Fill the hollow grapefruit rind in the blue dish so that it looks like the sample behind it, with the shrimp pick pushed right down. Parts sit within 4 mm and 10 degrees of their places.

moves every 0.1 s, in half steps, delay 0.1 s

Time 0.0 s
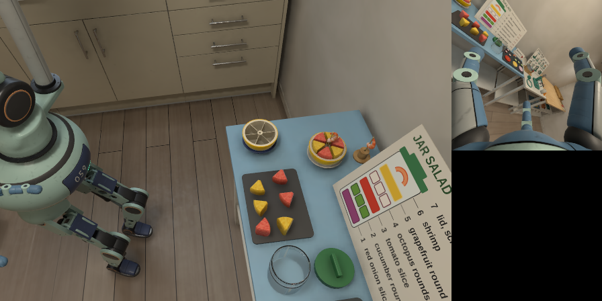C556 R396637313598507481486460409142t500418647i571541647m429541647e358554353

hold
B503500500
B512501500
B523502500
B535503500
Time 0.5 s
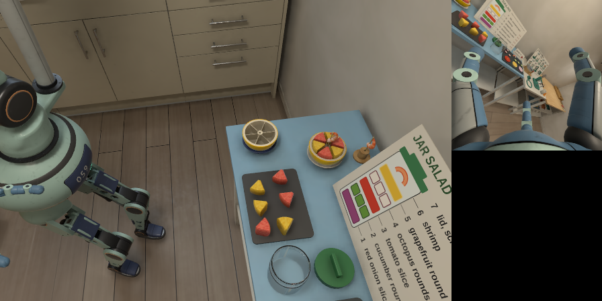C556 R398637313598506481485461409142t500418647i571541647m429541647e360554353

B545504500
B552504500
B558504500
B563505500
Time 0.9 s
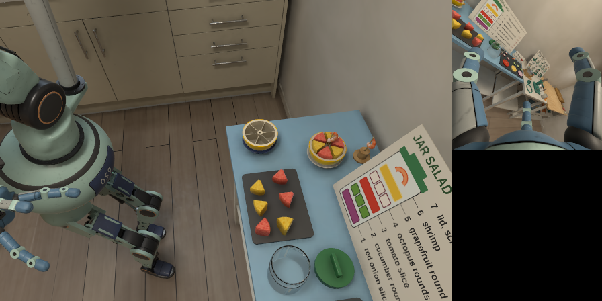C556 R423637310598506481485460409142t500418647i571541647m429541647e385554350

B565505500
B564505500
B561505500
B557505500
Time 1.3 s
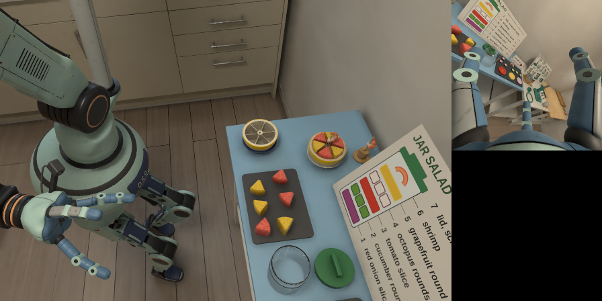C556 R451637307598507481486460409142t500418647i571541647m429541647e413554347

B551504500
B543503500
B533502500
B521502500
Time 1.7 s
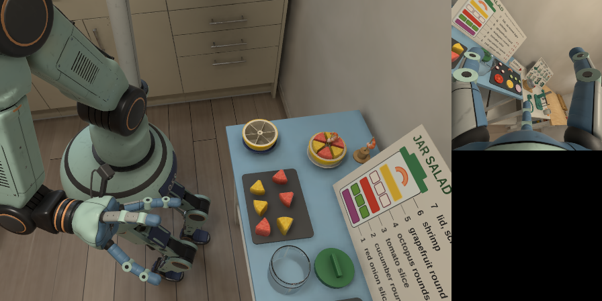C556 R470637305598507481486460409142t500418647i571541647m429541647e429554345

B510501500
hold
hold
hold
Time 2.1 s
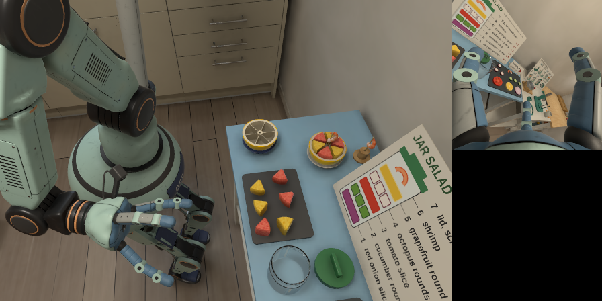C556 R473637304598507481486460409142t500418647i571541647m429541647e435554344

hold
hold
hold
hold
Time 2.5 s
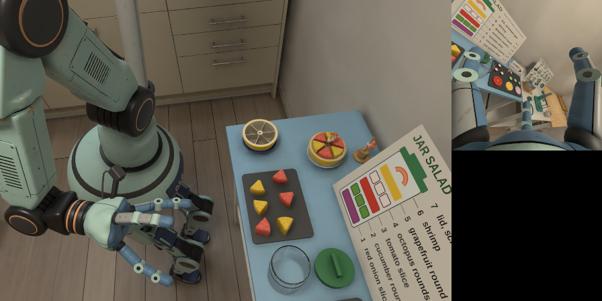C556 R473637304598507481486460409142t500418647i571541647m429541647e435554344

R500502500
R500512500e502512500
R498528500e505528503
R496542501e507544503
R496548501500500500500e506548497
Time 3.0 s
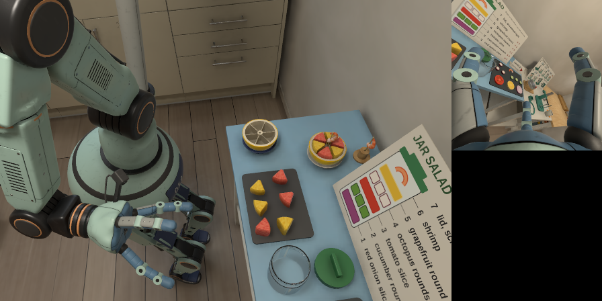C556 R473643304598507481486460409142t500418647i571541647m429541647e435559344

R502550500e503548493
R504544499e503542495
R502542500e503540495
R500538500e504538499
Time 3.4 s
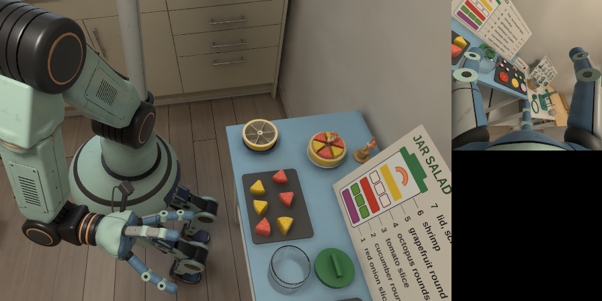C556 R473653304598507481486460409142t500418647i571541647m429541647e436570342

R500536500e504538501
R500538500e504540499
R500532500e507536505
R500520500e507526509
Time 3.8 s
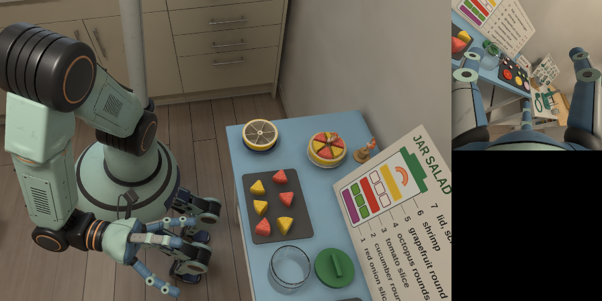C556 R473661304598507481486461409142t500418647i571541647m429541647e437578343

hold
hold
hold
hold
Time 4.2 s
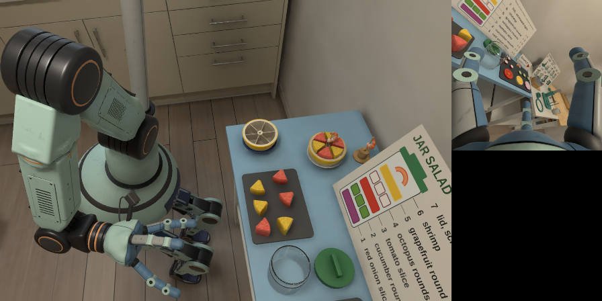C556 R473662304598507481486460409142t500418647i571541647m429541647e438579344

hold
R507502505505494505500t500512500i490494500m510494500
R516504510514486512500
R529510516521474521500t500510499i491495499m509495499
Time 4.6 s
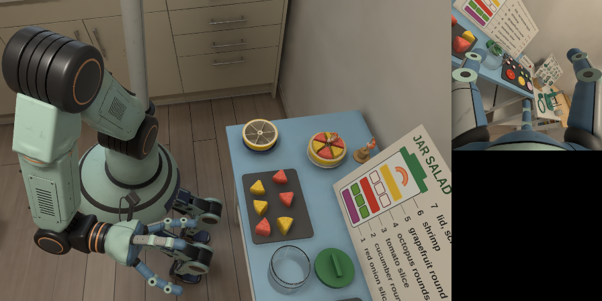C556 R475662305598512487492465407128t500428647i562536647m438536647e439578345

R538514522527466532500t500506499i491495499m509495499
R546516525529466540500t500506500i490495500m510495500
R551518530525466543500t500506500i490494500m510494500
R552520532519466546500t500506500i489494500m511494500
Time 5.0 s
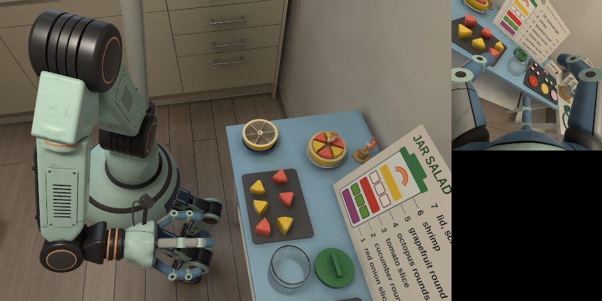C556 R485667312591538518524487404106t500436647i551530647m449530647e447576353

R551520530513470546500t500507500i490494500m510494500
R554520532507474545500t500508500i490494500m510494500
R554520532501476544500t500509500i490494500m510494500
R554520532497478543500t500509500i490494500m510494500
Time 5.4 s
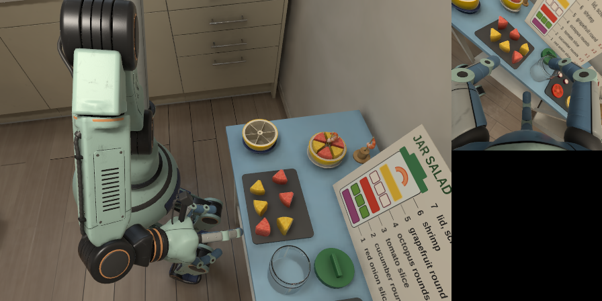C556 R496672320566564538545506411080t500446647i539523647m461523647e454575361

R552522532492480540500t500509500i490494500m510494500
R550524533485482537500t500511500i490494500m510494500
R545524531481484533500t500512500i495497500m505497500
R545524531476484530500t500512500i496498500m504498500
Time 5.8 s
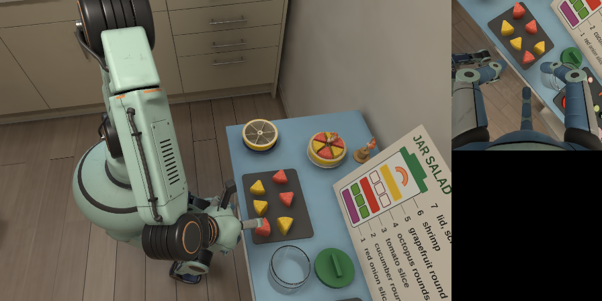C556 R506678327539584539554513417054t500459647i528516647m472516647e457574368

R543524530471486525500t500502500
R539524528468488517500t500508498i487493496m513492496
R535526527467490511500t500505500i499500500m501500500
R532528523466490505500t500509498i492495497m508495497
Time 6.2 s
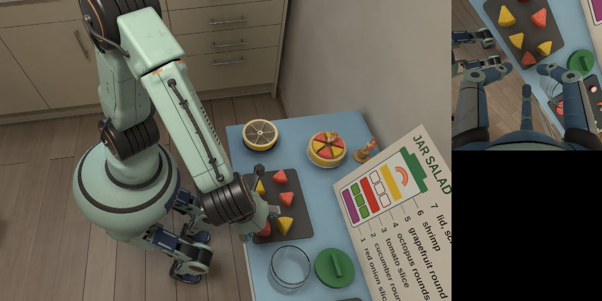C556 R514683332523594524560505420039t500467646i521512645m479512645e457574373

R528528522467490499500t500501501i506503502m494503502
R521524519470492492500
R515524516474494490500
R510524511480494489500
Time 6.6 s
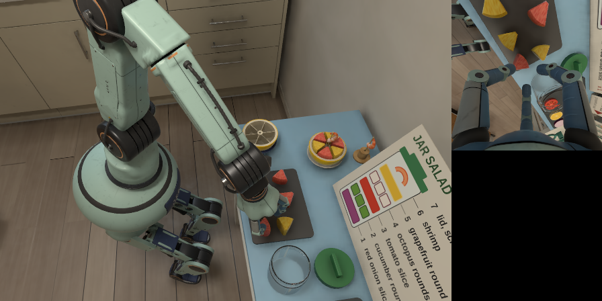C556 R520690336524597500565484426043t500470647i526515647m474514647e454572378

R507520507484494490500m499501500
R503516504489496494500
R500512502493498495500
R500508502
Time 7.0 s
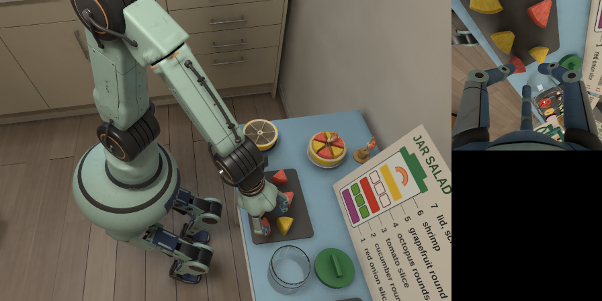C556 R521694336529595493567474430045t500470647i526515647m474515647e454572378

R500506502
R500508500
R500510500
hold
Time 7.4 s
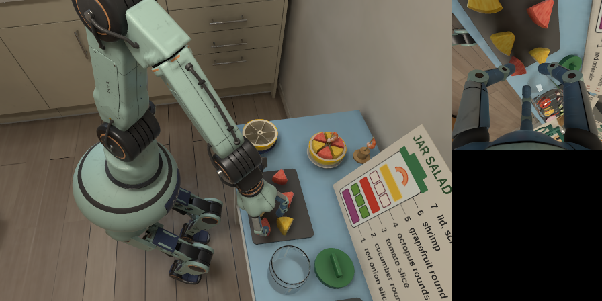C556 R521695336530595492567473430045t500470647i526515647m474515647e455572378

R500502500
R500502500
hold
hold
hold
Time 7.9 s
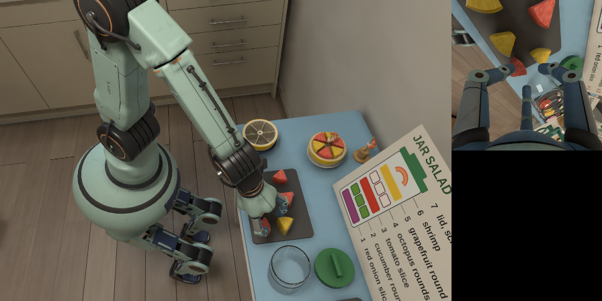C556 R521696336530595492567473430045t500470647i526515647m474515647e455573377

R498516498t500505500i495497500m505497500
R493532495
R491536493500502500500t500505500i495497500m505497500
R491534495t500505500i495497500m505497500
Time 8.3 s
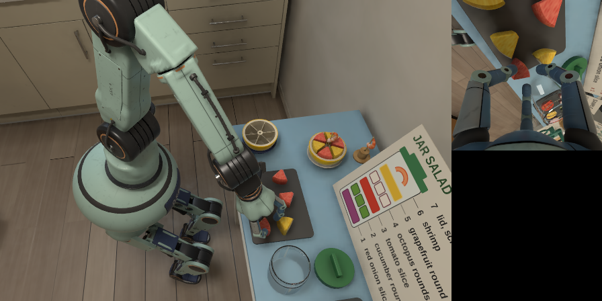C556 R520701336530595492566473430036t500474647i522513647m477513647e458573376

R494528499t500505500i495497500m505497500
R498518500t500505500i495497500m505497500
R500510500t500505500i495497500m505497500
Rt500502499i496498498m504498498
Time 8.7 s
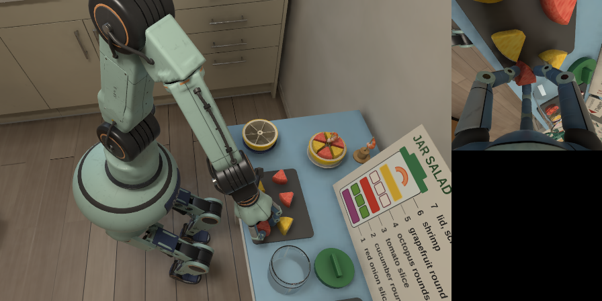C556 R519706335530595492566473430026t500479647i519511648m482510647e462575373

Rt500505497i491495495m508496495
R502500500t500506497i490494494m509495495
R502492500
R500480500i491495496
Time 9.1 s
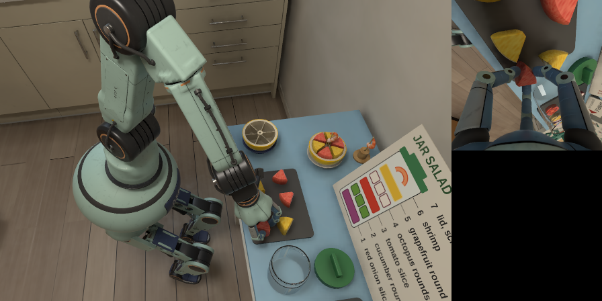C556 R519705335530595492566473430024t500479646i517510646m483510646e462575373

R500464500
R500452502
R500450514498494500500
R501456530498484502500
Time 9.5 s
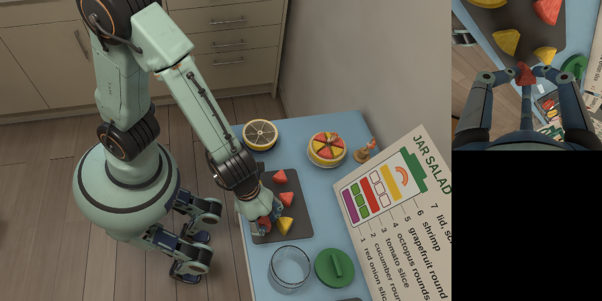C556 R519697336530595492566473430024t500479646i517510646m482509646e457573376

R501472557499472506500
R502486579499462508500
R502496593499454508500
R501498599499450506500
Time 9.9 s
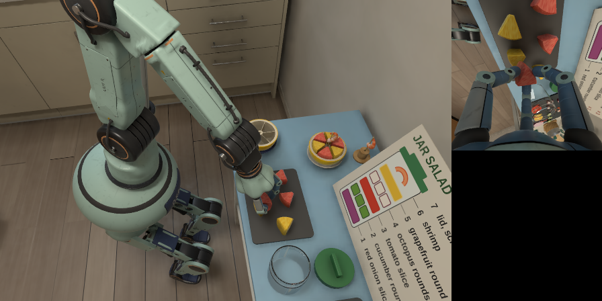C556 R520692353526597498585476452024t500479646i517510646m482509646e447571382

R502500601501450506500
R502500605501450506500
R503500607503448504500
R500500605503446504500
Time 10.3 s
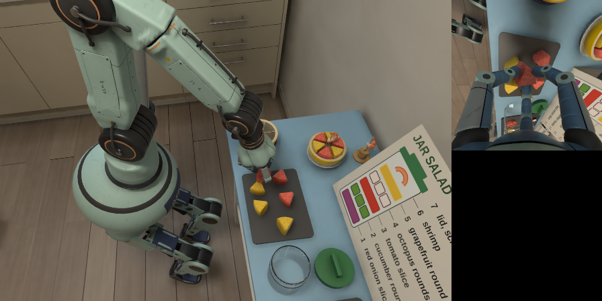C556 R520692373522597505596479483024t500479646i517510646m482509646e445571381

R500500603505448503500
R502500603506448501500
R502500605506448499500
R502500603506450499500
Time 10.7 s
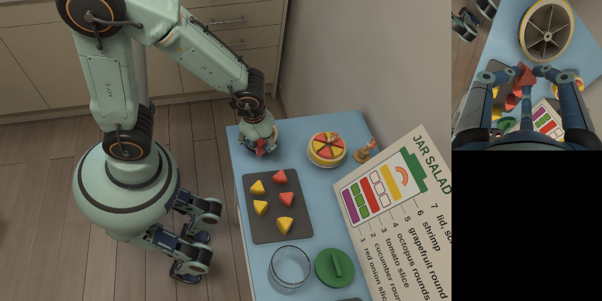C556 R521692395517598514596481521024t500479646i517510646m482509646e447571380

R501500599506452497500
R502502593508454497500
R501506571508466497500
R501506546506478497500
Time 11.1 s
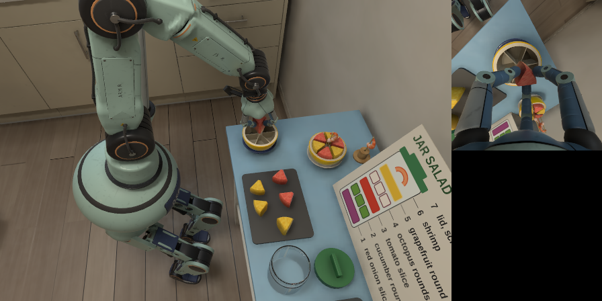C556 R521692417512597523582477553024t500479646i517510646m482509646e454572381

R501506522504488499500
R501506506
hold
hold
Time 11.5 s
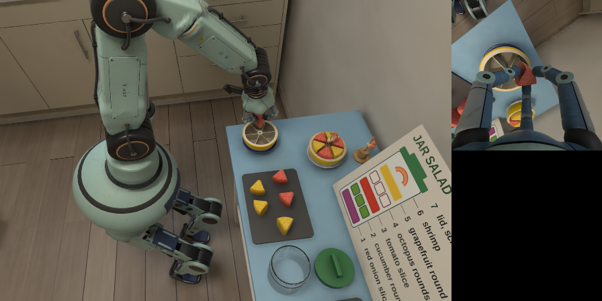C556 R521693420511596525579476557024t500479646i517510646m482509646e456573381

hold
R498502500500498500500
R498506500500494502500i493495496
R498518500502494502500
R498528498502496502500
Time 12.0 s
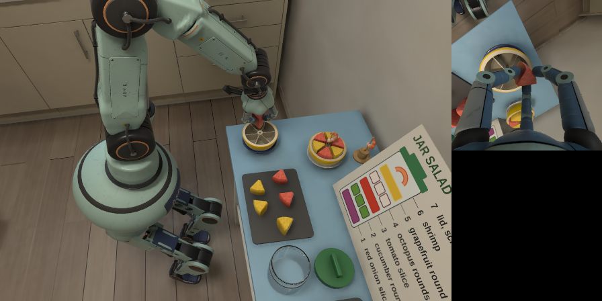C556 R521695420510596526577477559024t500479646i517510646m483509646e458573382

R498532498500498500500
R500532498
R500522498
R500512498
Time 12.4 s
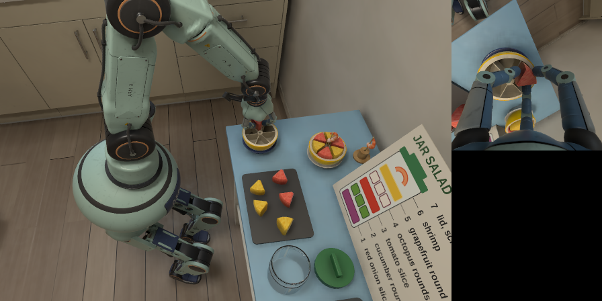C556 R521701420509596526576476560024t500479646i517509646m483510646e462574383

R500504500
hold
R500502500
hold
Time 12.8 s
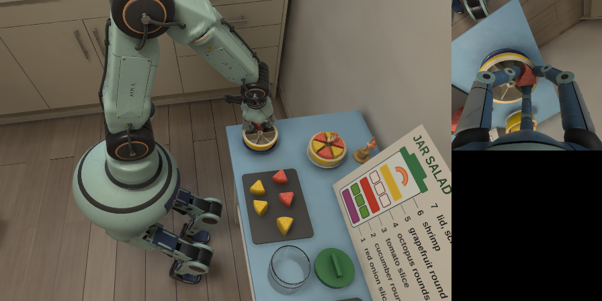C556 R521702420509596526576476560024t500480646i517509646m483510646e463575383

Rt500505498i494497498m506497498
R500500500t500502499i498499499m502499499
R500498500t500499500i501500500m499500500
Rt500496500i503501500m497501500
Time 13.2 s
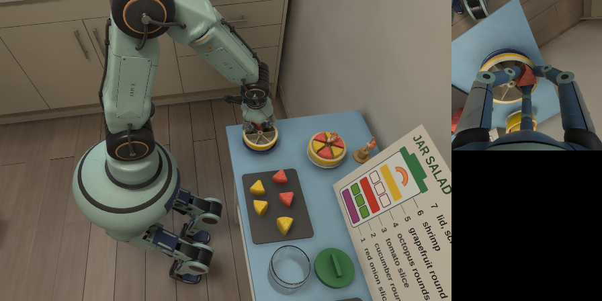C556 R521702420509596526576477560025t500480646i518510646m482510647e463575383

R500494500t500495500i504502500m496502500
R502488498500504500500t500493500i505503500m494504500
R505480491498510502500t500496500m496503500
R510470472498526502500
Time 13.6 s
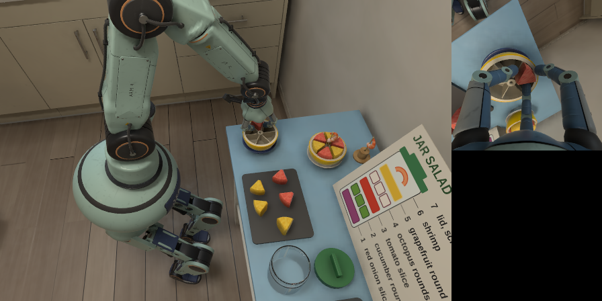C556 R521701419509596526577476559035t500474646i522512646m478512647e462574383

R515464451498544502500i501501500
R518466434496560503500
R522472424496572503500
R524482419498576500500
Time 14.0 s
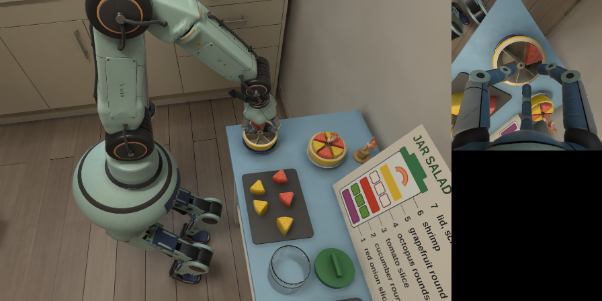C556 R524693407516597519594479526040t500472646i524514646m476514647e452572380

R526494419498576500500
R526504419496576503500
R526512419496576503500
R526522421496574503500
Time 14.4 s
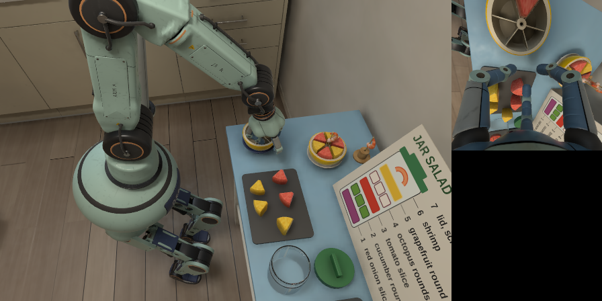C556 R530692389522597507594481471040t500472646i524514646m476514647e453572380

R523530426496570503500
R517530443498554502500
R514526459498538502500
R507518479498520500500
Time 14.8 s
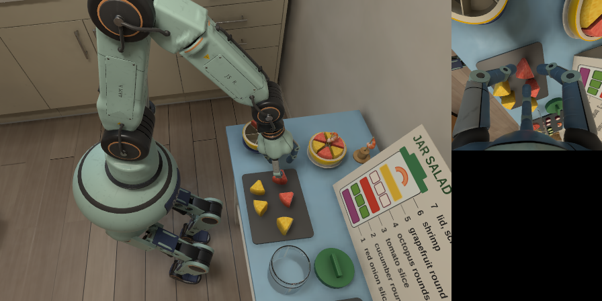C556 R534698374521598496571482432040t500472646i524514646m476514647e461574379

R501510494
hold
R500502500
hold
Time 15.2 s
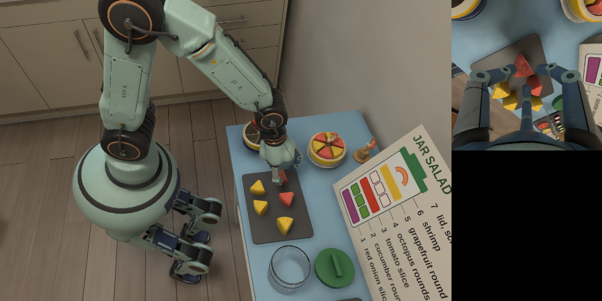C556 R534700373520598494567482428040t500472646i524514646m476514647e462575379

hold
hold
R498514498t500504500i496498500m505497500
R496526499
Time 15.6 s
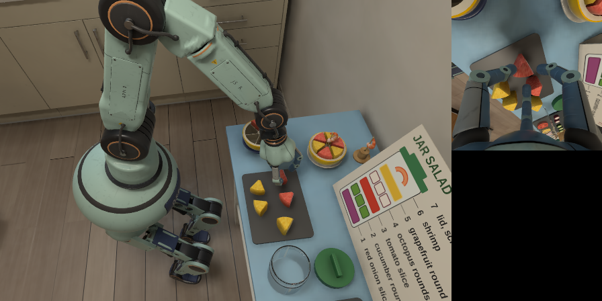C556 R534701372520598494567482428038t500473646i523513646m477513647e463575379

R498526498t500504500i496498500
R500520500t500504500i496498500m505497500
R500512500t500504500i496498500m505497500
R500506500t500504500i496498500m505497500
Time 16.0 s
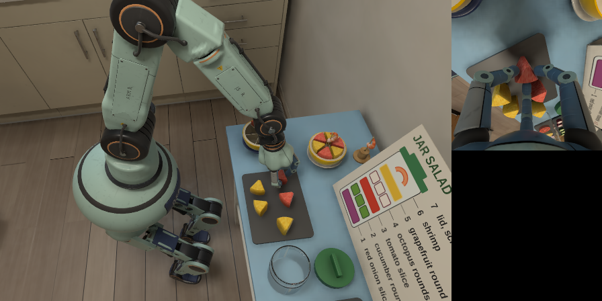C556 R534705372520598494567482428027t500478646i519511647m482510647e467576379

Rt500501500i498499499m502499499
R500500500t500503498i494496497m506496496
R501492504500494502500t500506497i491495495m509495495
R500478512498486502500
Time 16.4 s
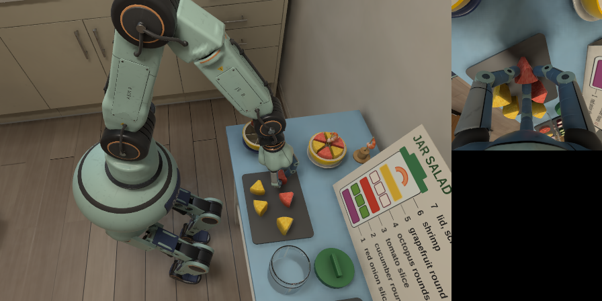C556 R534705373520598495569482430025t500479646i518510646m484509646e467576379

R496458527498470498500i492496497
R494442541497452496500
R492444552497438492500t500505498i494497498m507497497
R493456558496432490500t500506498i493496497m508496497
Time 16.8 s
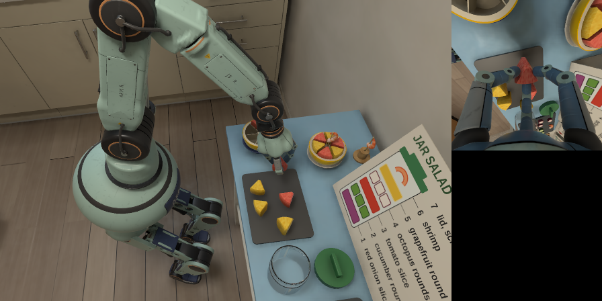C556 R533695380523597498585479451024t500479646i518510646m484509646e459573380

R491474560496430488500
R491488562498426490500
R493498560497428496500
R495502559497428505500
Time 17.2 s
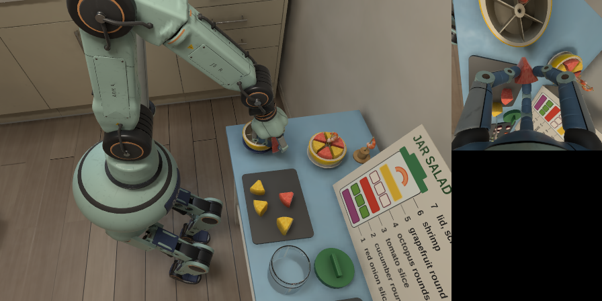C556 R532690393528596510596472502024t500479646i518510646m484509647e450572380

R495506559496430511500
R495508557496434513500
R497510543496448513500
R500510526498468510500
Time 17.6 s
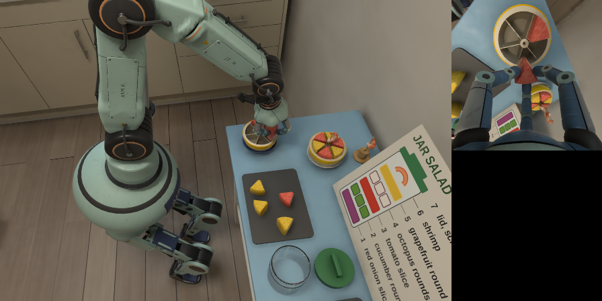C556 R530692407512598517582481553024t500479646i518510646m484509647e459573381

R500508512499484506500t500504498i494497497m506496497
R499506504i495498498m505497498
R500504500500500502500
hold
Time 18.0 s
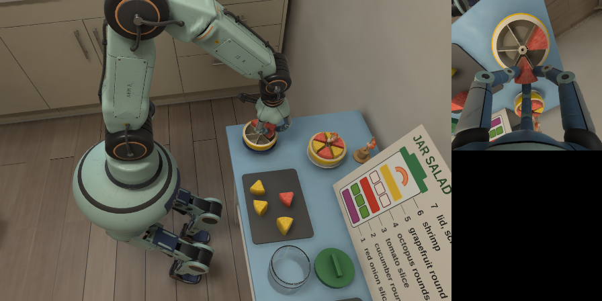C556 R530694408507598517579484559025t500479646i518510646m483509647e462574382

Rt500504499
hold
hold
R500504500
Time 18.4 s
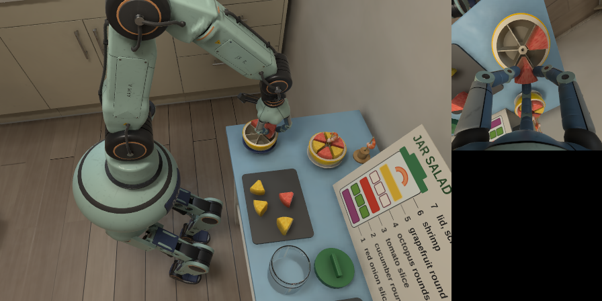C556 R530694408507598517579484559025t500479646i518510646m483509647e462574382

R500508500
R500518500500498500500
R500526500
R500528500i496497498
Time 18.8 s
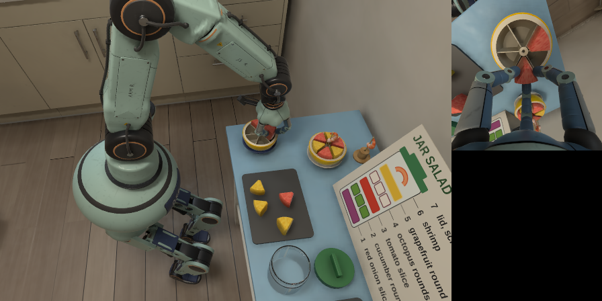C556 R530698408507598517579484560025t500479646i518510646m483509647e465575383

R498526500
R498520502
R498510502
R498504500
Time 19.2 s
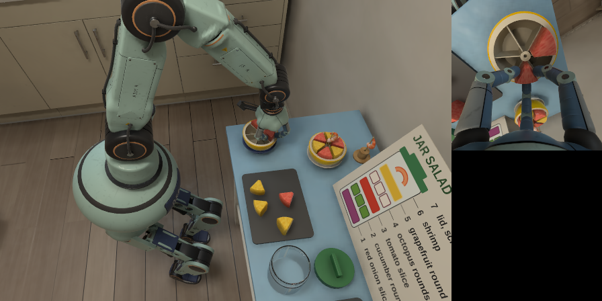C556 R530702409507598517579484560025t500479646i518510646m484509647e468576383

Rt500505498i494497498m506497497
R500502500m507496497
Rt500506497i493496497m507495496
Rt500505498i494497498m505497498
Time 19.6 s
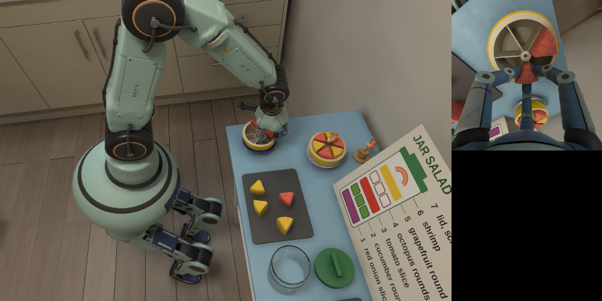C556 R530702409507598517579484560024t500479646i518510646m484509646e468576383

R500500500t500501499i498499499m502499499
R500498500t500499500i501501500m499501500
R500496500t500497500i503502500m497502500
R500494500t500495500i504503500m495503500
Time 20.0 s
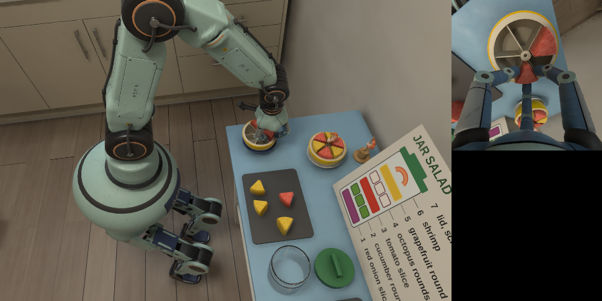C556 R530701409507598517579484560028t500477646i520511646m483510646e468576383

R500490498t500494500i504503500m493504500
R501484494500500498500t500497500
R503480477499502492500
R505480457498502486500
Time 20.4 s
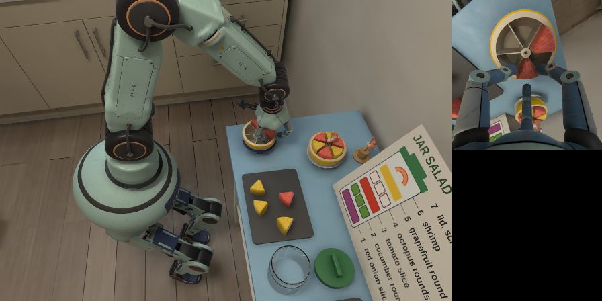C556 R530698406510598517579482559039t500472646i524514647m476514646e464575382

R507488430495502481500
R510498411492504477500
R513504403489504479500
R513506401483504484500
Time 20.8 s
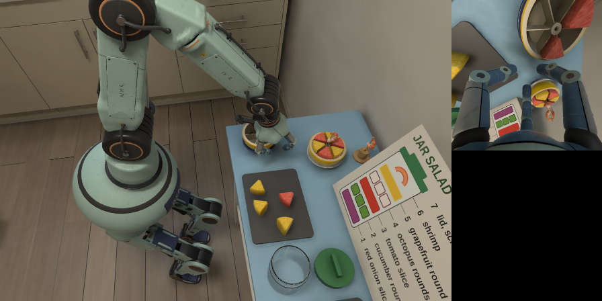C556 R532697391523596513577474559040t500472646i524514647m476514646e458573380

R515504401483504495500
R516504396484504502500
R517506400485502506500
R515508413487502508500
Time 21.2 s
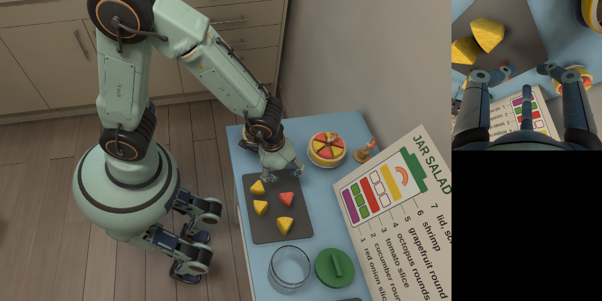C556 R535698366525597501577479560040t500472646i524514647m476514646e461574378

R510508434493502507500
R507508456495502507500
R503508477
R501506494
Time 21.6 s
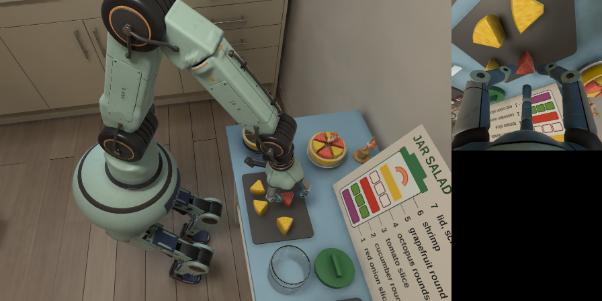C556 R537699356521598497579485560040t500472646i524514647m476514646e465576376

R500504500
hold
hold
hold
R500512500t500504500i496498500m504498500
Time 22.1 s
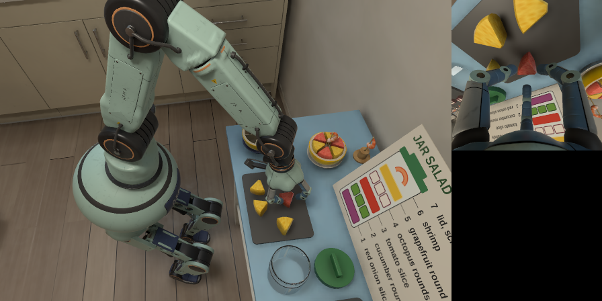C556 R537700355521598497579485560040t500472646i524514647m476514646e466576376

R500526500500502500500
R500528500t500504500i496498500m504497500
R500520500t500504500i496498500m504497500
R500512500t500504500i496498500m504497500
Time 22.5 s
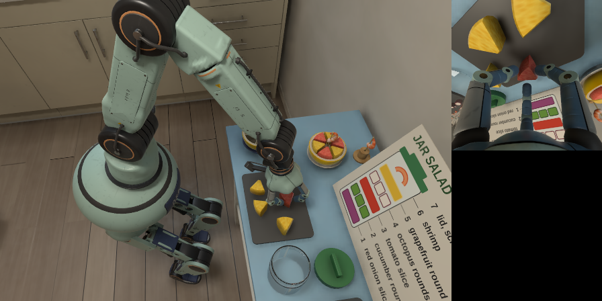C556 R537704355521598496579485559032t500476646i521512647m479512646e469577375

R500506500t500504500i496497500m504498500
Rt500499500i499499500m501500500
Rt500502499i495497498m504498498
R497494507t500506497i491495495m508495495
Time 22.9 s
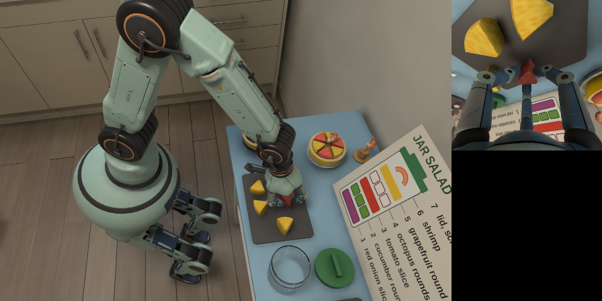C556 R537706355521598496579485559027t500479647i518511647m482511647e470578374

R493488517m508495496
R482480541m507496497
R473474563i493496497
R464472581502498498500t500504499i496497498m504498499
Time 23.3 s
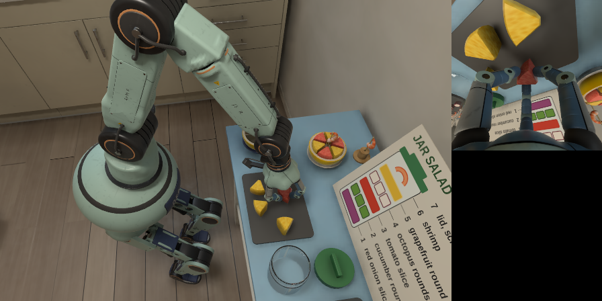C556 R534703362521598496579485559024t500479646i517510646m483509646e464575377

R459472589
R460474593502498498500i495496498m506497498
R458474596t500505498i493496497m507497497
R458474596504498501500t500506498
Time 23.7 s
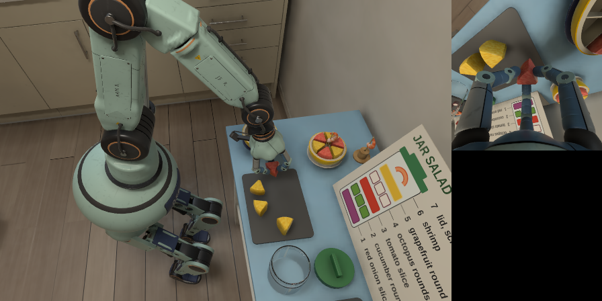C556 R527697379523597496578484560025t500479646i517510646m482510646e454572380

R460474593505498503500
R463480589503498506500
R469488574501498506500m506496497
R478498552501498506500
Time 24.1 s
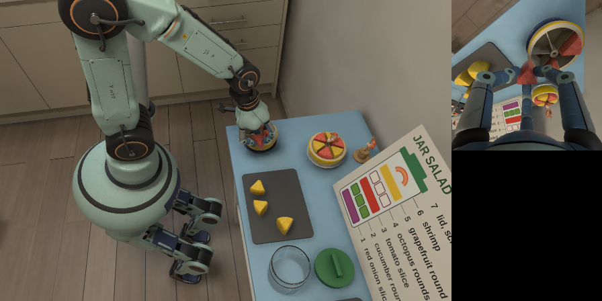C556 R518692401521598497578485561024t500480646i517510646m483510646e446571378

R488508528
R496510513501500504500t500504498i494496497m505497498
R499508504i495497498m503498498
hold
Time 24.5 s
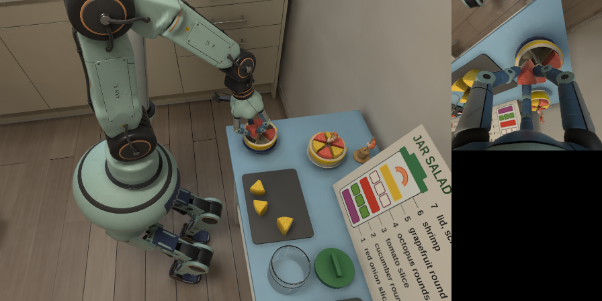C556 R515693406519598497578487561024t500480646i517510646m483510646e448571378

R500502500
Ri496497498m504497499
hold
hold
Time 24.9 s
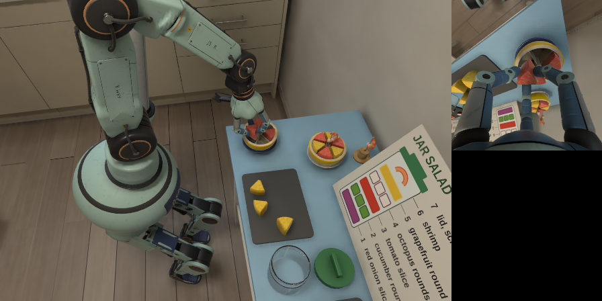C556 R515693407518598497578487561025t500480646i517510646m482510646e449571379

R498506500502498500500
R498514500502494500500
R500526500
R500534500500498502500
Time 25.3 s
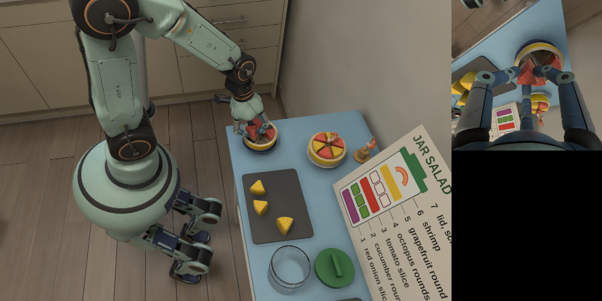C556 R515696407518598498577487563025t500480646i517510646m482510646e451572380

R500528500
R500518500
R500508500
hold
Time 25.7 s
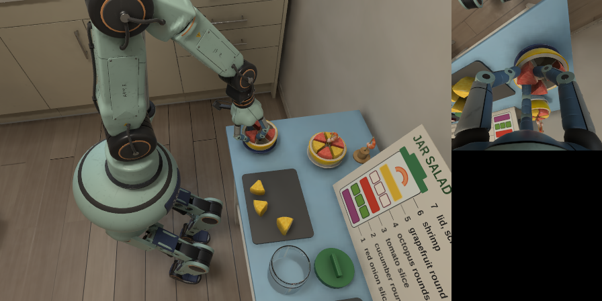C556 R515701407517598499576487563025t500480646i518510646m482510646e455572381

hold
Rt500503499i497497498m504498498
R500498500t500501500i499499500m501499500
R500496500t500499500i501501500m499500500
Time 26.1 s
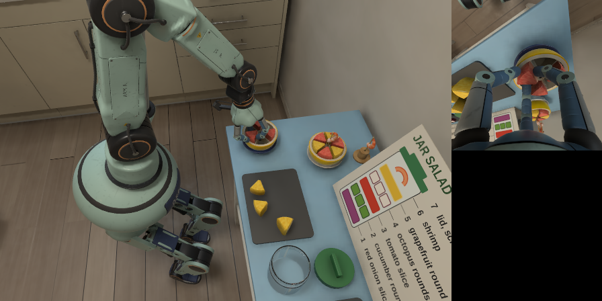C556 R515701407517598499576487563025t500480646i518510646m482510646e455572381

R500494500t500497500i503502500m497502500
R500488500t500495500i504503500m495503500
R500482498502502500500t500494500i505503500m495503500
R502476490502510500500t500496500
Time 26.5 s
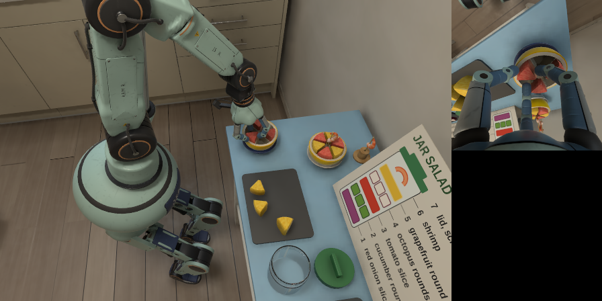C556 R515698407518598499577487563035t500474646i522513647m478512647e452572380

R507472479502520500500
R512480460502538502500m499501500
R518492445505554503500
R522500434504564501500
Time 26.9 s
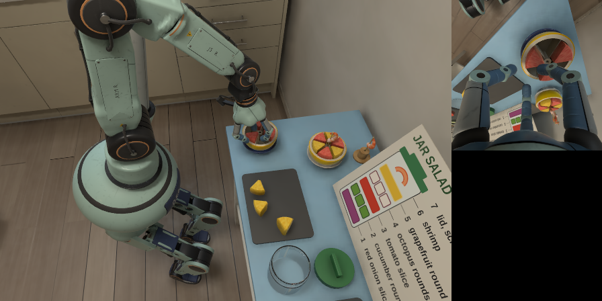C556 R517694398516599497591486538040t500472646i524514647m476514647e449571379

R521504428504568501500
R521504426504572499500
R523506426502572500500
R523506426502572500500
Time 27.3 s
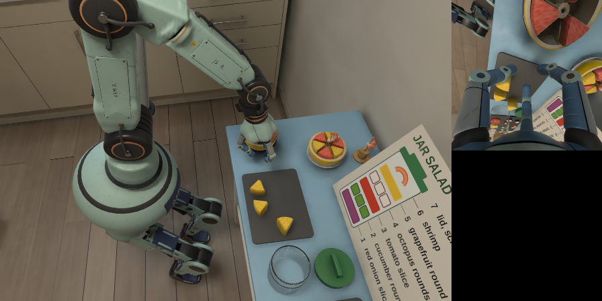C556 R521695384514599494599486493040t500472646i524514647m476514647e451572380

R523506426502572498500
R521506426499572496500
R521504428499572496500
R523504428499572494500
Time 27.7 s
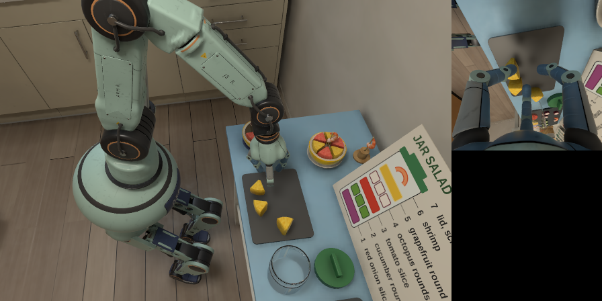C556 R526696366510599488576485437040t500472646i524514647m476514647e458573379

R523506426499570494500
R521506428499568494500
R521506428497570492500
R521506430497568492500
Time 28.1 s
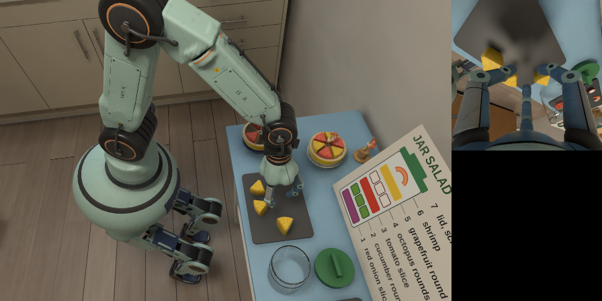C556 R531697349507598484531482407040t500472646i524514647m476514647e466576376

R521506438497560492500
R515508453497546494500
R508510470497528496500
R504508485498514498500
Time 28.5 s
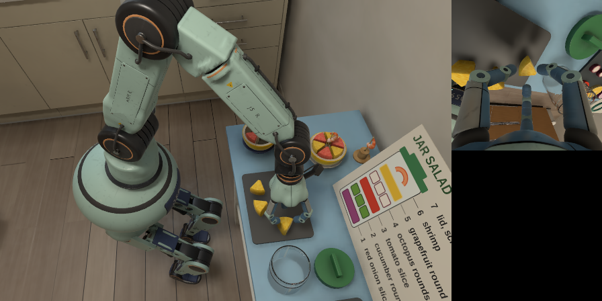C556 R534699338504598481496481402040t500472646i524514647m476514647e471578373

R501504496
R500504500
hold
hold
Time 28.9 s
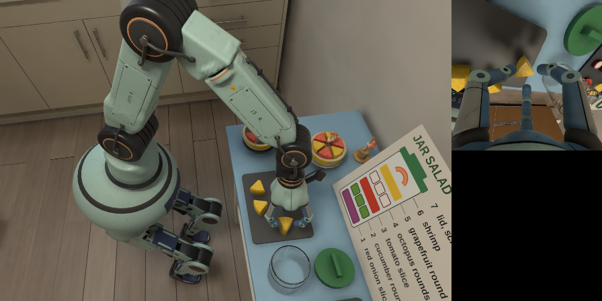C556 R534700338504598480494480402040t500472646i524514647m476514647e472579373

hold
R498514500t500504500i496497500m504498500
R496526501500500498500
R498528500t500504500i496497500m504498500
R498520500t500504500i496498500m504497500
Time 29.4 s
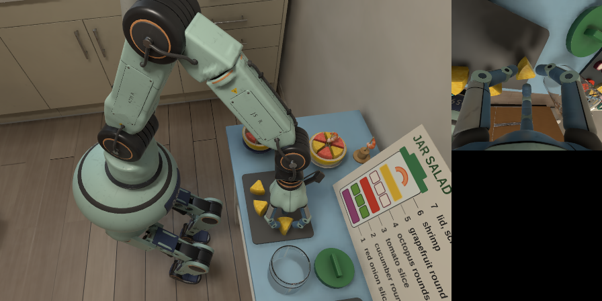C556 R533704338505598480494480402033t500476646i521512647m479512647e474580372

R500512500t500504500i496498500m504497500
R500506500t500504500i495498500m504497500
Rt500499500i499499499m501500499
R500500502t500502499i495497498m505497498
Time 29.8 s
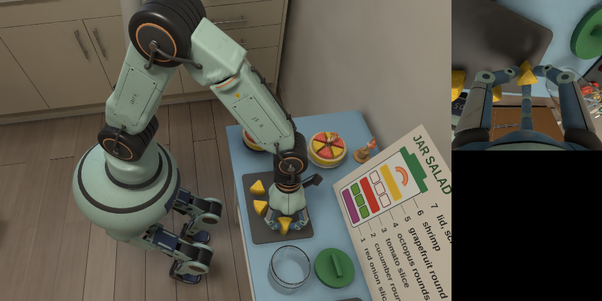C556 R533706338505598480494480402026t500479646i518511647m482510647e475580372

R499492506500498502500t500506497i491495495m509495495
R496480515500492502500m508496496
R489462536502484500500
R482450555502474502500i493496497
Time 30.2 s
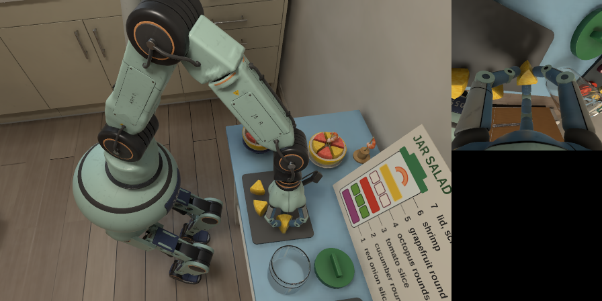C556 R533703340505598480498480402024t500479646i517510646m483509646e471578374

R479442570503466504500
R478440580503462504500
R477448587505460503500
R474464591505458503500
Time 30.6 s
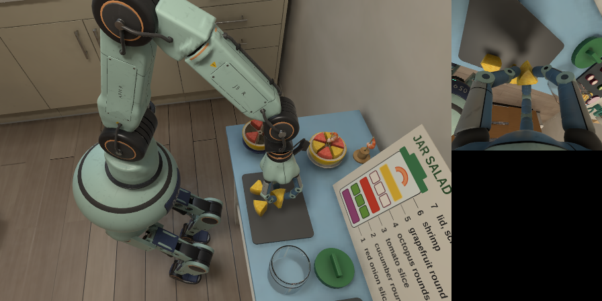C556 R529691354508598483520481404024t500479646i517510646m483510646e459574378

R473480597504456501500
R473492599504454501500
R472498604502452502500
R472500606502450500500
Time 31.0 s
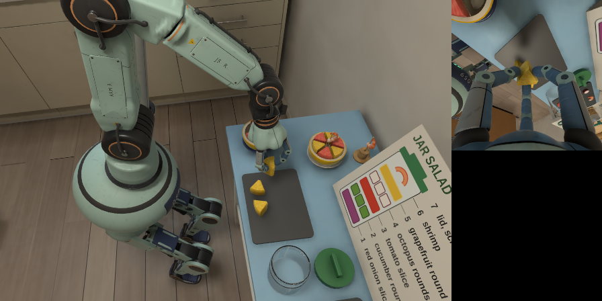C556 R524686375512599488551483415024t500479646i517510646m483510646e448571380

R472502604504452499500
R470506604502452500500
R471508602502452500500
R474508595502456500500
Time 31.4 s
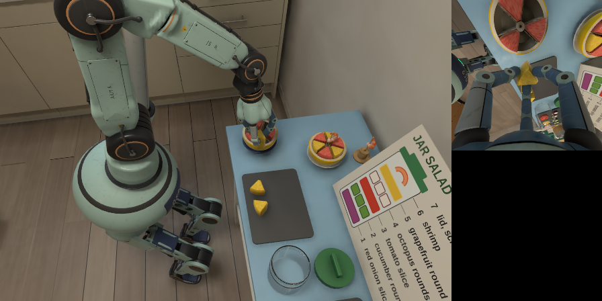C556 R517687401517598493580482443024t500479646i517510646m483510646e445571377

R481508572502466498500
R487510547502478498500
R494510523502490500500t500506498m507495497
R499508508502496502500
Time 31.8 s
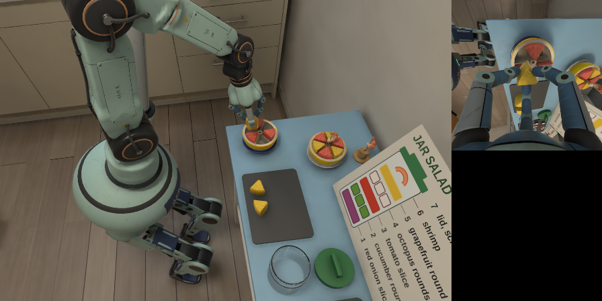C556 R514689415519598497591481462024t500479646i517510646m483510646e448571378

hold
hold
hold
R498504502500498500500
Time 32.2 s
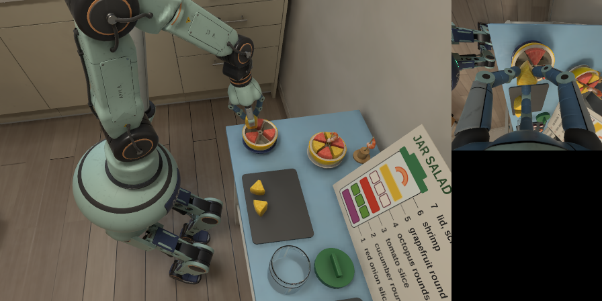C556 R514689415518598498591482463024t500480646i517510646m482509646e448571378

R498510502500496500500
R500520502
R500528500502498500500
R500532500
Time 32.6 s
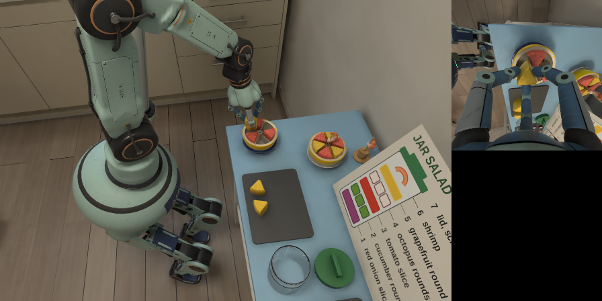C556 R514693415518598498592482464024t500480646i517510646m482509646e451572380

R500532500
R500522500
R500512500
hold
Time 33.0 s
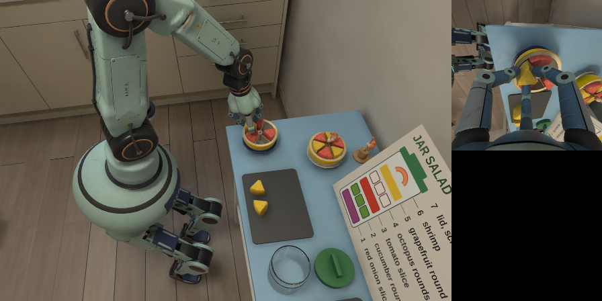C556 R514698415518598499592482465024t500480646i517510646m482509646e455572382

hold
hold
Rt500503499i497498499m504498499
R500498500t500499500i499500500m501500500
R500496500t500498500i502501500m498501500
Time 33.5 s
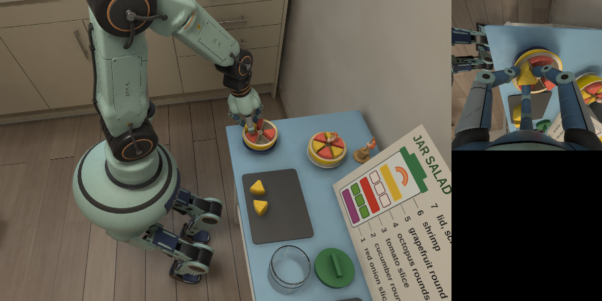C556 R514699415519598499592482465025t500479646i517510646m482509646e455572382

R502494500t500496500i504502500m496502500
R500486500t500494500i506503500m495503500
R499480496t500496500i505503500m495503500
R501476484502510502500
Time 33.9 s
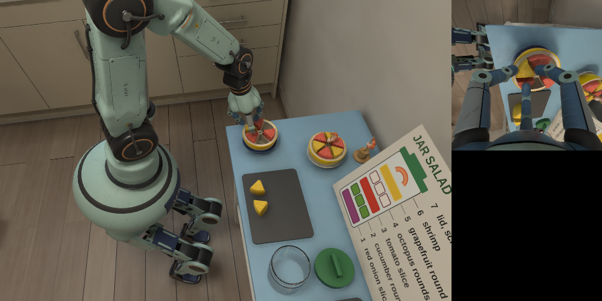C556 R514696415519598499592482465035t500474646i522512646m478512646e454572381

R503474465504522501500t500499500m499502500
R505484439506536501500
R506498412509550503500
R509508399510558502500
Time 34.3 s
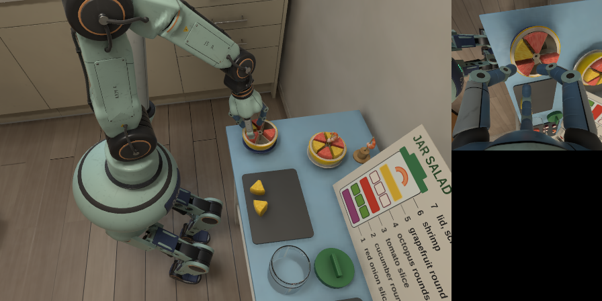C556 R515693402517599500580486441039t500472646i524514646m476514646e446571378

R510512393510562500500
R507512392510564502500
R508512394510562502500
R510514393509562503500
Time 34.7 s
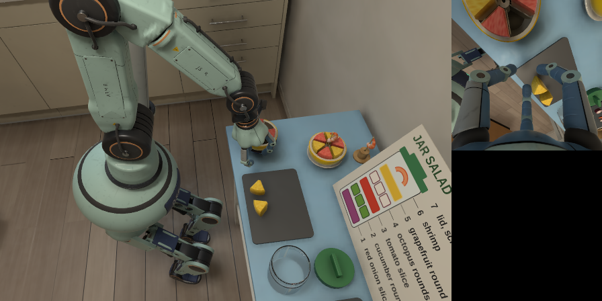C556 R516695379516599502544495410040t500472646i524514646m476514646e445571380

R507514392507564503500
R508514394507562503500
R507514404507556503500
R506514422505544503500
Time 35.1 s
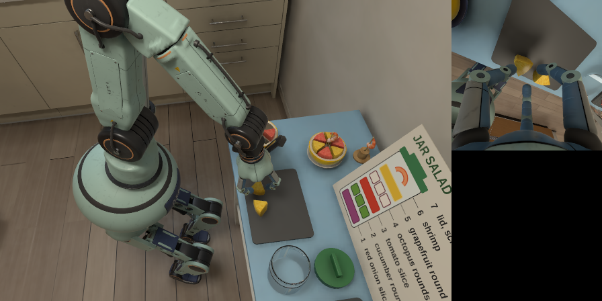C556 R517698357515599502499502400040t500472646i524514646m476514646e454572379

R504512449502530502500
R502510475
R499508494498504500500
hold
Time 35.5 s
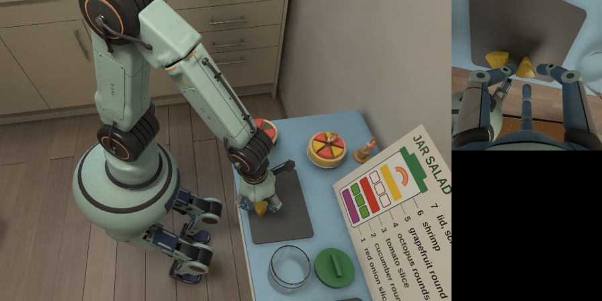C556 R518700350514599502486504401040t500472646i524514646m476514646e458573377

R500502500500500500500
hold
hold
hold
R498512500t500504500i496498500m504498500
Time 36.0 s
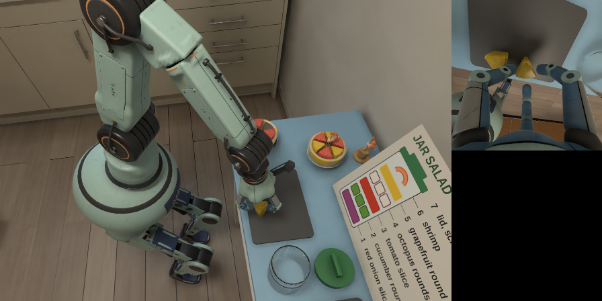C556 R518700350514599502486504401040t500472646i524514646m476514646e458573377

R498524500500502500500
R498524500t500504500i496498500m504498500
R500518500t500504500i496498500m504497500
R500510500t500504500i496498500m504497500
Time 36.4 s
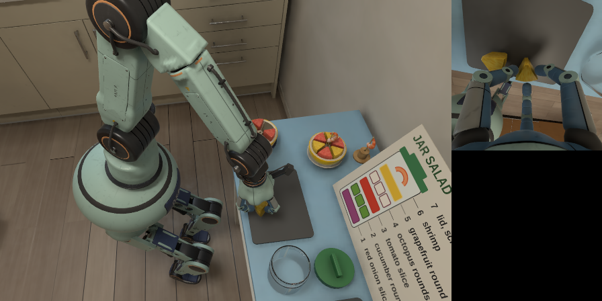C556 R517704350514599502485504401031t500476646i520512646m480512646e461575375

R500506500t500504500i496498500m504497500
Rt500501500i499500500m501500500
R500498502t500503499i495497498m505497498
R500492500t500506497i491495495m508495495
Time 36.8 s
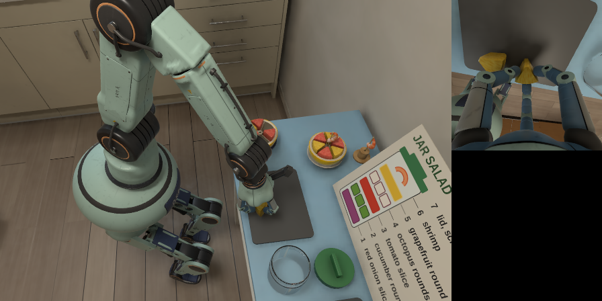C556 R517705350514599502485504401026t500479647i518511647m482510647e462575375

R500482500498500498500i492495496m508495496
R499466506497496492500
R499452516494488489500
R502444536492474485500
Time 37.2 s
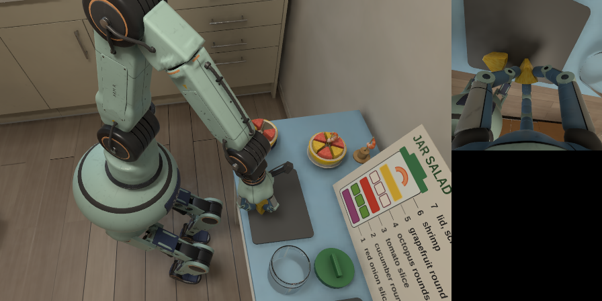C556 R517700351518598500487502401024t500480646i517510646m483509646e454572379

R505444556489462481500
R505452574489448483500
R507462586490440487500
R508476592493434493500
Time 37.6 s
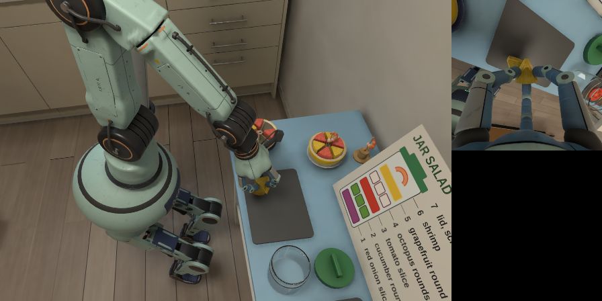C556 R519688364530596499520493402024t500480646i517510646m483509646e437570383

R509488596495430497500
R511498595497430505500
R513502599496428511500
R513506595495430519500
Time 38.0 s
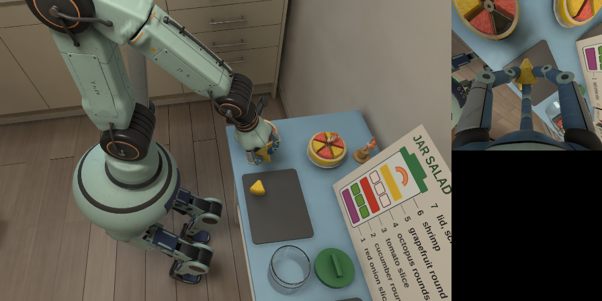C556 R521686383529595508561489421024t500480646i517510646m483509646e437570381

R511508585495436523500
R511510567496450525500
R507512543497468521500
R503510522500484512500
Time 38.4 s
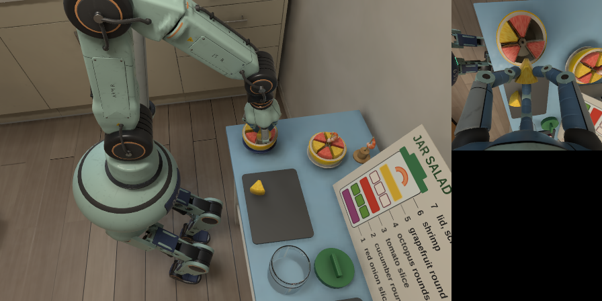C556 R523688402506599512592500460024t500480646i517510646m483509646e454572380

R501506506
R500504500500500502500
hold
hold
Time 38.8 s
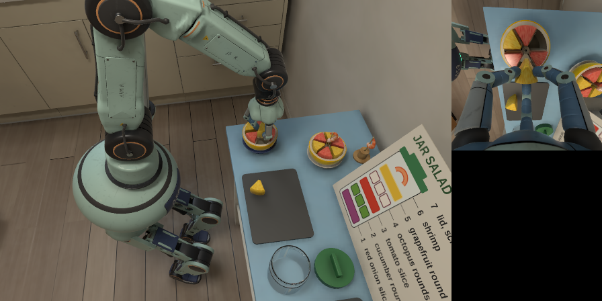C556 R523689403501599513593503464024t500480646i517510646m483509646e456573381

hold
hold
R500504500
R500510502498502502500
R498520502
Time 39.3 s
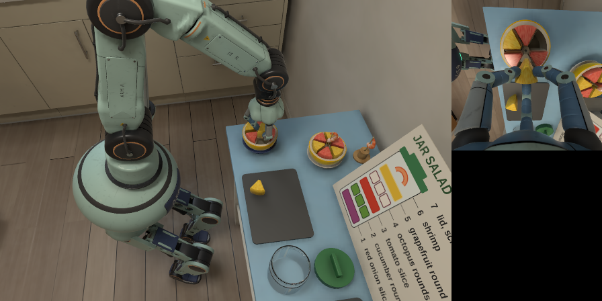C556 R523690403501599513593503464024t500480646i517510646m483509646e456573381

R498530502500502500500
R500532502
R500530500
R500522500
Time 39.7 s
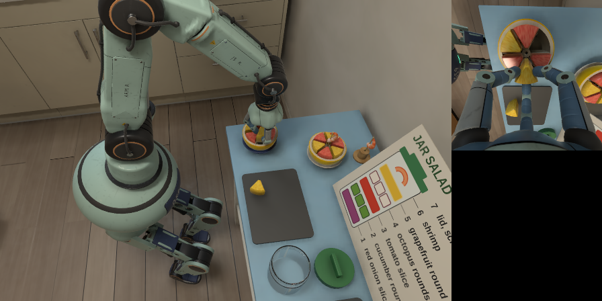C556 R523696404501599512592504462024t500480646i517510646m483509646e462574382

R500512500
R500504500m508497497
hold
R500502500
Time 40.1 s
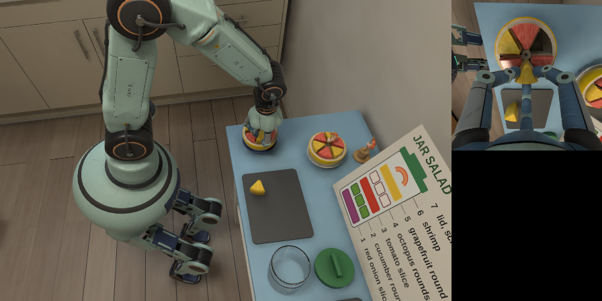C556 R523698404501599512592504462024t500480646i517510646m483510646e463575382

hold
Rt500504499i495496498m506497498
R500500500t500501499i498499499m502499499
R500498500t500499500i501501500m499500500
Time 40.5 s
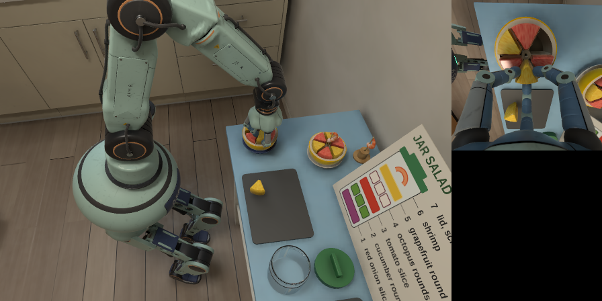C556 R523699404501599512592504462024t500480646i518510646m483510646e463575382

R500496502t500497500i503502500m497502500
R500494502t500495500i504502500m496502500
R500488500t500494500i505503500m494503500
R499482496500502498500
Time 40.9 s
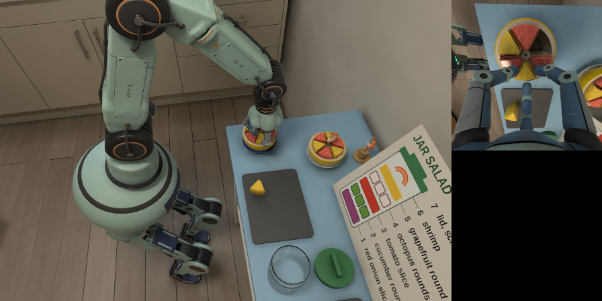C556 R523697404501599512593504462034t500474646i522513646m479512646e462574382

R498476484501506492500t500498501
R493476467503510483500
R489490441502518475500
R485506419500526472500
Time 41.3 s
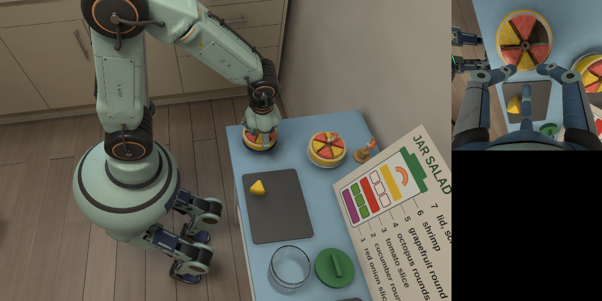C556 R522693397514598513589494455040t500472647i524514646m476514647e451572380

R485516405493530481500
R486522399489530494500
R491522402488528514500
R492522408489528530500
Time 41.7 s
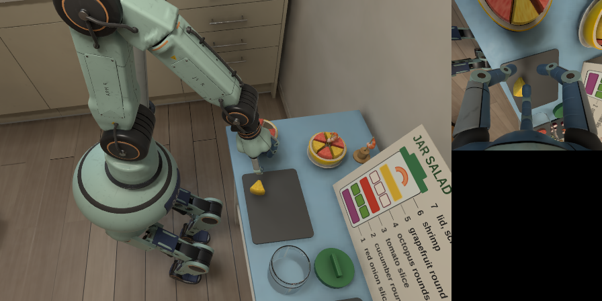C556 R519697375520598504577487437040t500472647i524514646m476514647e449571380

R495520430493522531500
R497518452496514529500
R498512476499506518500
R501508492
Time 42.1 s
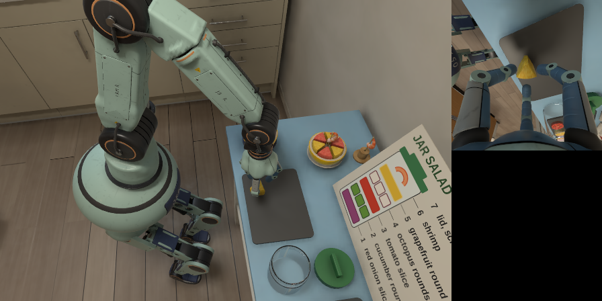C556 R517700365501600500571499429040t500472647i524514646m476514647e458573378

hold
R500502500
hold
hold
hold
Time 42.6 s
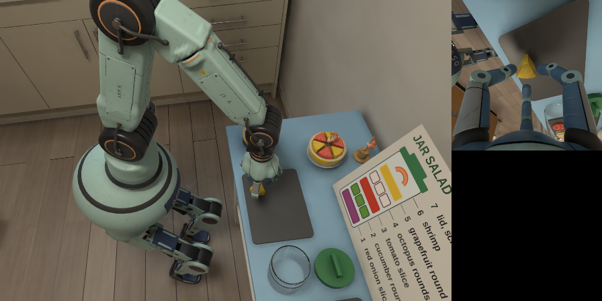C556 R518701364500600500570500429040t500472647i524514646m476514647e461574378

R498510500500498500500t500506500i496498500m504498500
R498518498500496500500
R498518498t500506500i496498500m504498500
R498516498t500506500i496498500m504498500
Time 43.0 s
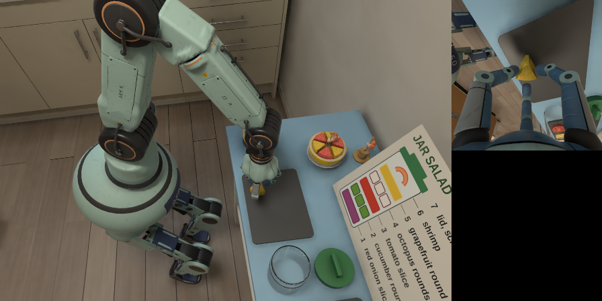C556 R517704364500600500572500430031t500478647i521512646m479512647e463575377

Rt500506500i496497500m504498500
R500504500t500506500i496497500m504497500
Rt500502499i498498499m503498499
R502500502t500505497i493496497m507496497
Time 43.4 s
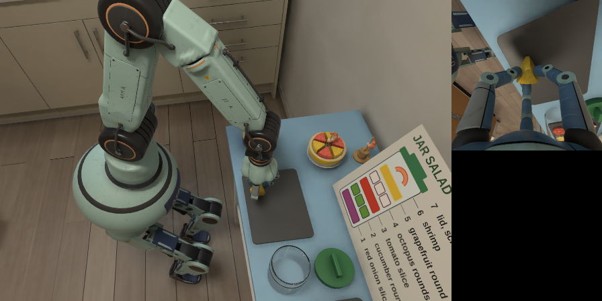C556 R517705364500600500572500430025t500482648i519511647m481511647e464575377

R503492504500494500500t500507496i491495495m509495495
R502480510500484498500
R504462526496466488500t500506497
R505448542495446479500
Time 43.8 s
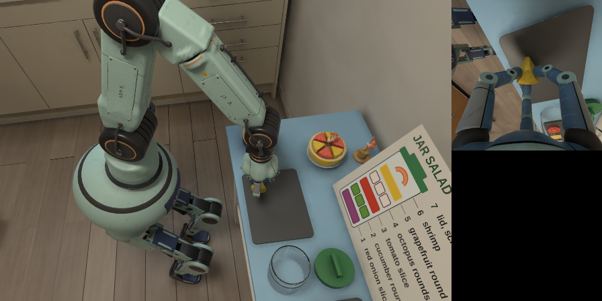C556 R518702365502600499578498437023t500483646i518511646m482511646e462574378

R506440552491432471500i493496497
R507440556489428467500
R509452557490426473500
R511466557489426481500
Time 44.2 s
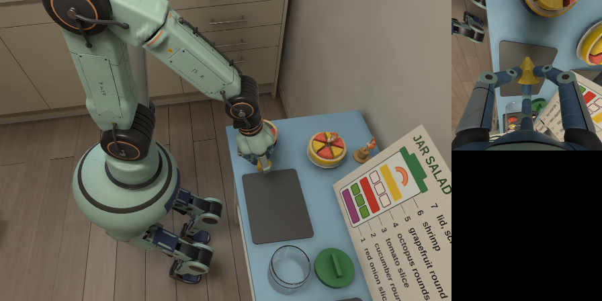C556 R520688379526596499596474492023t500483646i518511646m482510646e439570380

R513482557486424488500
R511494557485426494500
R511498559486426498500
R513500559484426499500
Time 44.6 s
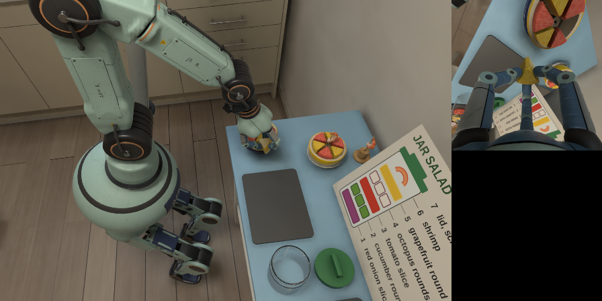C556 R523686390531595504586471542023t500482646i518511646m482510646e437570379

R513500557483424497500
R511502557485426496500
R513502559484424502500
R513504559481424509500
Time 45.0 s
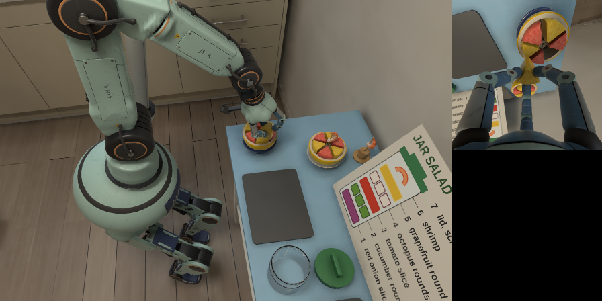C556 R526686404527596509542480588023t500482646i518511646m482510646e445571378

R515506558479426520500
R514506552480432525500
R513508543484446525500
R509510529487464522500
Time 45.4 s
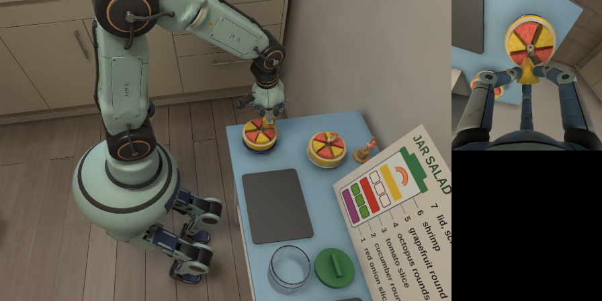C556 R529688415507600503496497600023t500482646i518511646m482510646e460574384

R502508516492480513500
R501506504
hold
R500502498
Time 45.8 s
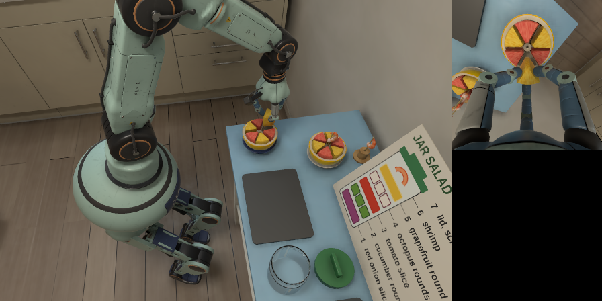C556 R529689417500600500487500599023t500482646i518511646m482510646e465575386

hold
R500500500500500502500
hold
hold
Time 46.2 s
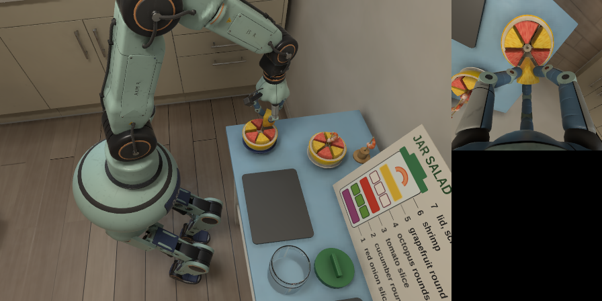C556 R529689417500600500487500599023t500482646i518511646m482510646e466576386

R500504500502500500500
R500508498
R498518498502500500500
R498528498504498499500
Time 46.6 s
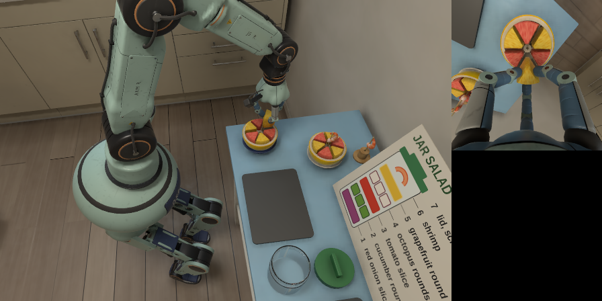C556 R529690417500600501487499599023t500482646i518511646m482510646e466576386

R500532498
R500530498500500500500
R500522500
R498512500
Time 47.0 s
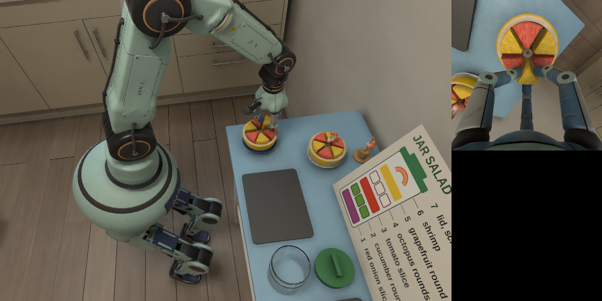C556 R529697416500600502486498599023t500482646i518511646m482510646e469577387

R498504500
R500502500i492496496m507496497
hold
hold
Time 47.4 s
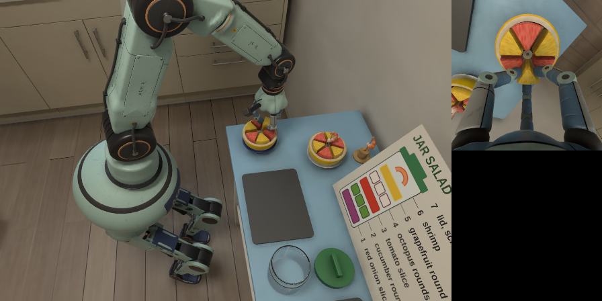C556 R528698416500600502486498599023t500483646i518511646m482511646e470577387

R500500500t500504499i494497498m505497498
R500498500t500501499i498499499m502499499
R500496500t500499500i501500500m499500500
R500494500t500497500i503501500m497502500
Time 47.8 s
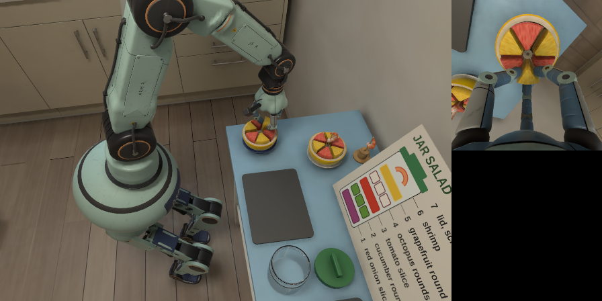C556 R528698416500600502486498599026t500482646i519511646m481511646e470577387

R500488500t500495500i504502500m496502500
R500480500502500498500t500491500i506504500m494503500
R506466499505500491500t500493500i503502500m497502500
R517456495507500483500
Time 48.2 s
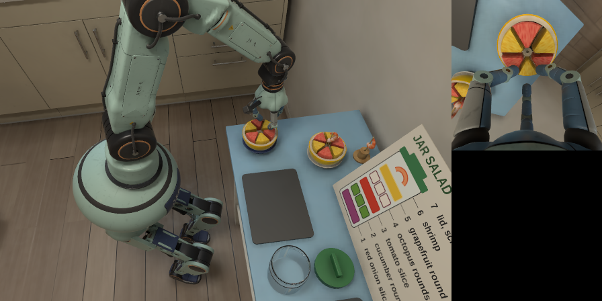C556 R529693416503600504486497599039t500473646i524514646m476514646e466576386

R541454492510500474500
R565460486511500468500
R582468483508500470500
R593470484504500475500
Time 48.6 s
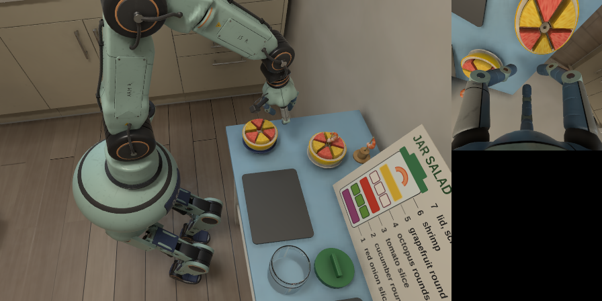C556 R543684414524597511485493599040t500472646i524514646m476514646e461574383

R599470485499502482500
R599474485496502488500
R600486482495500493500
R600498478495500495500
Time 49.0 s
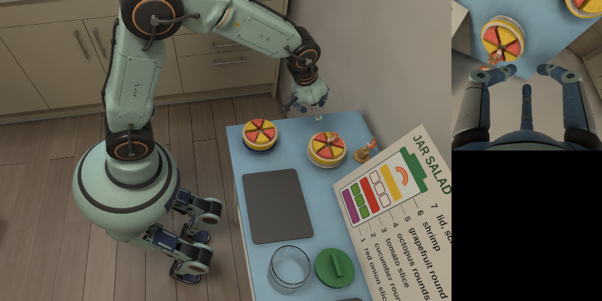C556 R562679410532594509485495599040t500472646i524514646m476514646e467576384

R600510478495502493500
R600520476495502493500
R593522475495500495500
R589522472495500497500
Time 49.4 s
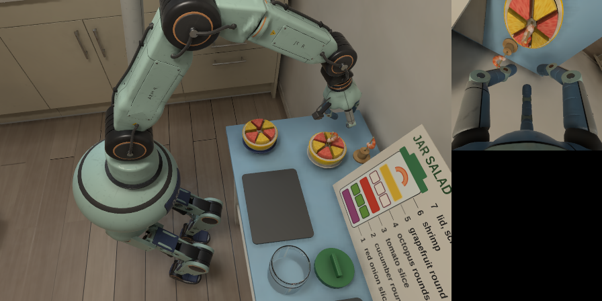C556 R584681405535593506485500599040t500472646i524514646m476514646e483584386

R574518468495502505500
R561514464494502515500
R547512464494500527500
R539508466496500537500
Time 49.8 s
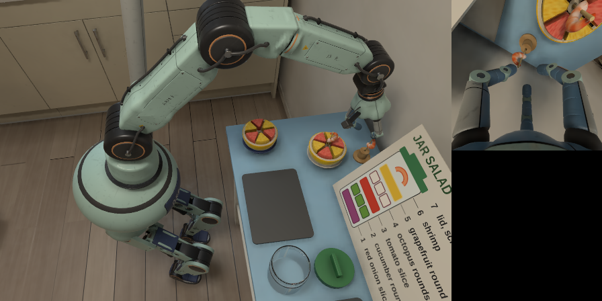C556 R600685396524597502485502599040t500472646i524514646m476514646e502599386

R528506471496500537500
R519506479497500531500
R508502487497500519500
R503502491499500508500
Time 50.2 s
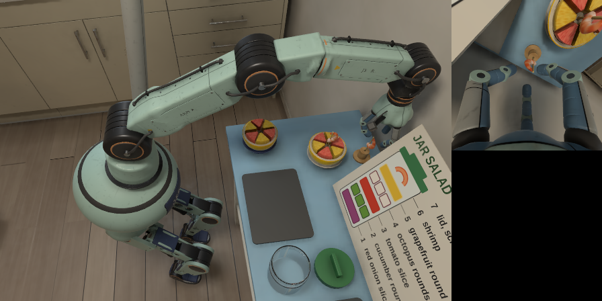C556 R604686391501600500485500599040t500472646i524514646m476514646e516618386

hold
hold
hold
R496512499t500505500i497498500m504498500
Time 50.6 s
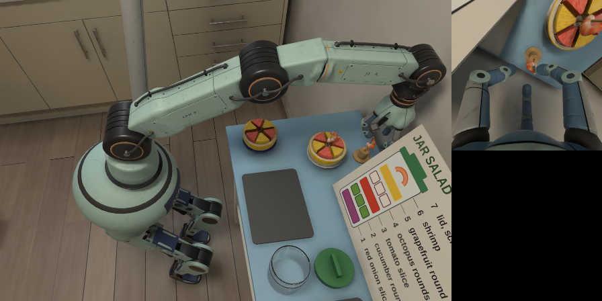C556 R603686390500600500485500599040t500472646i524514646m476514646e517620386

R494524499
R494532499t500505500i497498500m504498500
R496536499t500505500i497498500m504497500
R500532498t500504500i497498500m504497500
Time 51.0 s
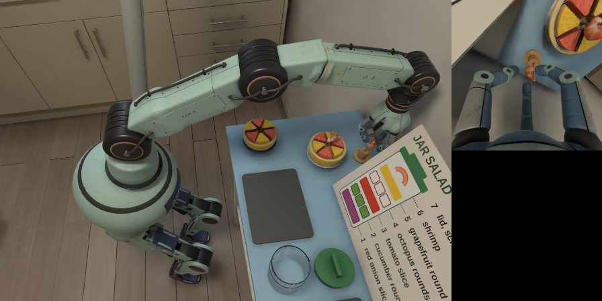C556 R602692390500600500485500599031t500478646i521512646m480512646e516619386

R500522500t500505500i497498500m504497500
R500510500t500505500i496498500m504498500
R500504500t500504500i496498500m504498500
Rt500505500i496498500m504498500
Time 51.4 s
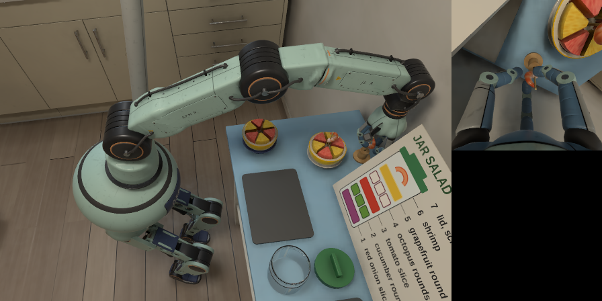C556 R602696390500600500485500599020t500484646i517510646m485509646e517619386

Rt500504500i496498500m504498500
Rt500505500i496498500m504497500
Rt500505500i496497500m504497500
Rt500505500i498499500m501500500
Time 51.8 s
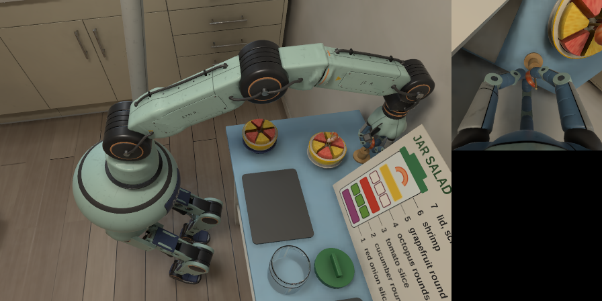C556 R602696390500600500485500599009t500490647i513508647m489506647e517619386

Rt500501499i498499499m503499498
Rt500504497i493496496m507496496
Ri492495495m508495495
Ri493496496m507496496
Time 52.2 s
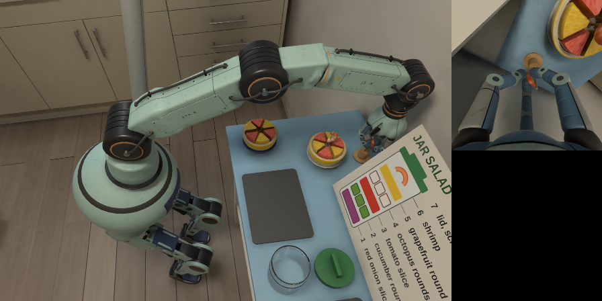C556 R602696390500600500485500599007t500491646i512507646m490506646e517619386

R500496500
R500482500
R500468500
R500468500t500504498
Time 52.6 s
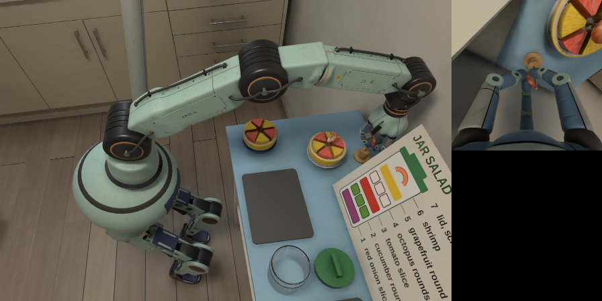C556 R602693390500600500485500599007t500491646i512507646m490505646e516619386

R500472502
R498462502499500496500
R495450505501498492500
R482446517501494480500
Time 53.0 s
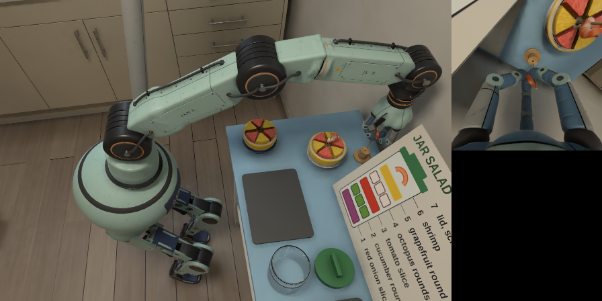C556 R602685390502600500485501599007t500491646i512507646m490505646e515616386

R464452530501488465500
R439462540500478460500
R418474543498470462500m506498498
R405488541496468476500
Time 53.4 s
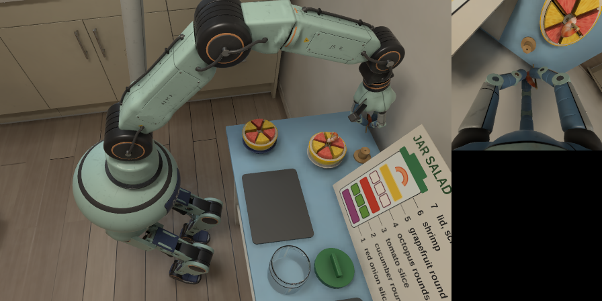C556 R593676398528596502473506596007t500491646i512507646m490505646e497594386

R399494538494466489500
R396498534491464497500
R395500529488464502500
R394502519488462504500
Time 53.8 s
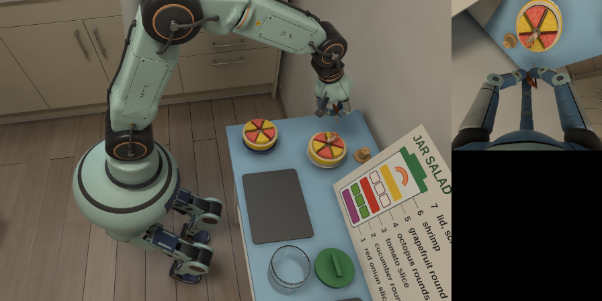C556 R569674407535593505447516583007t500491646i512507646m490506647e471577385

R395504512489462506500
R396504508488460512500
R396506506485458519500
R396506508484458527500
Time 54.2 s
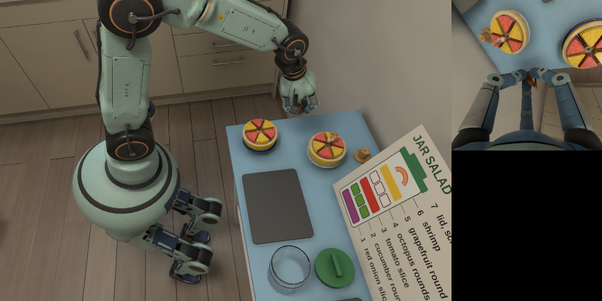C556 R545675410527596505423518561007t500491646i512507646m490506647e456573381

R404508507483462531500
R422512506484468529500
R446516504488478524500
R470514503493488517500
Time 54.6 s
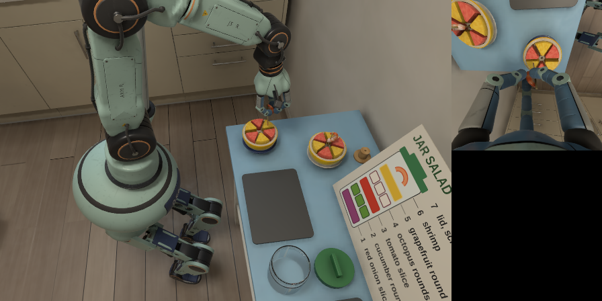C556 R527677411508600499408508539007t500491646i512507646m490506647e453572381

R490510502
R500506500
hold
hold
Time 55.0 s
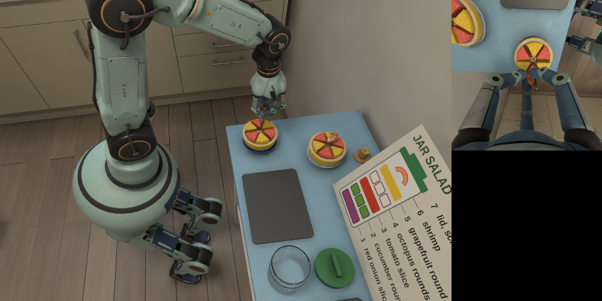C556 R526679411504600498408505538007t500491646i512507646m490506647e455572381

hold
R500502500500498500500
R500506500500496502500
R502510500500492502500i493497497m507498497
R504510499500490502500
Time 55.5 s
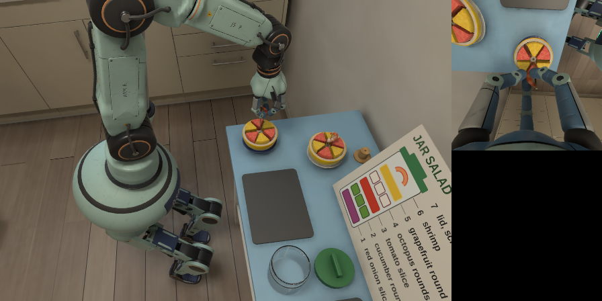C556 R526679411504600498407504536007t500491646i512507646m490506647e455572381

R502510498500492502500
R502512498500492502500
R502512500500492502500
R502510500500494500500
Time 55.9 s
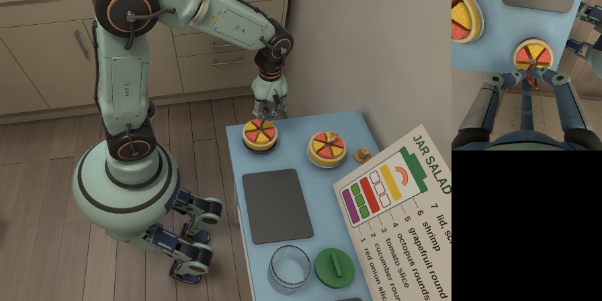C556 R526682411502600499404502529007t500491646i512507646m490506647e458573382

R500510500
R498512500
R500512500
R502512500
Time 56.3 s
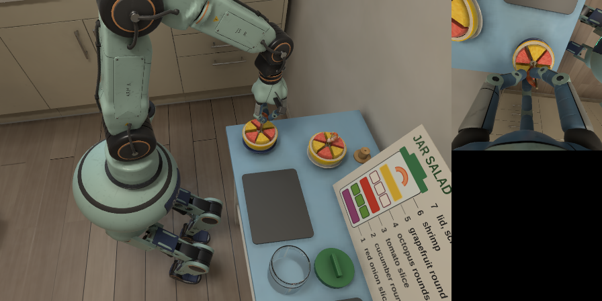C556 R526685411502600499404503527007t500491646i512507646m490506647e459573383

R500512500
R500510500
R500510500
R500512500
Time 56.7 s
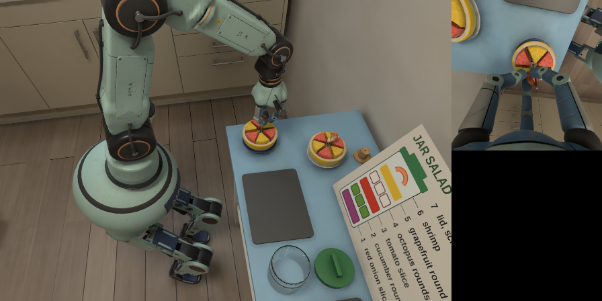C556 R527687411502600499404503527007t500491646i512507646m490506647e460574383

R500512500
R500512500
R500510500
R500510500i492497496m506497496
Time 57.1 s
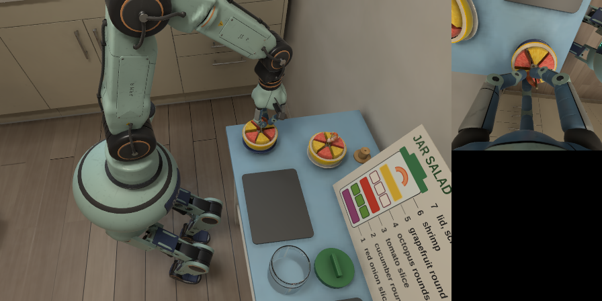C556 R526690411502600499404503527007t500491646i512507646m490506647e462574384

R500510500
R500510500
R500508500
hold
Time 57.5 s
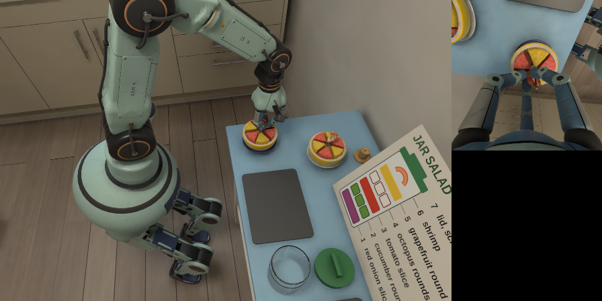C556 R526692411502600499404503527007t500491646i512507646m490506646e463575384

R500500500
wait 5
Rm506498498
R498500500t500502499i497499498m503499499
R498498500t500499500i501500500m500500499
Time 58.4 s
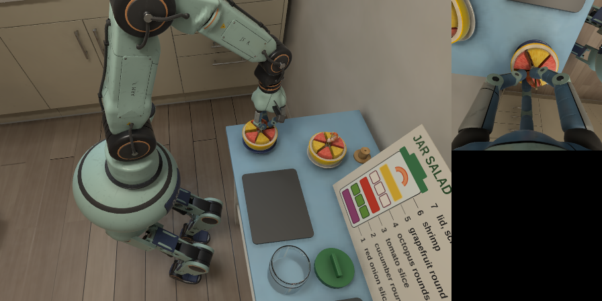C556 R527692411502600499404503527007t500491646i512507646m490506646e463575384

R500498500t500497500i502501500m498501500
R500496500t500496500i503502500m496502500
R500490500t500487500i510506500m490506500
R500482500t500479500i516509500m484510500
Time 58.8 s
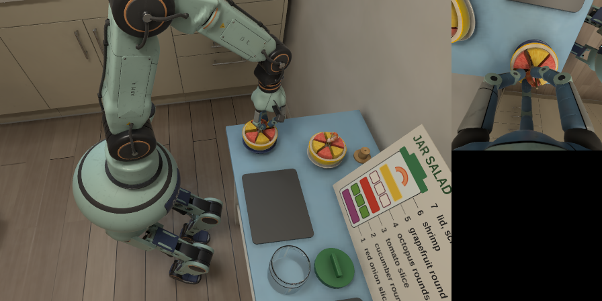C556 R526691411502600499404503527014t500487646i515509646m487507646e462574384

R500468500i512507500
R500454498t500490500
R493448497503500495500
R485442496507500491500
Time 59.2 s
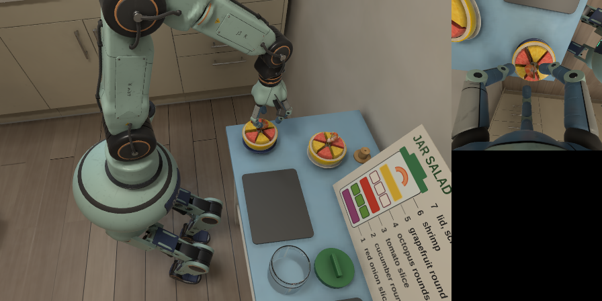C556 R526683411503600499404503527049t500468646i528516646m472516646e455573381

R474444492509500482500
R466446487512498474500
R462450488514498472500
R464458487514500474500
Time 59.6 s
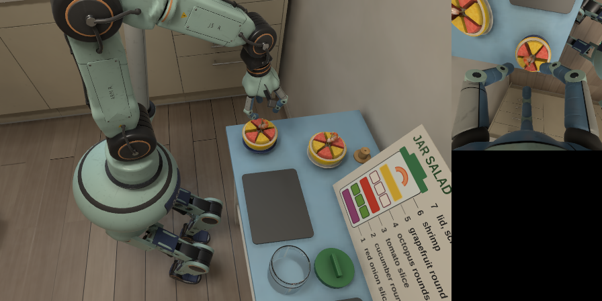C556 R522672409517598506405515527050t500467646i528517646m472517646e440571375

R472470490511500480500
R483482495508500489500
R494492499503500495500
R500498500500500498500
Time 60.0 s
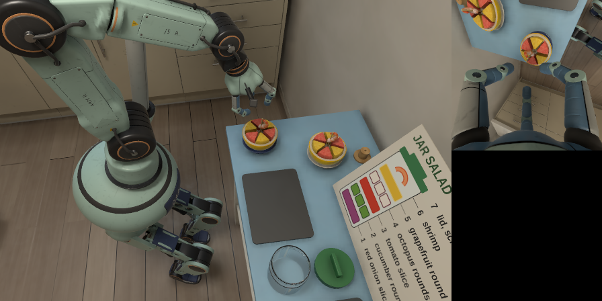C556 R516665407532594514408527529050t500467646i528517646m472517646e421572369

hold
hold
hold
hold
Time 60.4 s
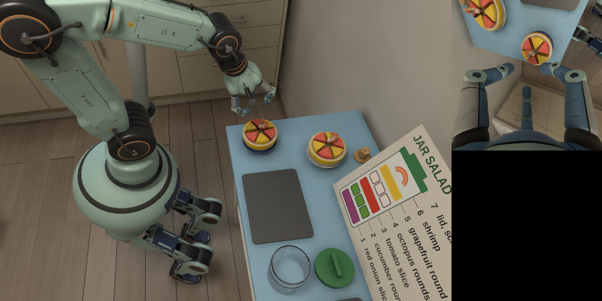C556 R516665408533593514408528529050t500467646i528517646m472517646e421572369

hold
hold
hold
hold
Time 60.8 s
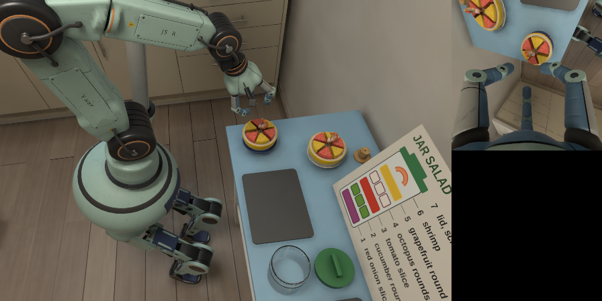C556 R516665408533593514408528529050t500467646i528517646m472517646e421572369

hold
hold
hold
hold
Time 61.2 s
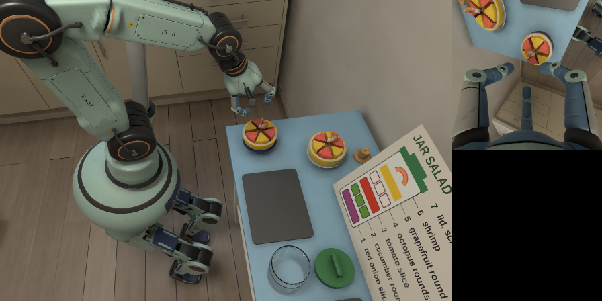C556 R516665408533593514408528529050t500467646i528517646m472517646e421572369

done
